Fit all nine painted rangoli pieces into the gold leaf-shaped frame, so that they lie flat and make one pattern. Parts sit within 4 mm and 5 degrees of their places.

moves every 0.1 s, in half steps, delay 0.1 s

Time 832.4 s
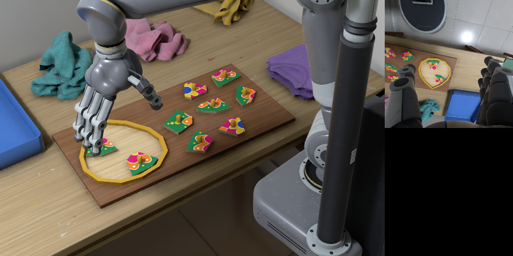C540 R455716514500600500426500433152t500408676i530590678m500590678r470590678e553637516

hold
Ri500503499r500503499
Ri500513494r500513494
Ri500520490r500520490
Ri500528483r500528483
Ri500522485r500522485
Ri500512491r500512491
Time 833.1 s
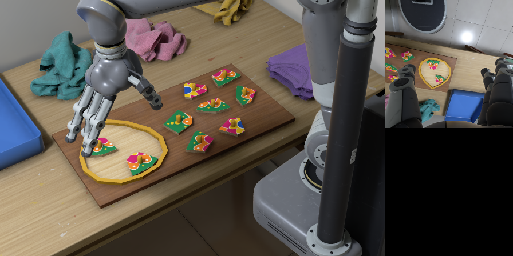C540 R455716514500600500426500433152t500407676i530615665m500590678r470615665e553637516

Ri500506495r500506495
Ri500503497r500503497
Rt500501500m500499500
R499502504t500509500i500502498m500491500r500502498
R496506507t500512500m500488500
R492516516t500511500m500489500
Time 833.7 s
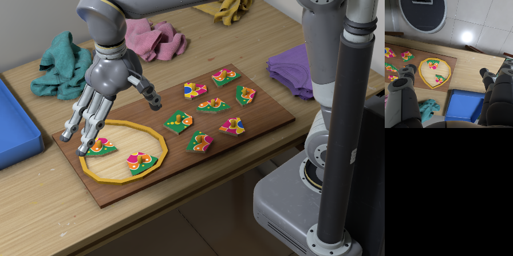C540 R455717515500600500426500433148t500412677i530621660m500584679r470621660e553637516

R484526528t500509499m500490499
R478536542t500507499m500489499
R473546551t500507499m500489499
R472550555t500507500m500488500
R471550554t500507500m500487500
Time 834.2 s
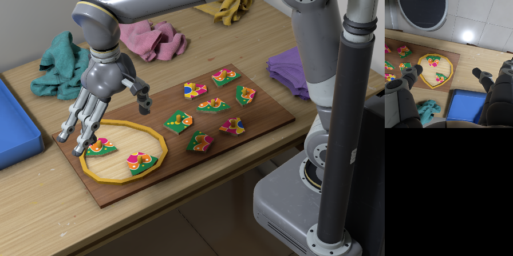C540 R449726525500600500426500433117t500426676i530622660m500567678r470622660e547638519

R471550554t500508500m500487500
R472552555t500509500m500488500
R472550555t500509500m500488500
R472550555t500509500m500488500
R471550554t500509500m500488500
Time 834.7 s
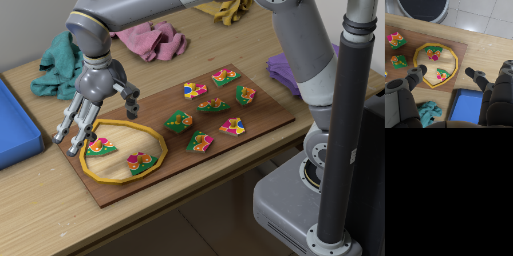C540 R441741540501600500426500433088t500436676i530622660m500548678r470622660e536642527

R471550554t500510500m500488500
R471550557t500510500m500488500
R471550557t500510500m500488500
R471550554t500511500m500489500
R472550555t500512500m500496500
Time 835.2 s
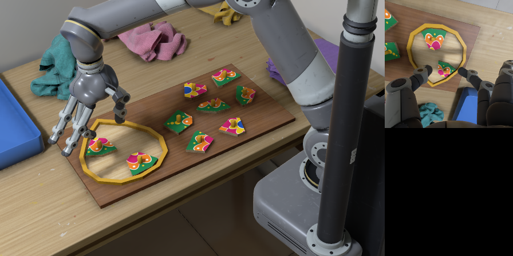C540 R433755556501600500426500433057t500450676i530622660m500530678r470622660e524649535

R476546550t500512500m500496500
R478538542t500512500
R484526528t500512500
R490516518m500500501
R495508509t500507498i500501499m500488497r500501499
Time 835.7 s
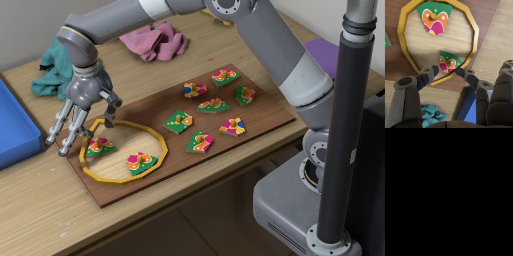C540 R428765567501600500426500433035t500466676i530622660m500525678r470622660e516657543

Rt500504500i500503497m500499500r500503497
Rt500508498i500502498m500490497r500502498
Rt500503500i500505496m500506501r500505496
Rm500505501
R500494500t500499501i500503497r500503497
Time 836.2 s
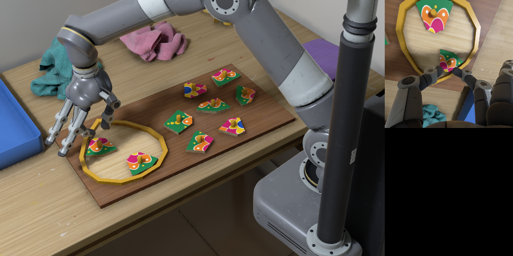C540 R427766568500600500426500433023t500474675i530623659m500520677r470623659e515658543

R502484501
R502466501
R500446500
R500432500
R500430500
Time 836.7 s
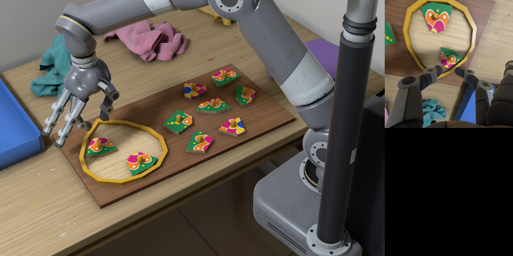C540 R427757568500600500426500433028t500473676i530624657m500524678r470624657e517656542

R500444500
R500466500
R500482500
hold
hold
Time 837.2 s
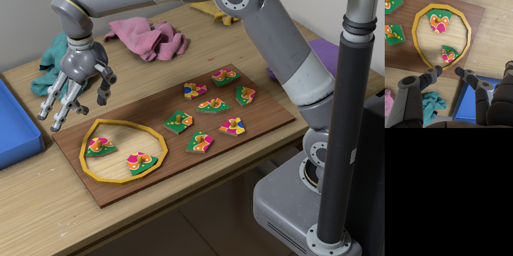C540 R427746568500600500426500433028t500473676i530624657m500524678r470624657e520654541

hold
R500508500
R500516500
R500530500
R500544500
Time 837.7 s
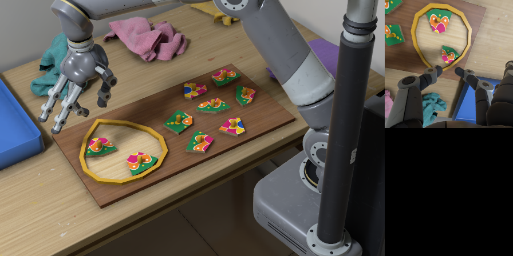C540 R427748568500600500426500433028t500473676i530624657m500524678r470624657e519654541

R500560500
R498570499
R498562499
R501550498
R500532500
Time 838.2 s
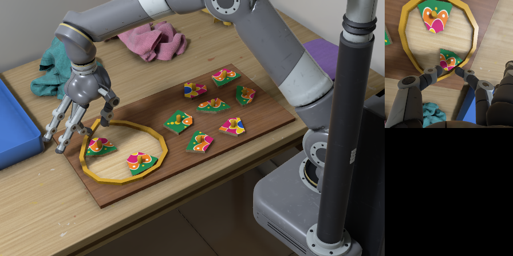C540 R427765567500600500426500433028t500473676i530624657m500524678r470624657e515658543

R500520500
hold
R502502501
hold
R500500500
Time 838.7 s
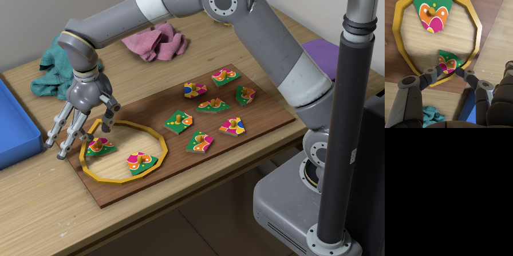C540 R427768567500600500426500433028t500473676i530624657m500524678r470624657e514659544

R500502500t500504500m500496500
R500518500t500505500
R500534500t500505500m500495500
R498538499t500505500m500495500
R498528499t500505500m500495500
R501514498t500505500m500495500
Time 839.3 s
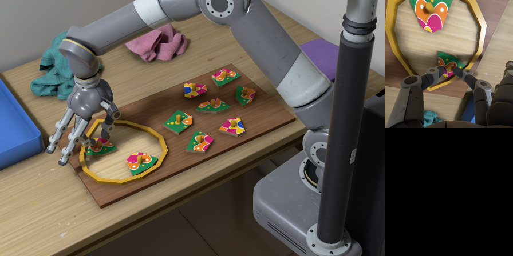C540 R427774567500600500426500433018t500478676i530624657m500519678r470624657e512661545

R502504501t500505500m500495500
Rt500505500m500495500
Rt500501499m500498499
Rt500503498i500497503m500494497r500497503
Rt500505498i500493506m500491496r500493506
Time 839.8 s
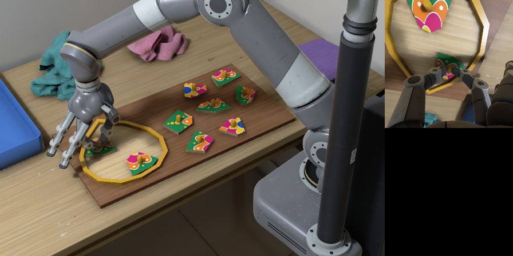C540 R427776567500600500426500433009t500482676i530624657m500515679r470624657e512661545

R500498500t500505498
R500488500t500505498i500492506r500492506
R501474498i500492506r500492506
R501464496500506500500i500492506r500492506
R501460493500518500500i500492505r500492505
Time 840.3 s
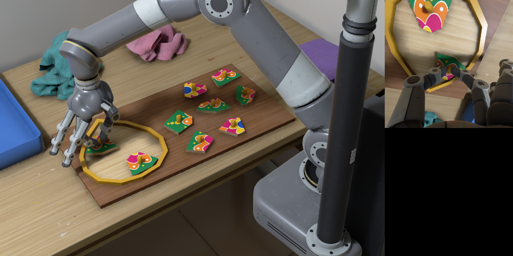C540 R427774567500600500426500433008t500483675i530615665m500514678r470615665e513660545

R502466486500534500500i500492505r500492505
R504476477500552500500i500492505r500492505
R504490470500568500500i500492505r500492505
R502496466500580500500
R504500464498586499500
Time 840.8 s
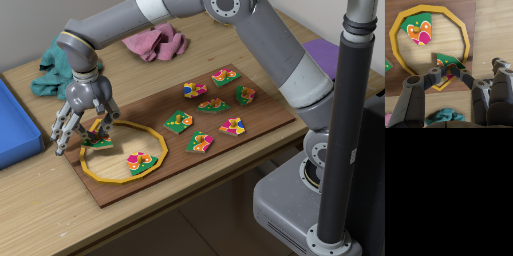C540 R428766562500600500405500468008t500483675i530603673m500514678r470603673e515656539

R504502464498586499500
R506510468500574500500
R503518474500560500500
R501526483500540500500
R502530491500524500500
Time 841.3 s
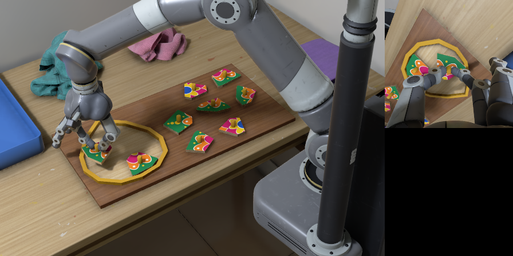C540 R428768553500600500408500539008t500483675i530600675m500514678r470600675e514655531

R501518496
R500504500500502500500
hold
R500500500
hold
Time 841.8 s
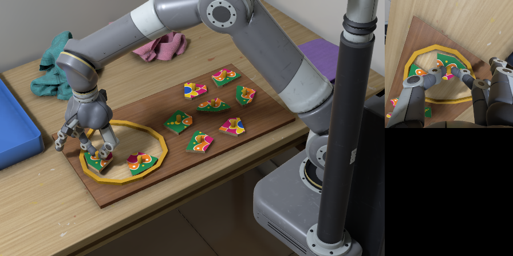C540 R428772552500600500413500549008t500483675i530600675m500514678r470600675e512656530

R500504500500502500500
R500510500
R500514500
R500514500
R498512499
R498512499
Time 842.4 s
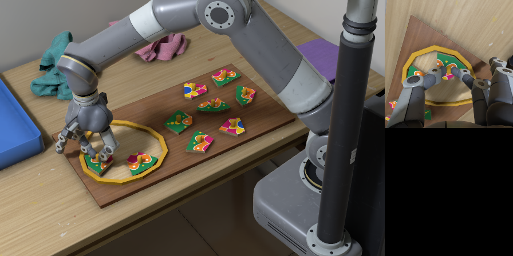C540 R428775552500600500413500550008t500483675i530600675m500514678r470600675e511657530

hold
hold
hold
R500500500t500502499m500496498
R500502500t500499500m500499500
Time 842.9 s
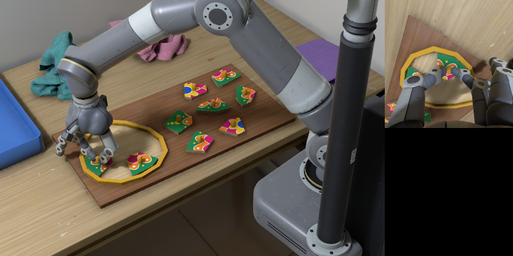C540 R428776552500600500413500550008t500483675i530600675m500514678r470600675e511657531

Rt500499500m500502500
Rt500497500m500503500
Rt500496500m500504500
R500498500t500492500i500507496m500508500r500507496
R500484500i500514491r500514491
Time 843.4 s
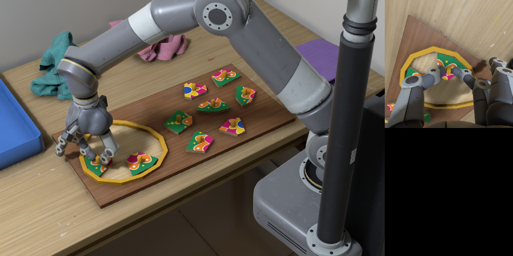C540 R428777552500600500413500550015t500479676i530600675m500518678r470600675e510657531

R500468500i500519487r500519487
R508460499500502500500i500517488r500517488
R518462500i500512491r500512491
R536470501500504500500i500507494r500507494
R554480501500506500500
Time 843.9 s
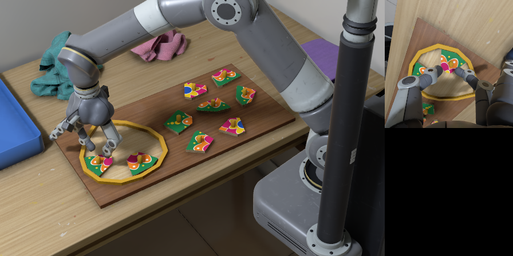C540 R431768552500600500414500551027t500473676i530622659m500524678r470622659e515654529

R574488502500506500500
R582496501500506500500i500503497r500503497
R577502499498508499500
R562508500500506497500i500504496r500504496
R541510500500504497500
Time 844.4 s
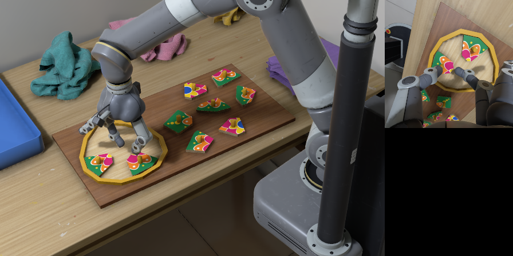C540 R450767552499600500417499556027t500473676i530622660m500524678r470622660e529645527

R523510501i500504496r500504496
R510508500i500503497r500503497
R503502500500500500500
hold
hold
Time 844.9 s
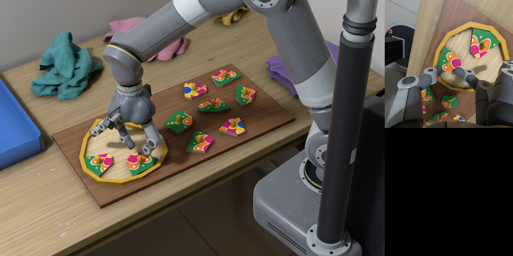C540 R455768552500600500418500557027t500473676i530621660m500524678r470621660e533643526

R500520500t500503500m500497500
R500538500t500504500m500496500
R500538500t500504500m500496500
R500526500t500504500m500496500
R500514500t500504500m500496500
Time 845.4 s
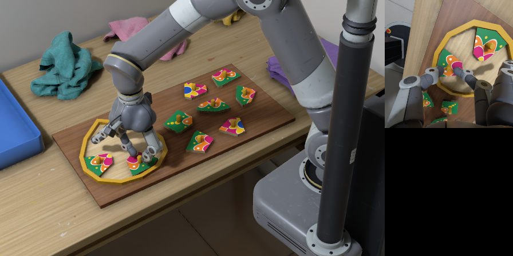C540 R455775552500600500418500557020t500477675i530621660m500520678r470621660e529645527

Rt500504500m500496500
Rt500504500m500496500
Rt500504500m500496500
Rt500504500m500496500
Rt500499500m500499500
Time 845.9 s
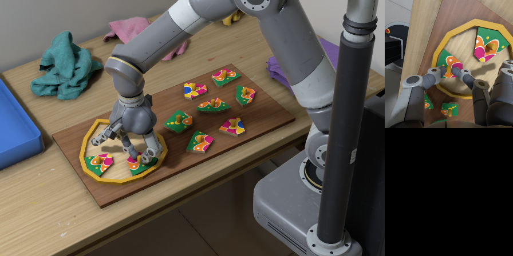C540 R455776552500600500418500557010t500482676i530621660m500516678r470621660e529646527

R500498500t500502499i500502498m500495498r500502498
R500488500t500505498i500498502m500492496r500498502
R500476500i500494505r500494505
R502464504500492500500t500506498i500492506m500492497r500492506
R501460508500482500500i500492506r500492506
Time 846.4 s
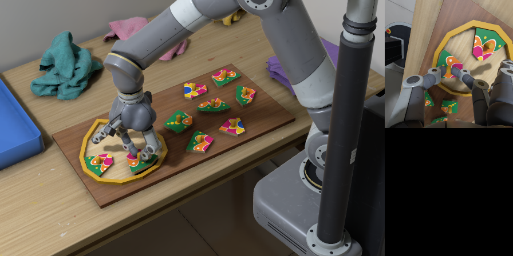C540 R455773552500600500418500557008t500482675i530617664m500514677r470617664e530645527

R503466515500468500500i500494504r500494504
R506478524500450500500i500494504r500494504
R507488535500432500500
R508496540501422498500i500495503r500495503
R510500542501418498500
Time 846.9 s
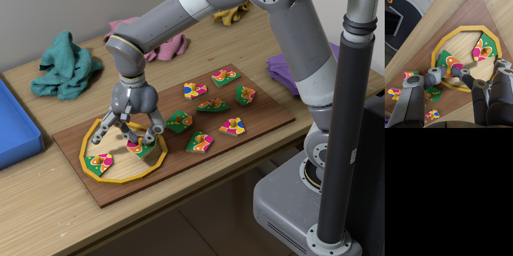C540 R457766558500600500401500514008t500482675i530607671m500514677r470607670e535643529

R509502539500418500500
R507510535500428500500i500497502r500497502
R505520528500442500500
R503528518500460500500
R504528511500476500500
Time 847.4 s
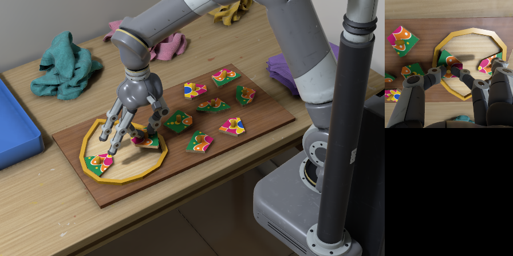C540 R458769567500600500414500450008t500482675i530603673m500514677r470603673e535645535

R503518505i500501499r500500499
hold
Ri500500499r500499500
Ri500498501r500496502
R500500500500498500500i500496502r500494503
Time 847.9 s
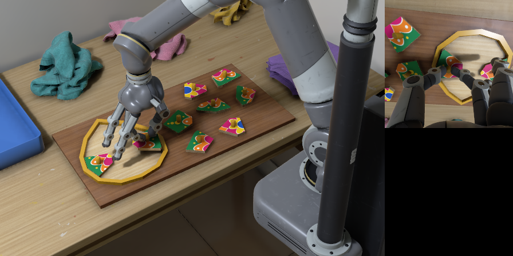C540 R459772568500600500417500444008t500482675i530602673m500514677r470602673e533646537

R500504500500496500500i500495502
R500510500500494500500
R500512500i500497501r500497501
R502514501500498500500i500497501
R503512500
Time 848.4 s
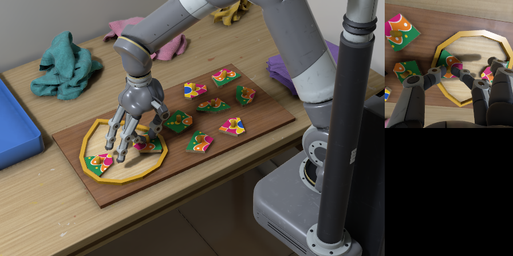C540 R459774568500600500419500441008t500482675i530597675m500514677r470595676e532646538

R503510500
R502506501
hold
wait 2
Rt500503499m500496499
R500502500t500499500m500499500
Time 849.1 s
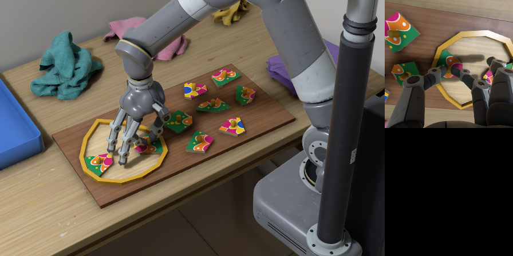C540 R459776568500600500419500441008t500482675i530595676m500514677r470594677e532647539

Rt500498500m500501500
Rt500497500m500503500
Rt500496500m500504500
R501498498t500493500i500509496m500508500r500509496
R501484498i500519490m500507500r500519490
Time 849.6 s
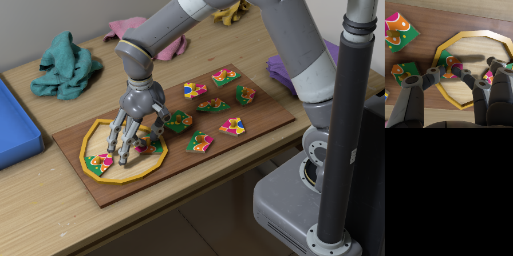C540 R459777568500600500419500441015t500479676i530595676m500518678r470594676e531647539

R502468501i500520488r500523486
R505460507i500516489m500503500r500519487
R513460513i500513490r500512490
R526470525i500509493r500508494
R541480539i500506495
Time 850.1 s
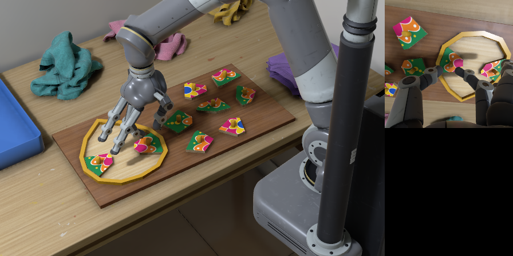C540 R461768570500600500420500441027t500474676i530620661m500525678r470621660e536644537

R556490552r500503498
R565498559r500501499
R568502562
R567500563
R567500563r500503497
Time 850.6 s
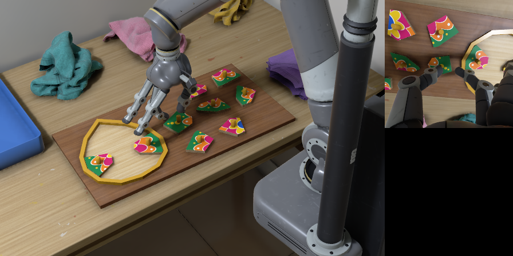C540 R478766585500600500420500441027t500474676i530624657m500525678r470622659e544642537

R568500565
R568500565
R567500561
R557502553
R545506543
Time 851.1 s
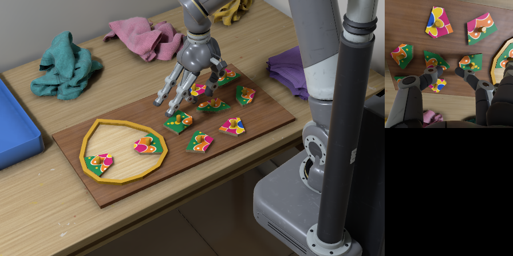C540 R497766602500600499420499441027t500474676i530624657m500525678r470622659e550641540

R531510528e496502507
R518512515
R506506505
R503502503
hold
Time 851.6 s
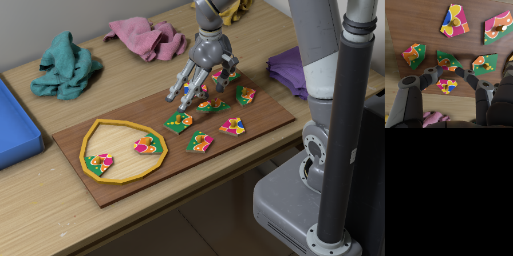C540 R503768608500600500420500441027t500474676i530624657m500525678r470622659e550642543

hold
R500518500t500504500m500496500r500503497
R500536500
R499540502t500504500m500496500
R500530500t500504500m500496500r500503497
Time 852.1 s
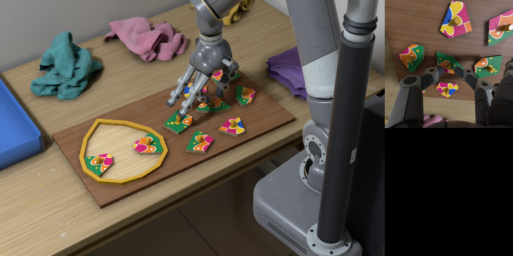C540 R503773608500600500419500441022t500476676i530624657m500522678r470622660e548643545

R500514500t500504500m500496500
Rt500504500m500496500
Rt500504500m500496500
Rt500504500m500496500
Rt500504500m500496500
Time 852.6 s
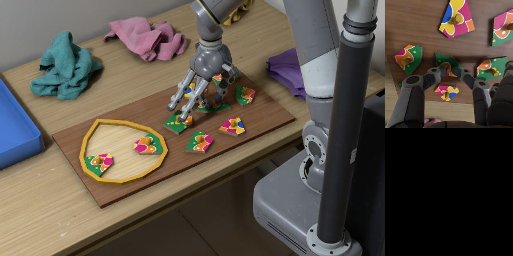C540 R503776608500600500419500441011t500482676i530624657m500516678r470621660e547644547

Rt500501500m500498499
R501498498t500503498i500497503m500494497r500501499
R500488500t500504498i500493506m500491496r500496503
R498476499500498500500m500492497r500493506
R495464493500496500500t500505498i500492506r500493505
R489460485500494500500i500492506r500495504
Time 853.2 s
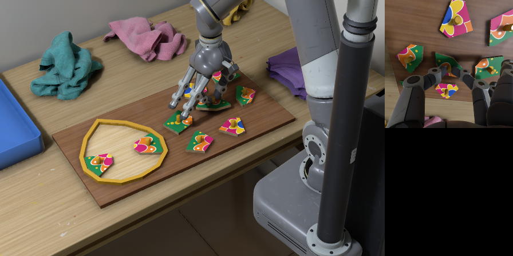C540 R502773608500600500420500440008t500483675i530618662m500515677r470614666e548643545

R476466470500486500500i500492506r500496503
R465478455500480500500i500492505r500494504
R452490439500474500500i500492505r500497502
R445496428500468500500i500492505
R442500423500466500500i500492505r500499501
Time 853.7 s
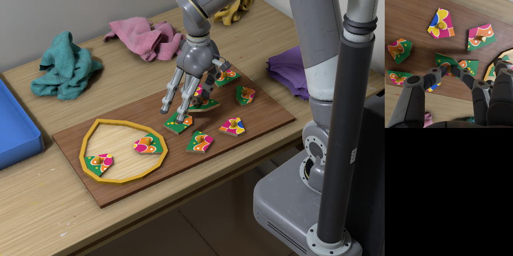C540 R493766596500600500432500426008t500483675i530606671m500515677r470607671e550640538

R440500425498466499500
R442500426498466499500
R440500425499468502500i500499500r500501499
R442500423499468502500
R440500425500466500500
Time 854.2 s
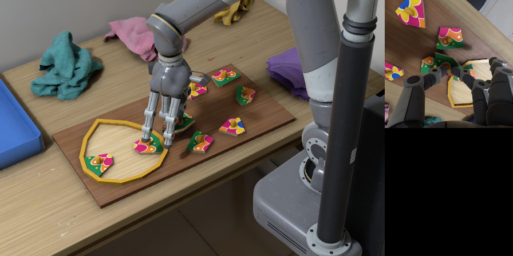C540 R476766575500600500459500409008t500483675i530599675m500515677r470606671e547640534

R440500425500466500500i500497501r500497501
R444502427499468502500
R451508436499472502500i500496501r500495503
R460518448499476502500i500497501r500494503
R471526466499484502500
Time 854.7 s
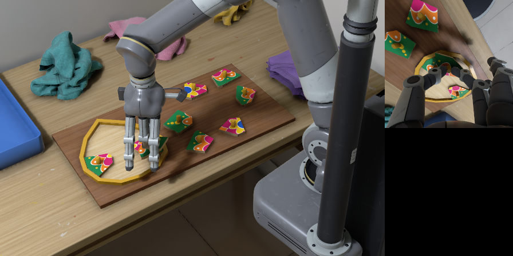C540 R462767556500600500488500401008t500483675i530595676m500515677r470603673e540642533

R485528480500492500500
R495518493r500496502
R498506499
hold
hold
R502504501500500503500
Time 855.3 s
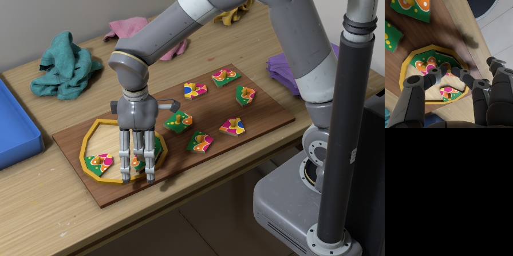C540 R458772552500600500494500400008t500483675i530594676m500515677r470596676e535644534

R502510501
R501512498
R500514500500502500500
R502514501
R504512501
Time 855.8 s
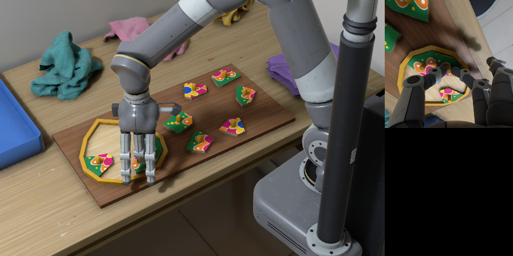C540 R458775552499600500493500400008t500483675i530594676m500515677r470596676e535644535

hold
hold
hold
R502500501t500502499m500496499
R502502501t500499500m500499500
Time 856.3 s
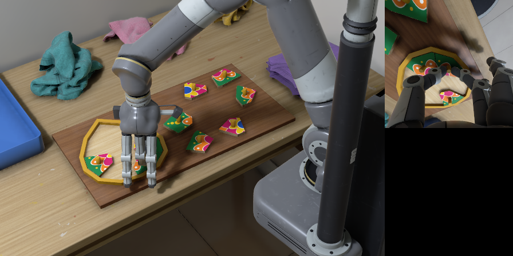C540 R459776552499600500493500400008t500483675i530594676m500515677r470596676e534645535

Rt500498500m500501500
Rt500497500m500503500
Rt500496500m500504500
R500498500t500493500i500509496m500507500r500508496
R500484500i500519490m500507500r500517490
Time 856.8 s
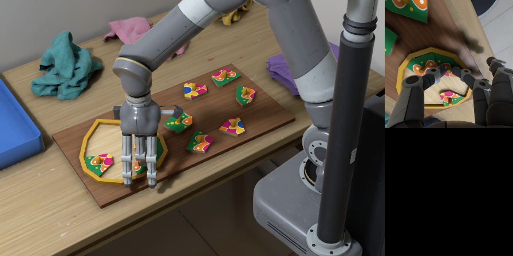C540 R459777552499600500493500400014t500480675i530594676m500518678r470596676e534645535

R500468500i500520489r500517490
R507460504t500497500i500517489r500516489
R516462508i500512491r500514490
R533470517i500507494r500510492
R549480525i500506495r500507494
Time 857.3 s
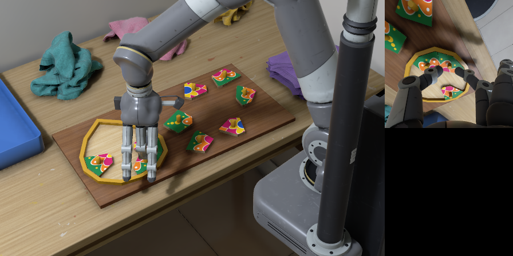C540 R461769553499600500493500400027t500474675i530619662m500524678r470618663e539642533

R566490536
R578498541i500504496
R584500543
R582500542500500497500
R570502538i500504496
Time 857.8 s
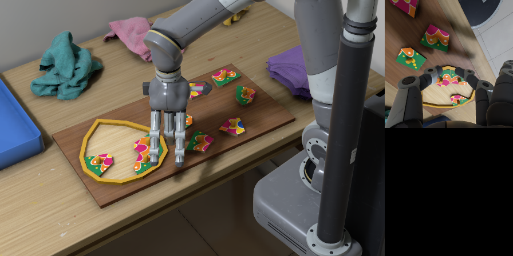C540 R479766563499600500493500400028t500473675i530622660m500524678r470624657e551638528

R557506532
R537510521
R522510511
R509506505
hold
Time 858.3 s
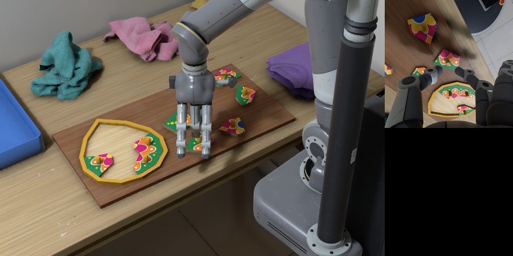C540 R493768570500600500493500400028t500473675i530621660m500524678r470625657e556637526

hold
hold
R500520500t500504500i500503497m500496500
R500538500
R500540500m500496500
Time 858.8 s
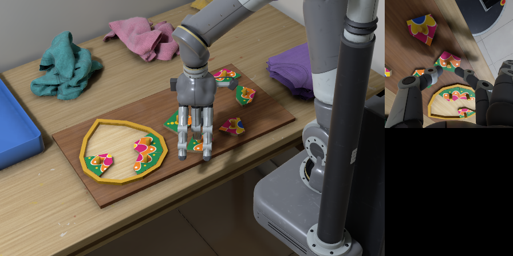C540 R493771570500600500493500400025t500475675i530621660m500523678r470625657e556637527

R500528500t500504500m500496500
R500514500t500504500m500496500
R500504500m500496500
Rt500504500m500496500
Rt500504500m500496500
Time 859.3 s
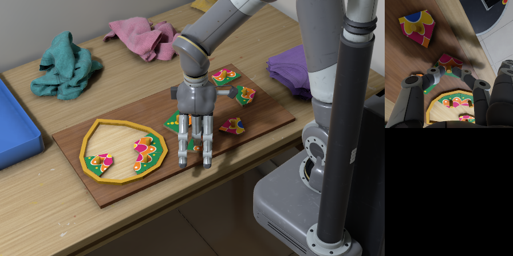C540 R493776570500600500493500400014t500480675i530620661m500517678r470625657e552638531

Rm500496500
Rt500499500m500499500
R500498500t500502499i500503497m500495498r500498502
R500488500t500505498i500499501m500492496r500493506
R499476502i500495504
R493464502500506500500i500493506r500492506
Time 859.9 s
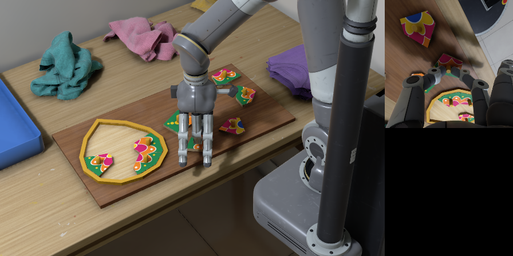C540 R493774570500600500493500400009t500482675i530619662m500514677r470621660e553638530

R486460504500516500500i500492506m500493498r500492506
R472466505500530500500i500493505r500492506
R457478508498546499500r500492505
R442490514498562499500r500492505
R431498518500572500500i500501499r500492505
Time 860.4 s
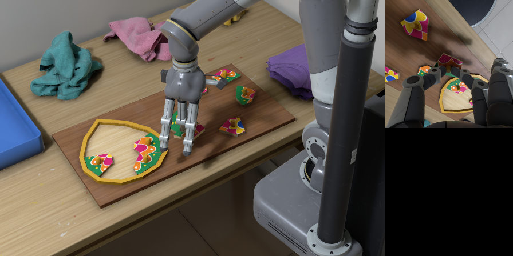C540 R485766572500600500465500406008t500482675i530607671m500514678r470609669e553638529

R428500515500576500500t500505498r500492505
R428500515500576500500i500502499r500492504
R428500515502576501500
R429500517502578501500
R428500515502578501500r500496502
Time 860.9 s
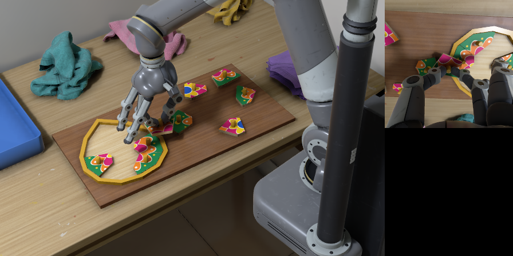C540 R465766576501600500411501454008t500482675i530607671m500514678r470598675e540643537

R429502517500576503500e445526507
R439510514500564503500
R451518509502552501500
R468526507500536500500
R482528506499520502500
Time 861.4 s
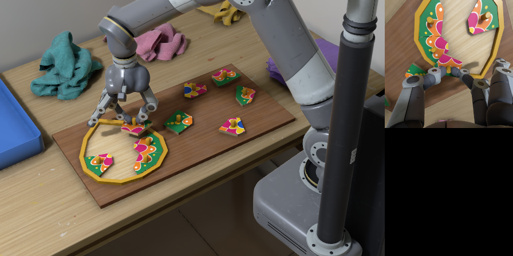C540 R449769580501600500401501514008t500482675i530608670m500514678r470595677e525650539

R493518502500508503500
R498506499502502501500
hold
hold
R502504501500502503500
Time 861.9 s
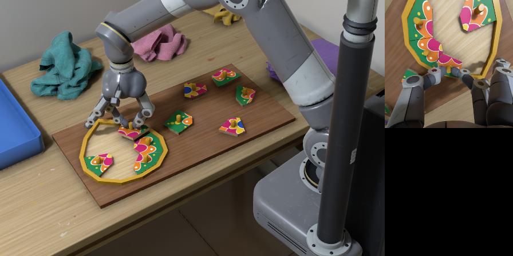C540 R447772580500600500402500520008t500482675i530608670m500514678r470594677e522652540

R502508501502504504500
R502512501503502503500
R500514500
R503514500
R504512501
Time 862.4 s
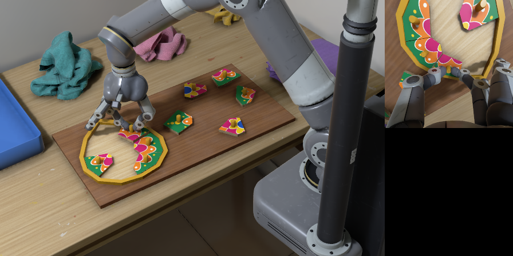C540 R447775581498600501402498521008t500482675i530608670m500514678r470594677e522652540

hold
hold
hold
R500500500t500504499m500494498
R500502500t500501500m500498500
Rt500499500m500501500
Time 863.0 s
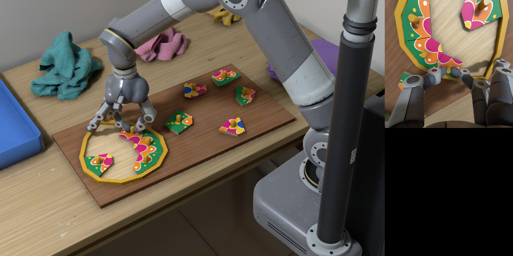C540 R448776581498600501402498521008t500482675i530608670m500514678r470594677e522653541

Rt500498500m500502500
Rt500496500m500503500
R500498500t500495500m500504500
R500484500t500493500i500508494m500508500r500515492
R502468501t500495500i500512491r500522487
R508460506500498500500i500512490r500522486
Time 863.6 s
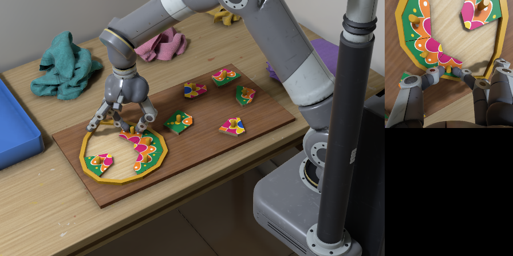C540 R448775581498600501402498521019t500477675i530609670m500519678r470597675e522652540

R517462514500494500500i500509493r500515489
R528470529500490500500i500506494m500501500r500510492
R542480543500484500500i500505496m500501500r500507495
R560490560498480499500
R570496569498476499500
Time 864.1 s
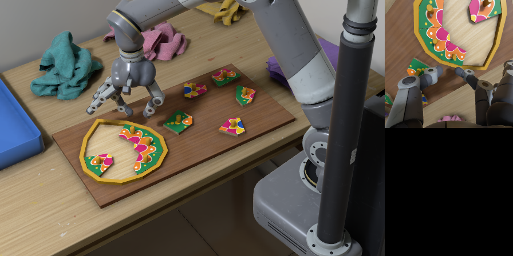C540 R454766587498600502401498513027t500474675i530623658m500524678r470623658e529649540

R575500573500474497500r500500499
R575502573501474498500t500499500r500502498
R572500573501474498500r500504497
R574500574500474497500r500503497
R574500574498474499500r500503497
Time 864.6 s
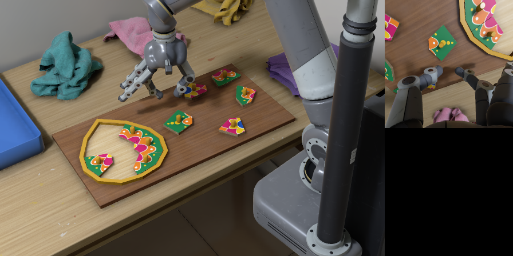C540 R474766606499600501401499489028t500473675i530625657m500525678r470622659e537647547

R574500574500474500500r500501499
R575500573501474498500
R573500571501474498500
R572500573501474498500
R572500573501476498500
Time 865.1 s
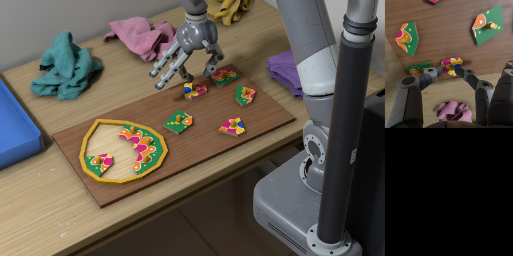C540 R495766626499600500407499464028t500473675i530625657m500525678r470625657e544648555

R563504562498478499500
R550508549498482499500
R533510532501488498500
R519510518503494500500
R508506506
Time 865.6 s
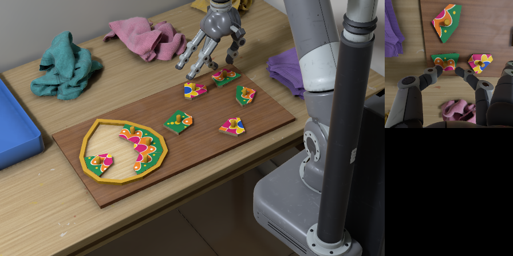C540 R510767642500600500415500447028t500473675i530625657m500525678r470625657e549652564

R503502503500500500500
hold
hold
R498518499t500503500m500496500
R498536499t500504500m500495500
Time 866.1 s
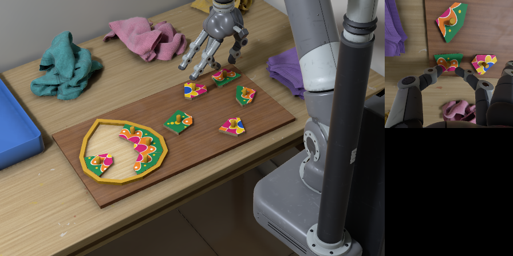C540 R512768643500600500416500446028t500473675i530625657m500525678r470625657e549652564

R500540500m500495500
R500530500t500504500m500495500
R500514500t500504500m500495500
Rt500504500m500495500
Rt500504501m500495500
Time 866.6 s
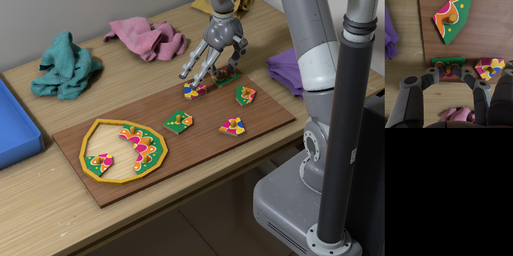C540 R511776642500600500416500446016t500478675i530625657m500518678r470625657e548655567

Rt500504501m500495500
Rt500504500m500495500
Rt500502499m500496498r500499501
R500498500t500504498i500496503m500492496r500494505
R500488500t500505497i500491507m500491495r500493506
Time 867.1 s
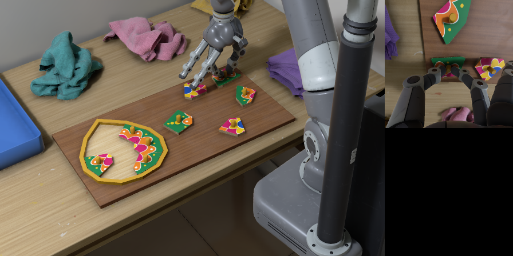C540 R511776642500600500416500446009t500481676i530625657m500514679r470624657e548654567

R498476499t500506497m500490496r500492506
R492464494500504500500t500506498i500492506m500491497r500492506
R485460487500512500500i500492506r500492506
R469466472500524500500i500492505r500492505
R452476458500536500500i500492505r500492505
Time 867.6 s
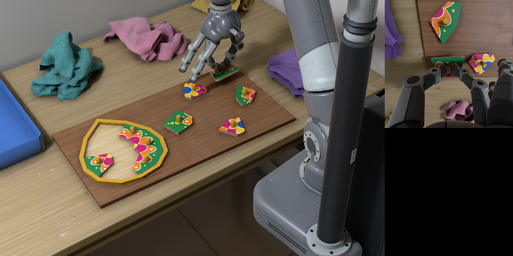C540 R509768640500600500412500452008t500482676i530612667m500513678r470612667e549652564

R437488445498548499500i500492505r500492505
R424498435498556499500i500492505r500492505
R420502431500560500500i500492505r500492505
R420500431500560500500i500493503r500493504
R421498429500560500500
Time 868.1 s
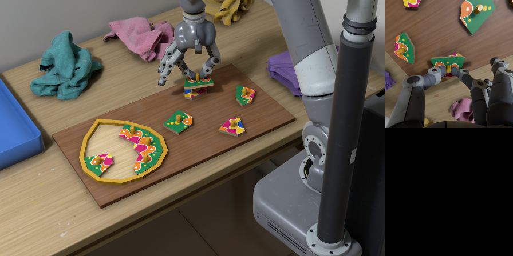C540 R490766624500600500400500500008t500482676i530600674m500513678r470600674e541649555

R421500429500560500500
R420500431499560502500i500498501
R420500431499560502500
R420500431499560502500e457506464
R421500429500560500500e455510463
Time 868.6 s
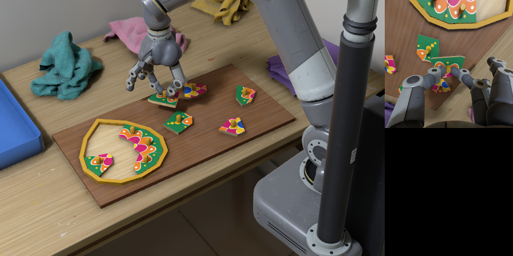C540 R467766605500600500416500555008t500482676i530595676m500513678r470597676e532649546

R418500429500560500500
R421500432500562500500
R421498432499562502500
R420500431499560502500
R420500431500560500500
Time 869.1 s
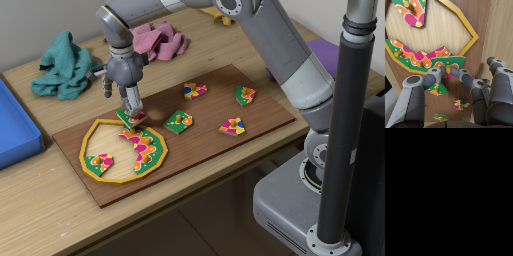C540 R445766586500600500461500592008t500482676i530595676m500513678r470597676e519653537

R423502433500558500500
R433510439500550503500
R446518452500542503500
R464526468500528500500
R480530483500516500500
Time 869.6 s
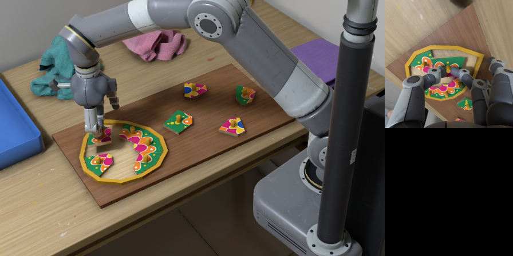C540 R426769570500600500507500600008t500482676i530595676m500513678r470597676e508659528

R491518492
hold
hold
R502500501
hold
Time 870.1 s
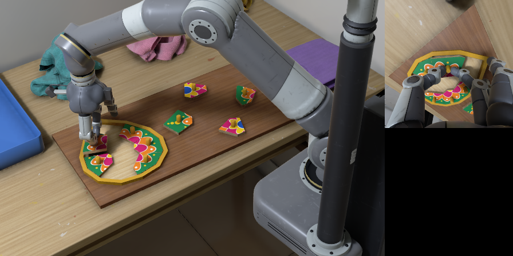C540 R425772568500600500512500599008t500482676i530595676m500513678r470597676e505662527

R500500500500502500500
R502502501
R504508501500502500500
R506512502501502498500
R503514503
R500514500
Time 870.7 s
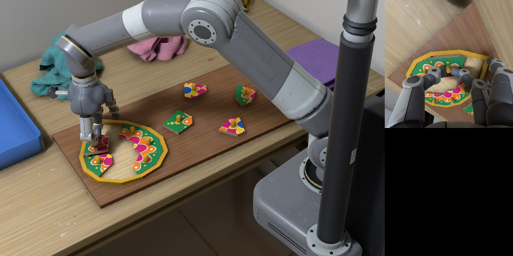C540 R425774569500600500514500599008t500482676i530595676m500513678r470597676e504662527

R498512499
R497508497
hold
hold
hold
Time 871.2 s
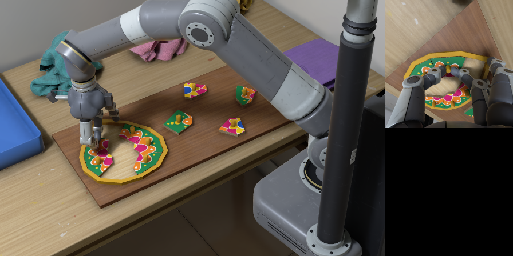C540 R425776568501600501514499599008t500482676i530595676m500513678r470597676e503663527

Rt500503499m500495498
R500502500t500500499m500499500
Rt500498500m500502500
Rt500497500m500503500
Rt500496500m500504500
R502498501t500492500i500508496m500509500r500508496
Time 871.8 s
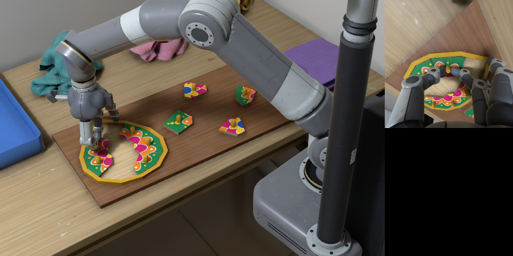C540 R425776568500600501514499599012t500480676i530595676m500515678r470597676e503663527

R502484501t500494500i500517491m500509500r500516491
R503468500t500496500i500520488r500520487
R509460502500502500500i500516489m500503500r500516488
R516460508i500514490r500510492
R533470517i500510492r500508493
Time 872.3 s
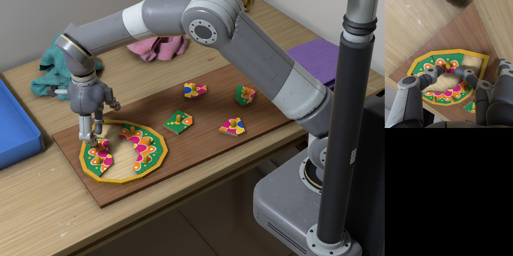C540 R426771568500600501514499599028t500473676i530614665m500525678r470614666e506661527

R550480524498502499500r500508493
R568490531498504499500i500503497r500505496
R580496535500504500500r500505496
R584500536500504500500r500505496
R586498537500504500500r500503497
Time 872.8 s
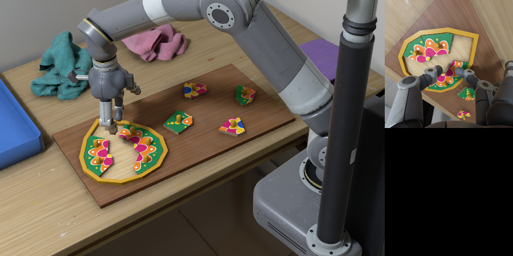C540 R441766575500600500517500599028t500473676i530624657m500525678r470622660e516653528

R585500539500504500500
R585500539500504500500
R586500537498504499500
R583500535498504499500
R573502532501504498500
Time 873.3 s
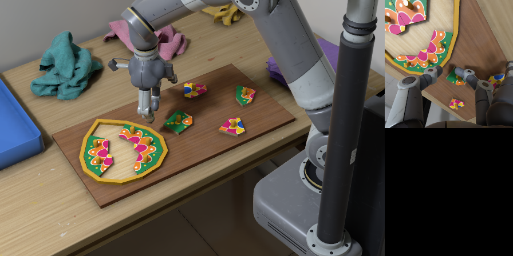C540 R465766586499600500521500598028t500473676i530624657m500525678r470625657e529646530

R558506527
R537510518
R522510511
R510506503498502499500
hold
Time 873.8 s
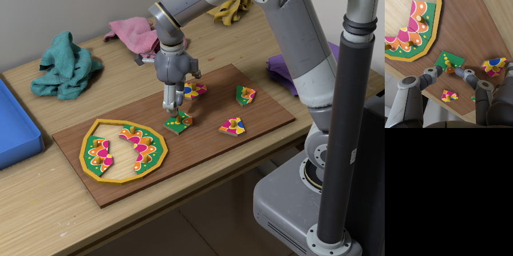C540 R479768592500600500522500598028t500473676i530624657m500525678r470625657e535644531

hold
R500520500t500504500m500495500
R500538500t500505500
R499540502m500495500
R500528500t500505500m500494500
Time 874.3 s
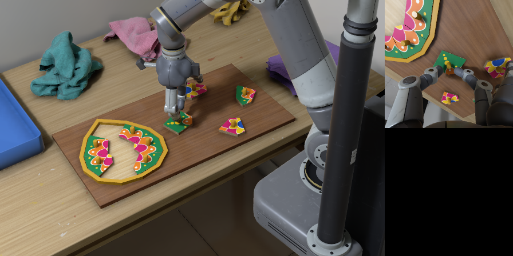C540 R479772592500600500523500597022t500476676i530624657m500522678r470625657e532645533

R501514498502500501500t500505500m500495500
Rm500494500
Rt500505500m500494500
R500500500t500505500m500494500
Rt500502499i500499501m500496498r500499501
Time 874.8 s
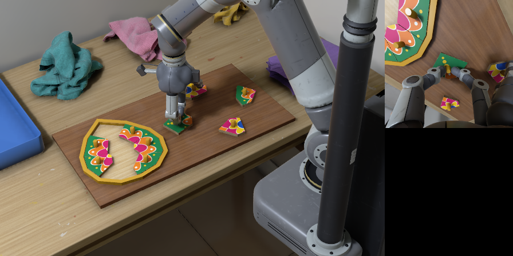C540 R479776592500600500523500597010t500481676i530624657m500515679r470625657e531646534

Rt500504498i500496504m500492496r500494505
R500498500t500505497i500493506m500491495r500493506
R500488500t500507498i500492506m500490496r500492506
R498476499i500492506r500492506
R493464499500506500500t500506498i500492506r500492506
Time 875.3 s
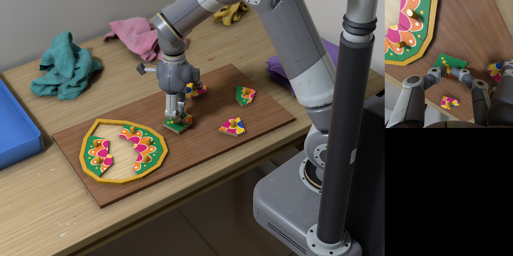C540 R479774592500600500523500597008t500482676i530617663m500514678r470617663e531646533

R483460499500512500500i500492505r500492505
R463466495500524500500i500492505r500492505
R444478492498538499500i500492505r500492505
R425490490498550499500i500492505r500492505
R412498487500558500500i500492505r500492505
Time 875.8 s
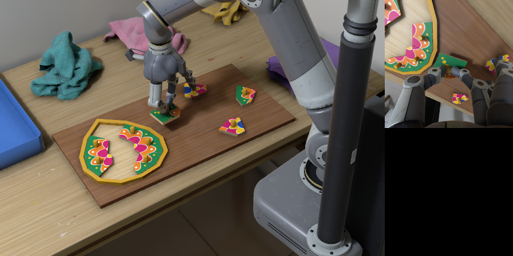C540 R469766590500600500545500589008t500483676i530605671m500514678r470605671e530646531

R408500483502562501500i500491504r500493504
R408500483500562500500
R408500486500562500500
R408504486502562501500
R422510487502554501500
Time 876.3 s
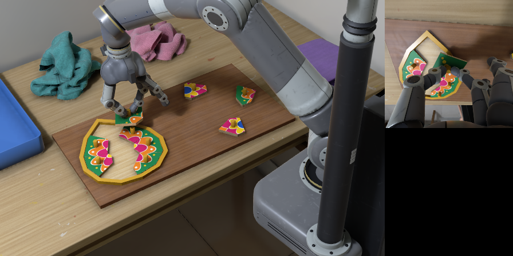C540 R443766587501600500588500548008t500483676i530595676m500514678r470597676e513655528

R436518489502542501500
R458526494500528503500
R477530496500516503500
R492518501499508502500
hold
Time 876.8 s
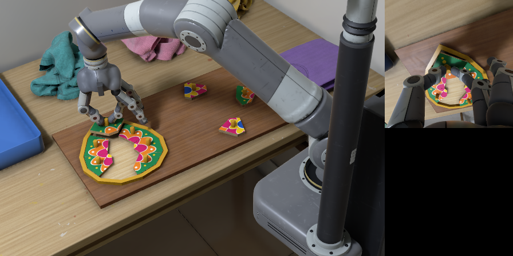C540 R430772584500600500598500519008t500483676i530595676m500514678r470597676e501665526

R500498500
hold
hold
hold
R502504501502504501500
R503510503502508501500
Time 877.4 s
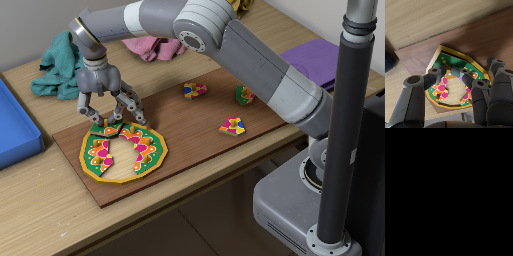C540 R430772584500600500598500519008t500483676i530595676m500514678r470597676e501665527

R502514501
R502514501
R502512501
R500510500
R500508500
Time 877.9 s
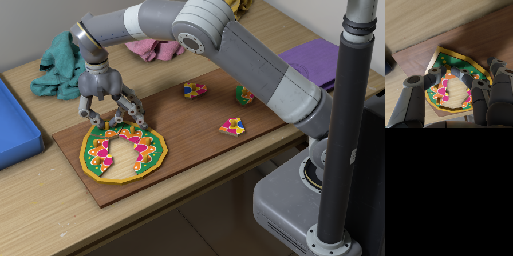C540 R431775585499600500599500516008t500483676i530595676m500514678r470597676e500666527

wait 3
Rt500503499m500495498
Rt500501500m500499500
Rt500498500m500502500
R500502500t500497500m500503500
Rt500496500m500504500
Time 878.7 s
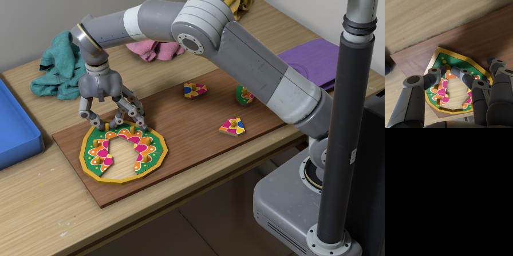C540 R430776585499600500599501516011t500481676i530595676m500515678r470597676e500667527

R500498500t500492500i500508496m500509500r500508496
R500482500i500516492r500516491
R502468501t500495500i500522487r500516490
R509460505i500519487r500512492
R517462511i500513490r500506495
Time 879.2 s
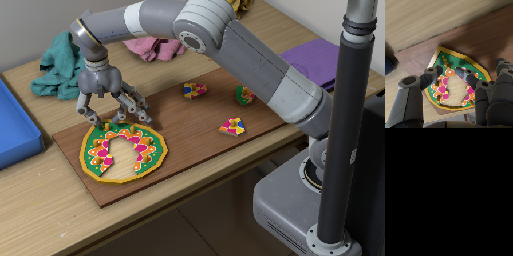C540 R431772585499600500599501516027t500473676i530613666m500524678r470612667e501665526

R531470523498502499500i500508493r500507494
R547480534i500505496r500505496
R563490547500502500500r500506495
R573496556500504500500
R578500560r500505496
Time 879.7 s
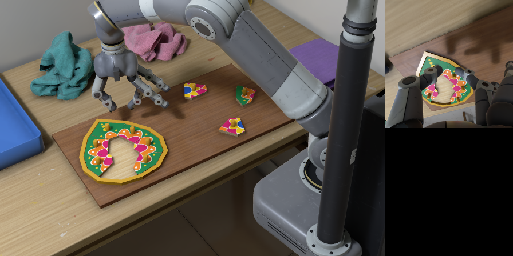C540 R443766594499600500599501514028t500473676i530624657m500525678r470615665e507660528

R578500560501504498500r500505496
R578500557501504498500r500505496
R578498557500504500500r500505496
R579500558r500505495
R579500558500504500500r500504496
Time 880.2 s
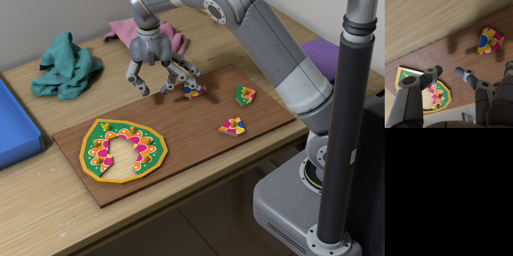C540 R465766610499600500599501510028t500473676i530624657m500525678r470621660e515655535

R578498560501504498500r500504496
R576500558500504497500r500503497
R566504549
R553508539500502500500
R536510525r500503497
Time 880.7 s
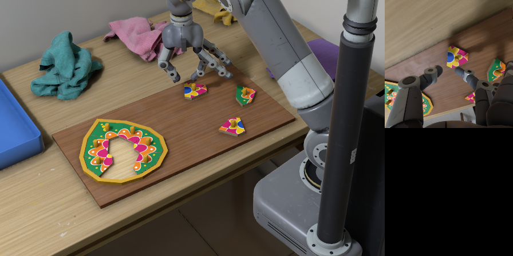C540 R485767625500600500600500508028t500473676i530624657m500525678r470620661e520654543

R521510515
R508506506r500503497
Rr500503497
Rr500506494
hold
R500502500t500505500m500495500
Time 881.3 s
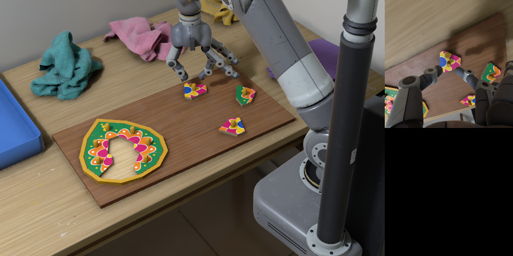C540 R489768627500600500600500507028t500473676i530624657m500525678r470618663e521655545

R500520500m500494500
R500536500t500505500m500494500
R500538500t500505500m500494500
R500528500t500505500m500494500
R500514500t500505500m500494500
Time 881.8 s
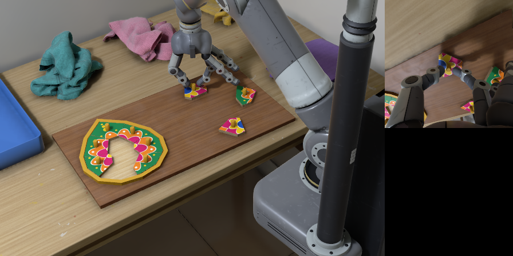C540 R489775627500600500600500507015t500479676i530624657m500517679r470619662e519657547

Rt500505500m500494500
Rt500501500m500497499
Rt500503498i500497502m500493497r500504496
Rt500506497i500493506m500490495r500499500
Ri500493506r500496504
R500498500t500507498i500492506r500495504
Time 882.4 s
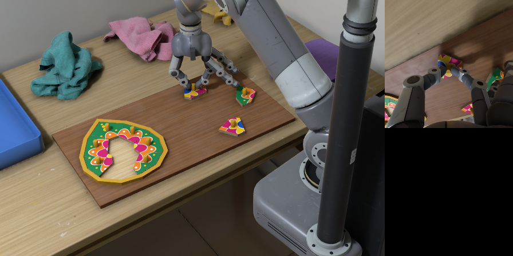C540 R489776627500600500600500507008t500482676i530622659m500513678r470617663e519657547

R500488500i500492506r500495503
R500476500i500492506r500495503
R495464493500494500500t500506498i500492505r500495503
R487458484500486500500i500492505m500490496r500493504
R474466468500470500500i500492505r500492504
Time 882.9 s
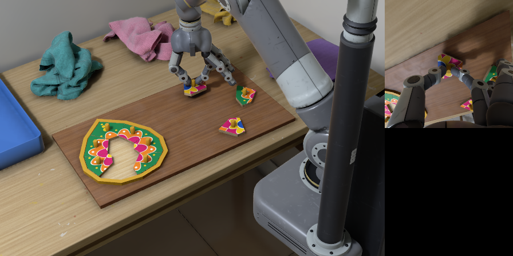C540 R489771627500600500600500509008t500483676i530610668m500514678r470609669e520656546

R460478451500454500500i500492505r500493504
R447490435500440500500i500492504r500494503
R439496426498430499500r500494503
R435500422498426499500
R433502421500426500500i500497501r500496502
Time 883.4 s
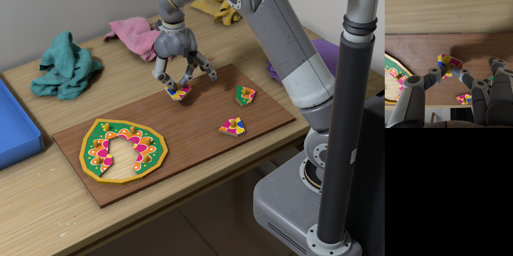C540 R477766613500600500585500553008t500483676i530598675m500514678r470599675e524651539

R434500419500426500500
R434498419500426500500
R433500421499426502500
R433500421497426500500
R436500421498424499500
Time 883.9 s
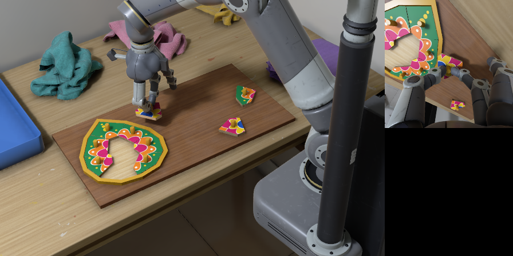C540 R458766591500600500528500596008t500483676i530595676m500514678r470595677e523650533

R437502422500426500500
R444510433499438502500
R455518447499450502500
R470526464499466502500
R484528479499482502500
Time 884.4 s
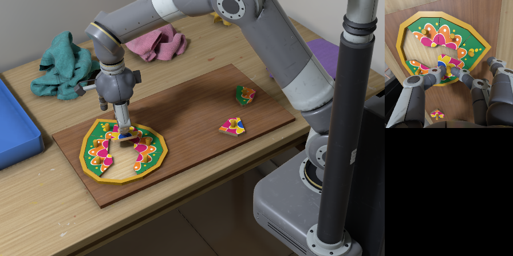C540 R442768572500600500465500594008t500483676i530595676m500514678r470595677e519652531

R495518491499492502500
hold
R500500500
hold
hold
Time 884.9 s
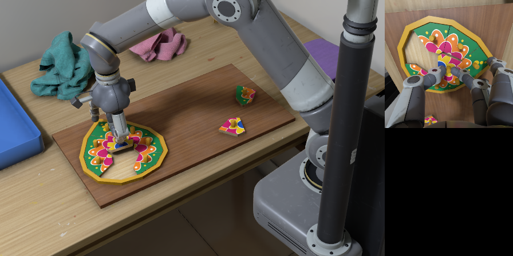C540 R440772569500600500457500590008t500483676i530595676m500514678r470595677e517653532

R502504501
R502510501501502498500
R500514500
R500514500
R502512501
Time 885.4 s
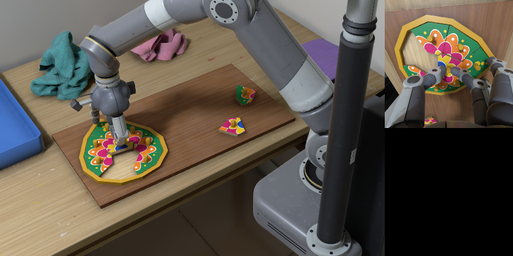C540 R439775569500600500458500591008t500483676i530595676m500514678r470595677e515654532

R500510503
R499506502
hold
hold
Rt500504498m500493497
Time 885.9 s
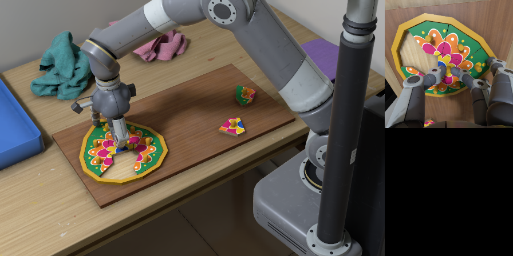C540 R439776569500600500458500591008t500482676i530595676m500514678r470595677e515655532

R500502500t500501499m500497499
Rt500499500m500501500
Rt500498500m500502500
Rt500497500m500503500
R501498498t500496500m500504500
R501484498t500492500i500514493m500509500r500515492
R502468501t500494500i500520489r500522487
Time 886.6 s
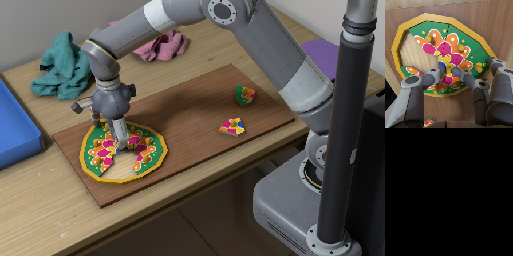C540 R440776569500600500458500591016t500478676i530595676m500518678r470595676e515655532

R507460504i500520488r500522486
R520462504i500516489r500514490
R542470509i500511491r500510492
R561478514i500507494
R583490519r500504496
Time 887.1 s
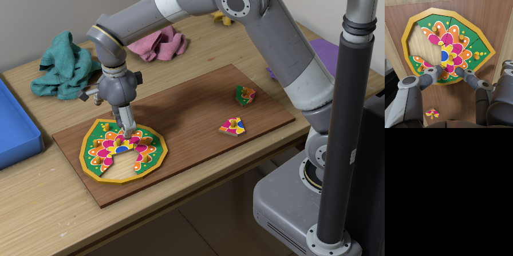C540 R446767570500600500458500591028t500473676i530621660m500525678r470622660e521650531

R597498524i500502498
R603500523
R603498523i500501499
R603500523
R603500523
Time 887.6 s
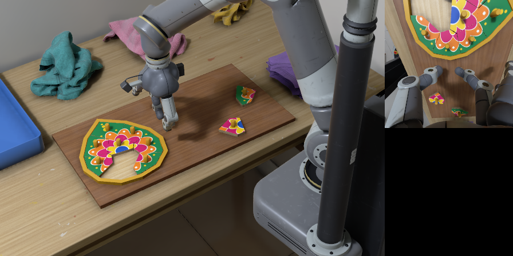C540 R473766576500600500458500591028t500473676i530624657m500525678r470624657e538642529

R603500523
R603500523
R601500522
R599500522
R587502520
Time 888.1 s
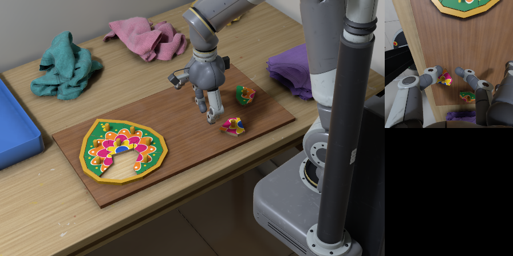C540 R502766582500600500458500591028t500473676i530624657m500525678r470624657e554637525

R570506516
R546510510
R526510506
R510506503
hold
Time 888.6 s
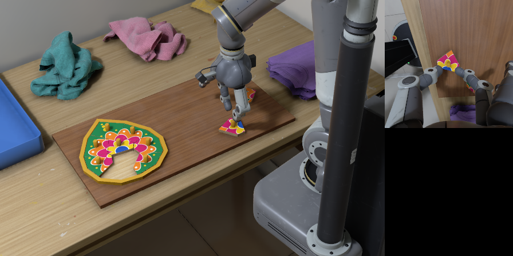C540 R516768585500600500458500591028t500473676i530624657m500525678r470624657e561636523

hold
R500500500
R500504500t500504500m500495500
R500520500t500505500
R500536500m500494500
R500536500t500505500m500494500
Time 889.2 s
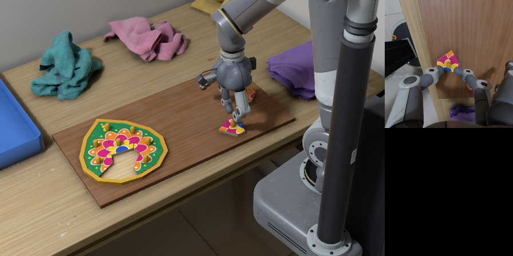C540 R516771585500600500458500591021t500477676i530624657m500521678r470624657e559636525

R500528500t500505500m500494500
R500514500t500505500m500494500
Rt500505500m500494500
Rt500501500m500499499
Rt500502499i500499501m500495498r500499502
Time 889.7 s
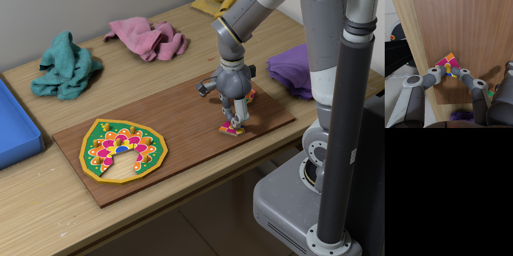C540 R516776585500600500458500591009t500482676i530624657m500515679r470624657e555637528

Rt500505497i500494505m500490495r500494505
Ri500493506m500490496r500493506
Rt500506498i500492506r500492506
R500488500i500492506r500492506
R500476500i500492506r500492506
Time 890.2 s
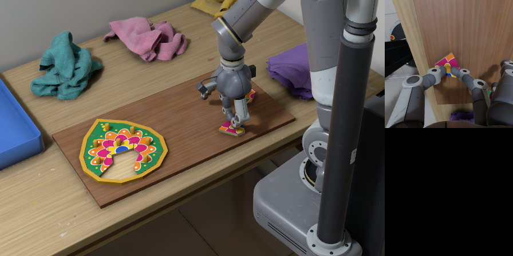C540 R516776585500600500458500591008t500482675i530617663m500514678r470617663e556637528

R493464496500494500500i500492505r500492505
R481460492500486500500i500492505r500492505
R462466484500472500500i500492505r500492505
R444478477500460500500i500492505r500492505
R425490469500446500500i500492505r500492504
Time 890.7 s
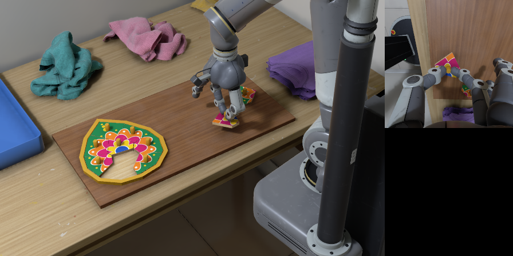C540 R510767583500600501444499583008t500482675i530605671m500514678r470605671e560636523

R411498463500436500500i500493504r500492504
R405500460500432500500
R404500459500430500500
R407500459499432502500
R407500459499432502500e448512506
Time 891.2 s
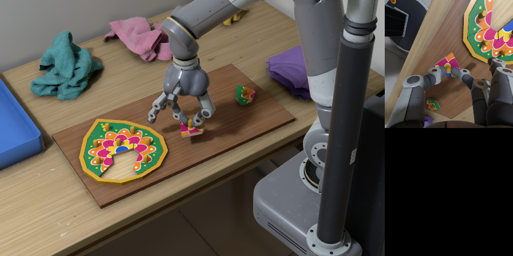C540 R485766573501600501406500534008t500482675i530597676m500514678r470596676e551638525

R405500460499432502500
R405500460499432502500
R407500462499432502500
R409502463500434500500
R420510465502442501500
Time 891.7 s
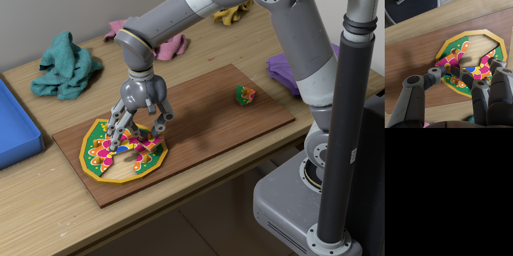C540 R459766562501600500405501469008t500482675i530597676m500514678r470596676e536642528

R435518472500452503500
R457526483499468502500
R476528491499482502500
R490518497
hold
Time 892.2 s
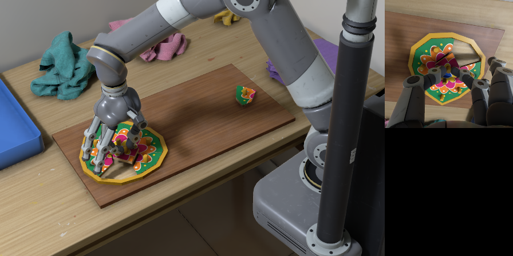C540 R445772556501600500420500440008t500482675i530597676m500514678r470596676e524648531

hold
hold
hold
R501506498500498500500
R503510497500496500500
R501514498
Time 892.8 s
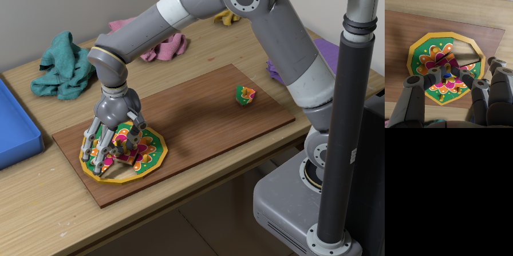C540 R445773556500600500421500439008t500482675i530597676m500514678r470596676e524649532

R500514500
R502512501
R502510501
R502506501
hold
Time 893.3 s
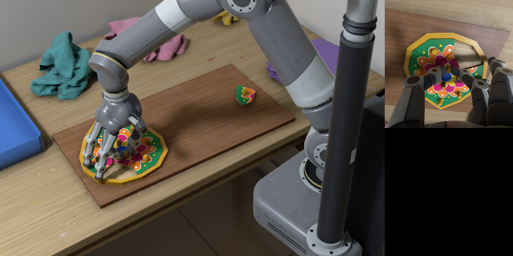C540 R446776556500600500421500438008t500482675i530597676m500514678r470596676e523650532

hold
R500500500t500504499m500493498r500499500
R500502500t500501499m500498499
Rt500499500m500501500r500501500
Rt500498500m500502500r500501500
Rt500497500m500503500
R500498500t500495500m500504500
R500484500t500492500i500513492m500509500r500514492
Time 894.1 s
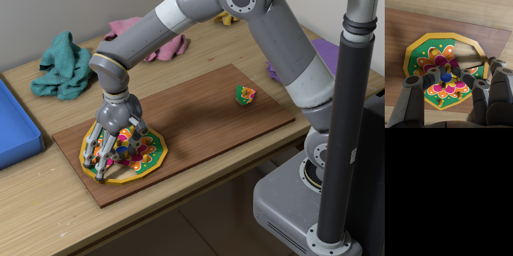C540 R446777556500600500421500438013t500480676i530597676m500517678r470596676e522650532

R502468501t500494500i500520488r500518489
R508460506i500520487r500522486
R517460514i500515489m500502500r500516488
R532470527i500506495r500511492
R548480540r500506495
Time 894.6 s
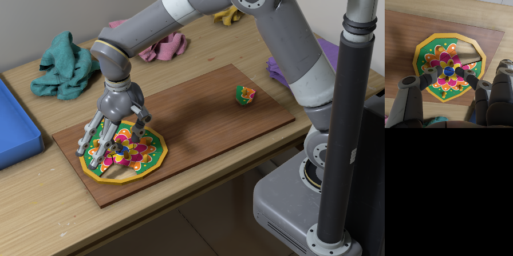C540 R448768558500600500421500438028t500473676i530618663m500525678r470620661e527647531

R565490554500502500500i500505496
R578496562500504500500i500505496
R583500566i500505496r500503497
R583500569501502498500
R582500568500504497500
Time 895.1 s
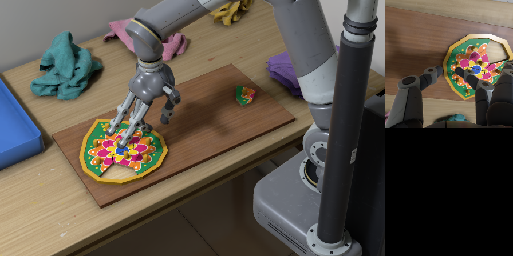C540 R468766574499600500420499440028t500473676i530623658m500525678r470621660e539642532

R581500565
R583500566500502500500
R582500568500502500500r500504496
R583500566501504498500
R582500568
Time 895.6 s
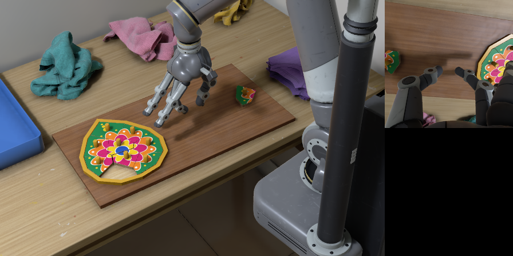C540 R491766592499600500419499442028t500473676i530625657m500525678r470622659e547640535

R582500568501502498500
R582500568501504498500
R580500566
R580500564500502500500
R571502556500502500500
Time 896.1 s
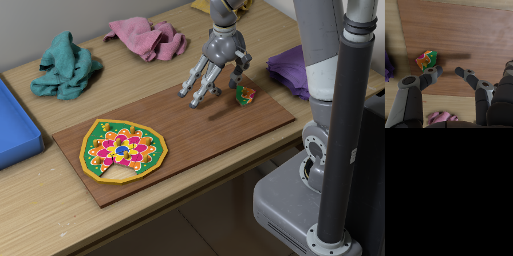C540 R514766611500600500417500444028t500473676i530625657m500525678r470622660e552640539

R557508544e497508519
R537510531501502498500
R519510518
R509506508
hold
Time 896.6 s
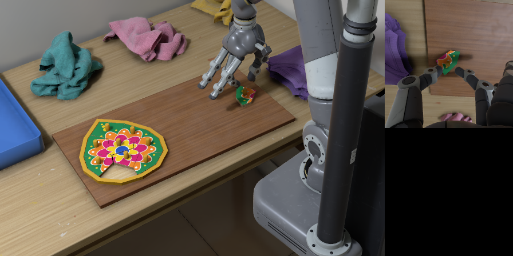C540 R525768620500600500416500445028t500473676i530625657m500525678r470622660e553642544

R500500500
hold
R500504500t500504500m500496500r500503497
R500518500m500495500
R500534500t500504500m500495500
R500536500t500504500m500495500
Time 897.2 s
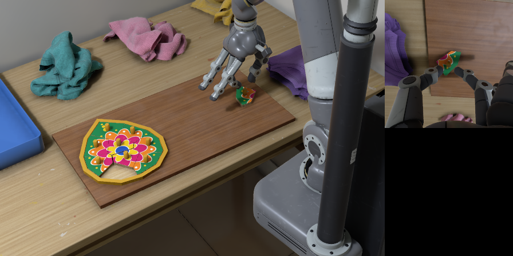C540 R526770620500600500416500445023t500475676i530625657m500522678r470621660e552642545

R500530500t500504500m500495500
Rt500504500m500495500
R500504500t500504500m500495500
Rt500504500m500495500
Rt500501500m500499500
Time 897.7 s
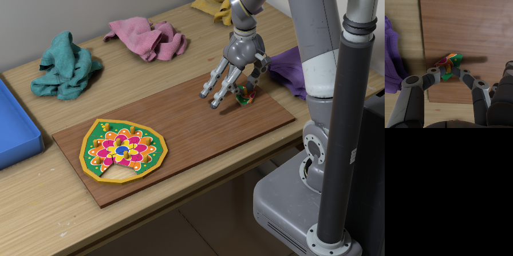C540 R525776620500600500416500445011t500481676i530625657m500515678r470621660e550644548

Rt500502499i500499501m500495498r500503497
Rt500504498i500494505m500491496r500499501
R500498500t500505498i500493506r500495504
R500488500t500506498i500493506m500491496r500492506
R498476499i500492506m500491497r500492506
R494464492500496500500i500492506r500492506
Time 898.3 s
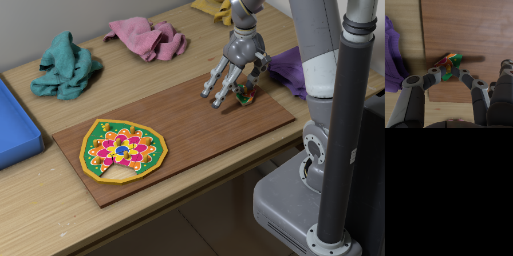C540 R525774620500600500416500445008t500482675i530618663m500513678r470614666e551643547

R486458486500492500500i500492506r500492505
R469466472498484499500i500492505r500495503
R452478458498476499500i500493505
R438490443500468500500r500496502
R427496432500462500500i500496502r500495503
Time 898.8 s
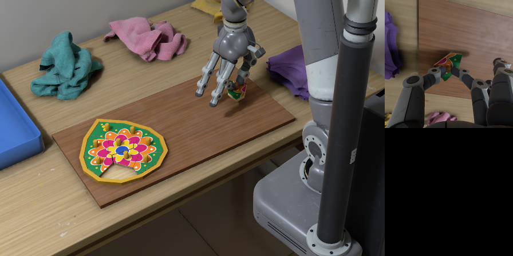C540 R517766612500600500426500433008t500482675i530607671m500513678r470606671e553641540

R424500429500460500500i500502499r500495503
R424502429500460500500
R424500429497460500500i500499500r500498501
R422498428499460502500i500499500
R422500428499460502500
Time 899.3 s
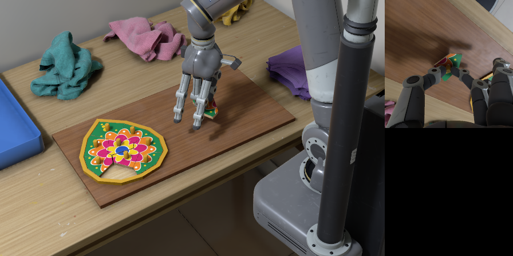C540 R496766593500600500456500410008t500482675i530605672m500513678r470600674e551639534

R425500427500460500500i500496502r500499500
R424500429500460500500
R424500429499460502500i500494503r500498500
R422500428499460502500i500496502r500497501
R422500428499460502500i500497501r500496502
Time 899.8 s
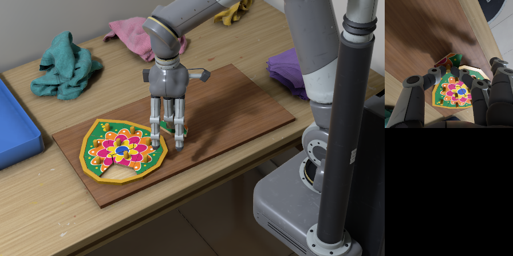C540 R474766573500600500494500400008t500482675i530600674m500513678r470598675e545640532

R424502429500460500500i500497501
R424500429500460500500
R424500429499460502500i500497501r500499500
R425502430499462502500
R433508439499466502500e454518496
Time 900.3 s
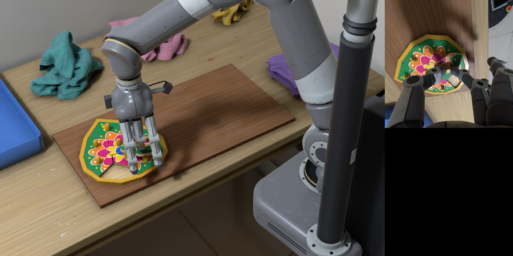C540 R453766553500600500532500405008t500482675i530595676m500513678r470594677e535644533

R447518451499472502500
R466526466499482502500
R480528483499490502500
R492518494
hold
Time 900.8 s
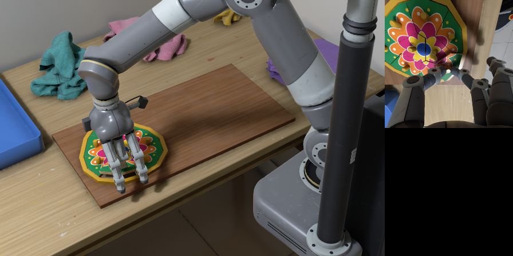C540 R442772543501600500550499413008t500482675i530595676m500513678r470594676e524649533

R501500498502500501500
hold
hold
R500504500497502500500
R500508500496502499500
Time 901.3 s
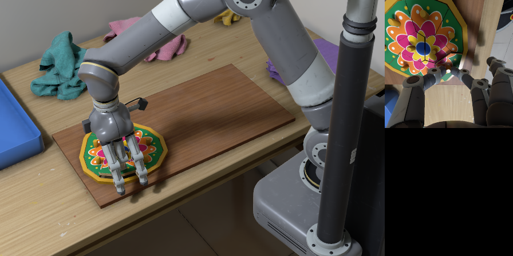C540 R442772543500600500550500413008t500482675i530595676m500513678r470594676e524649533

R500512500
R500514500
R503512500
R503510500
hold
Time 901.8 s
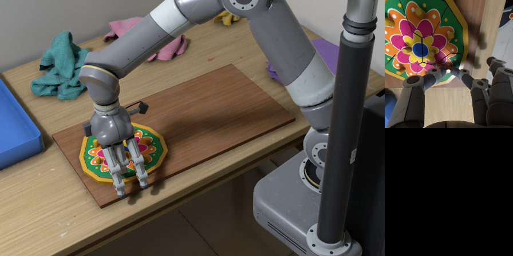C540 R442776543501600498549498413008t500482675i530595676m500513678r470594676e522650534

hold
hold
R499500502t500503499m500496498
R499502502t500499500m500499500
Rt500498500m500501500
Rt500497500m500503500
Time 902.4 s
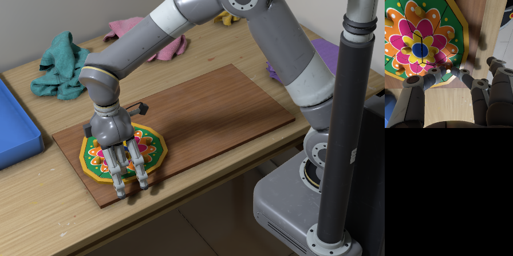C540 R442776543500600498549498413009t500482675i530595676m500514678r470594676e522651535

Rt500496500m500504500
R500498500t500492500i500509496m500510500r500509496
R501484498t500494500i500519490r500517491
R500468500i500520488r500517491
R498462506i500516489r500516489
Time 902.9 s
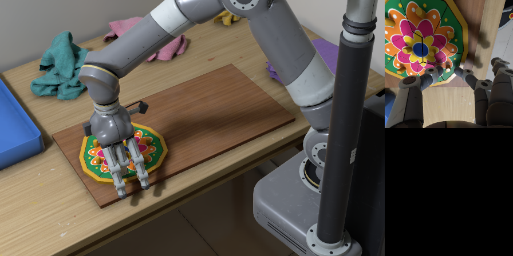C540 R442774543500600498549498413026t500474676i530607670m500523678r470606671e523650534

R493462512i500513490r500514489
R482458522i500509493r500511491
R473452530i500506495r500508494
R466444542
R460440548503500500500
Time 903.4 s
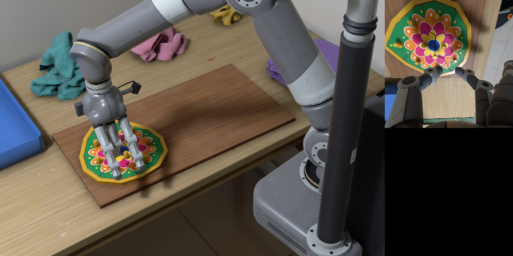C540 R437762548500600498549498413028t500473676i530623658m500525678r470624657e525649535

R463440545i500501499
R469448534
R480464525
R489478514502500501500
R495490506
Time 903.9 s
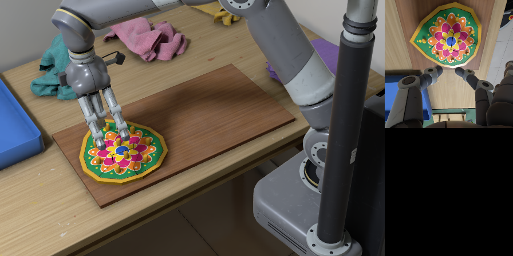C540 R429748558500600499549499413028t500473676i530624657m500525678r470625657e522652537

hold
hold
hold
hold
hold
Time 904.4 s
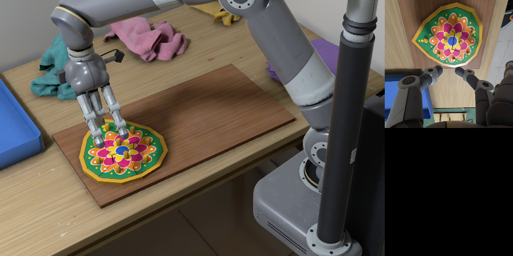C540 R429748559500600500549500413028t500473676i530625657m500525678r470625657e522652537

hold
hold
hold
hold
hold
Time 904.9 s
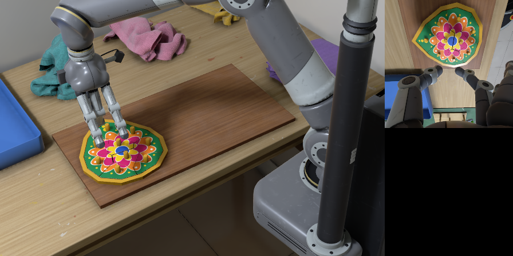C540 R429748559500600500549500413028t500473676i530625657m500525678r470625657e522652537

done
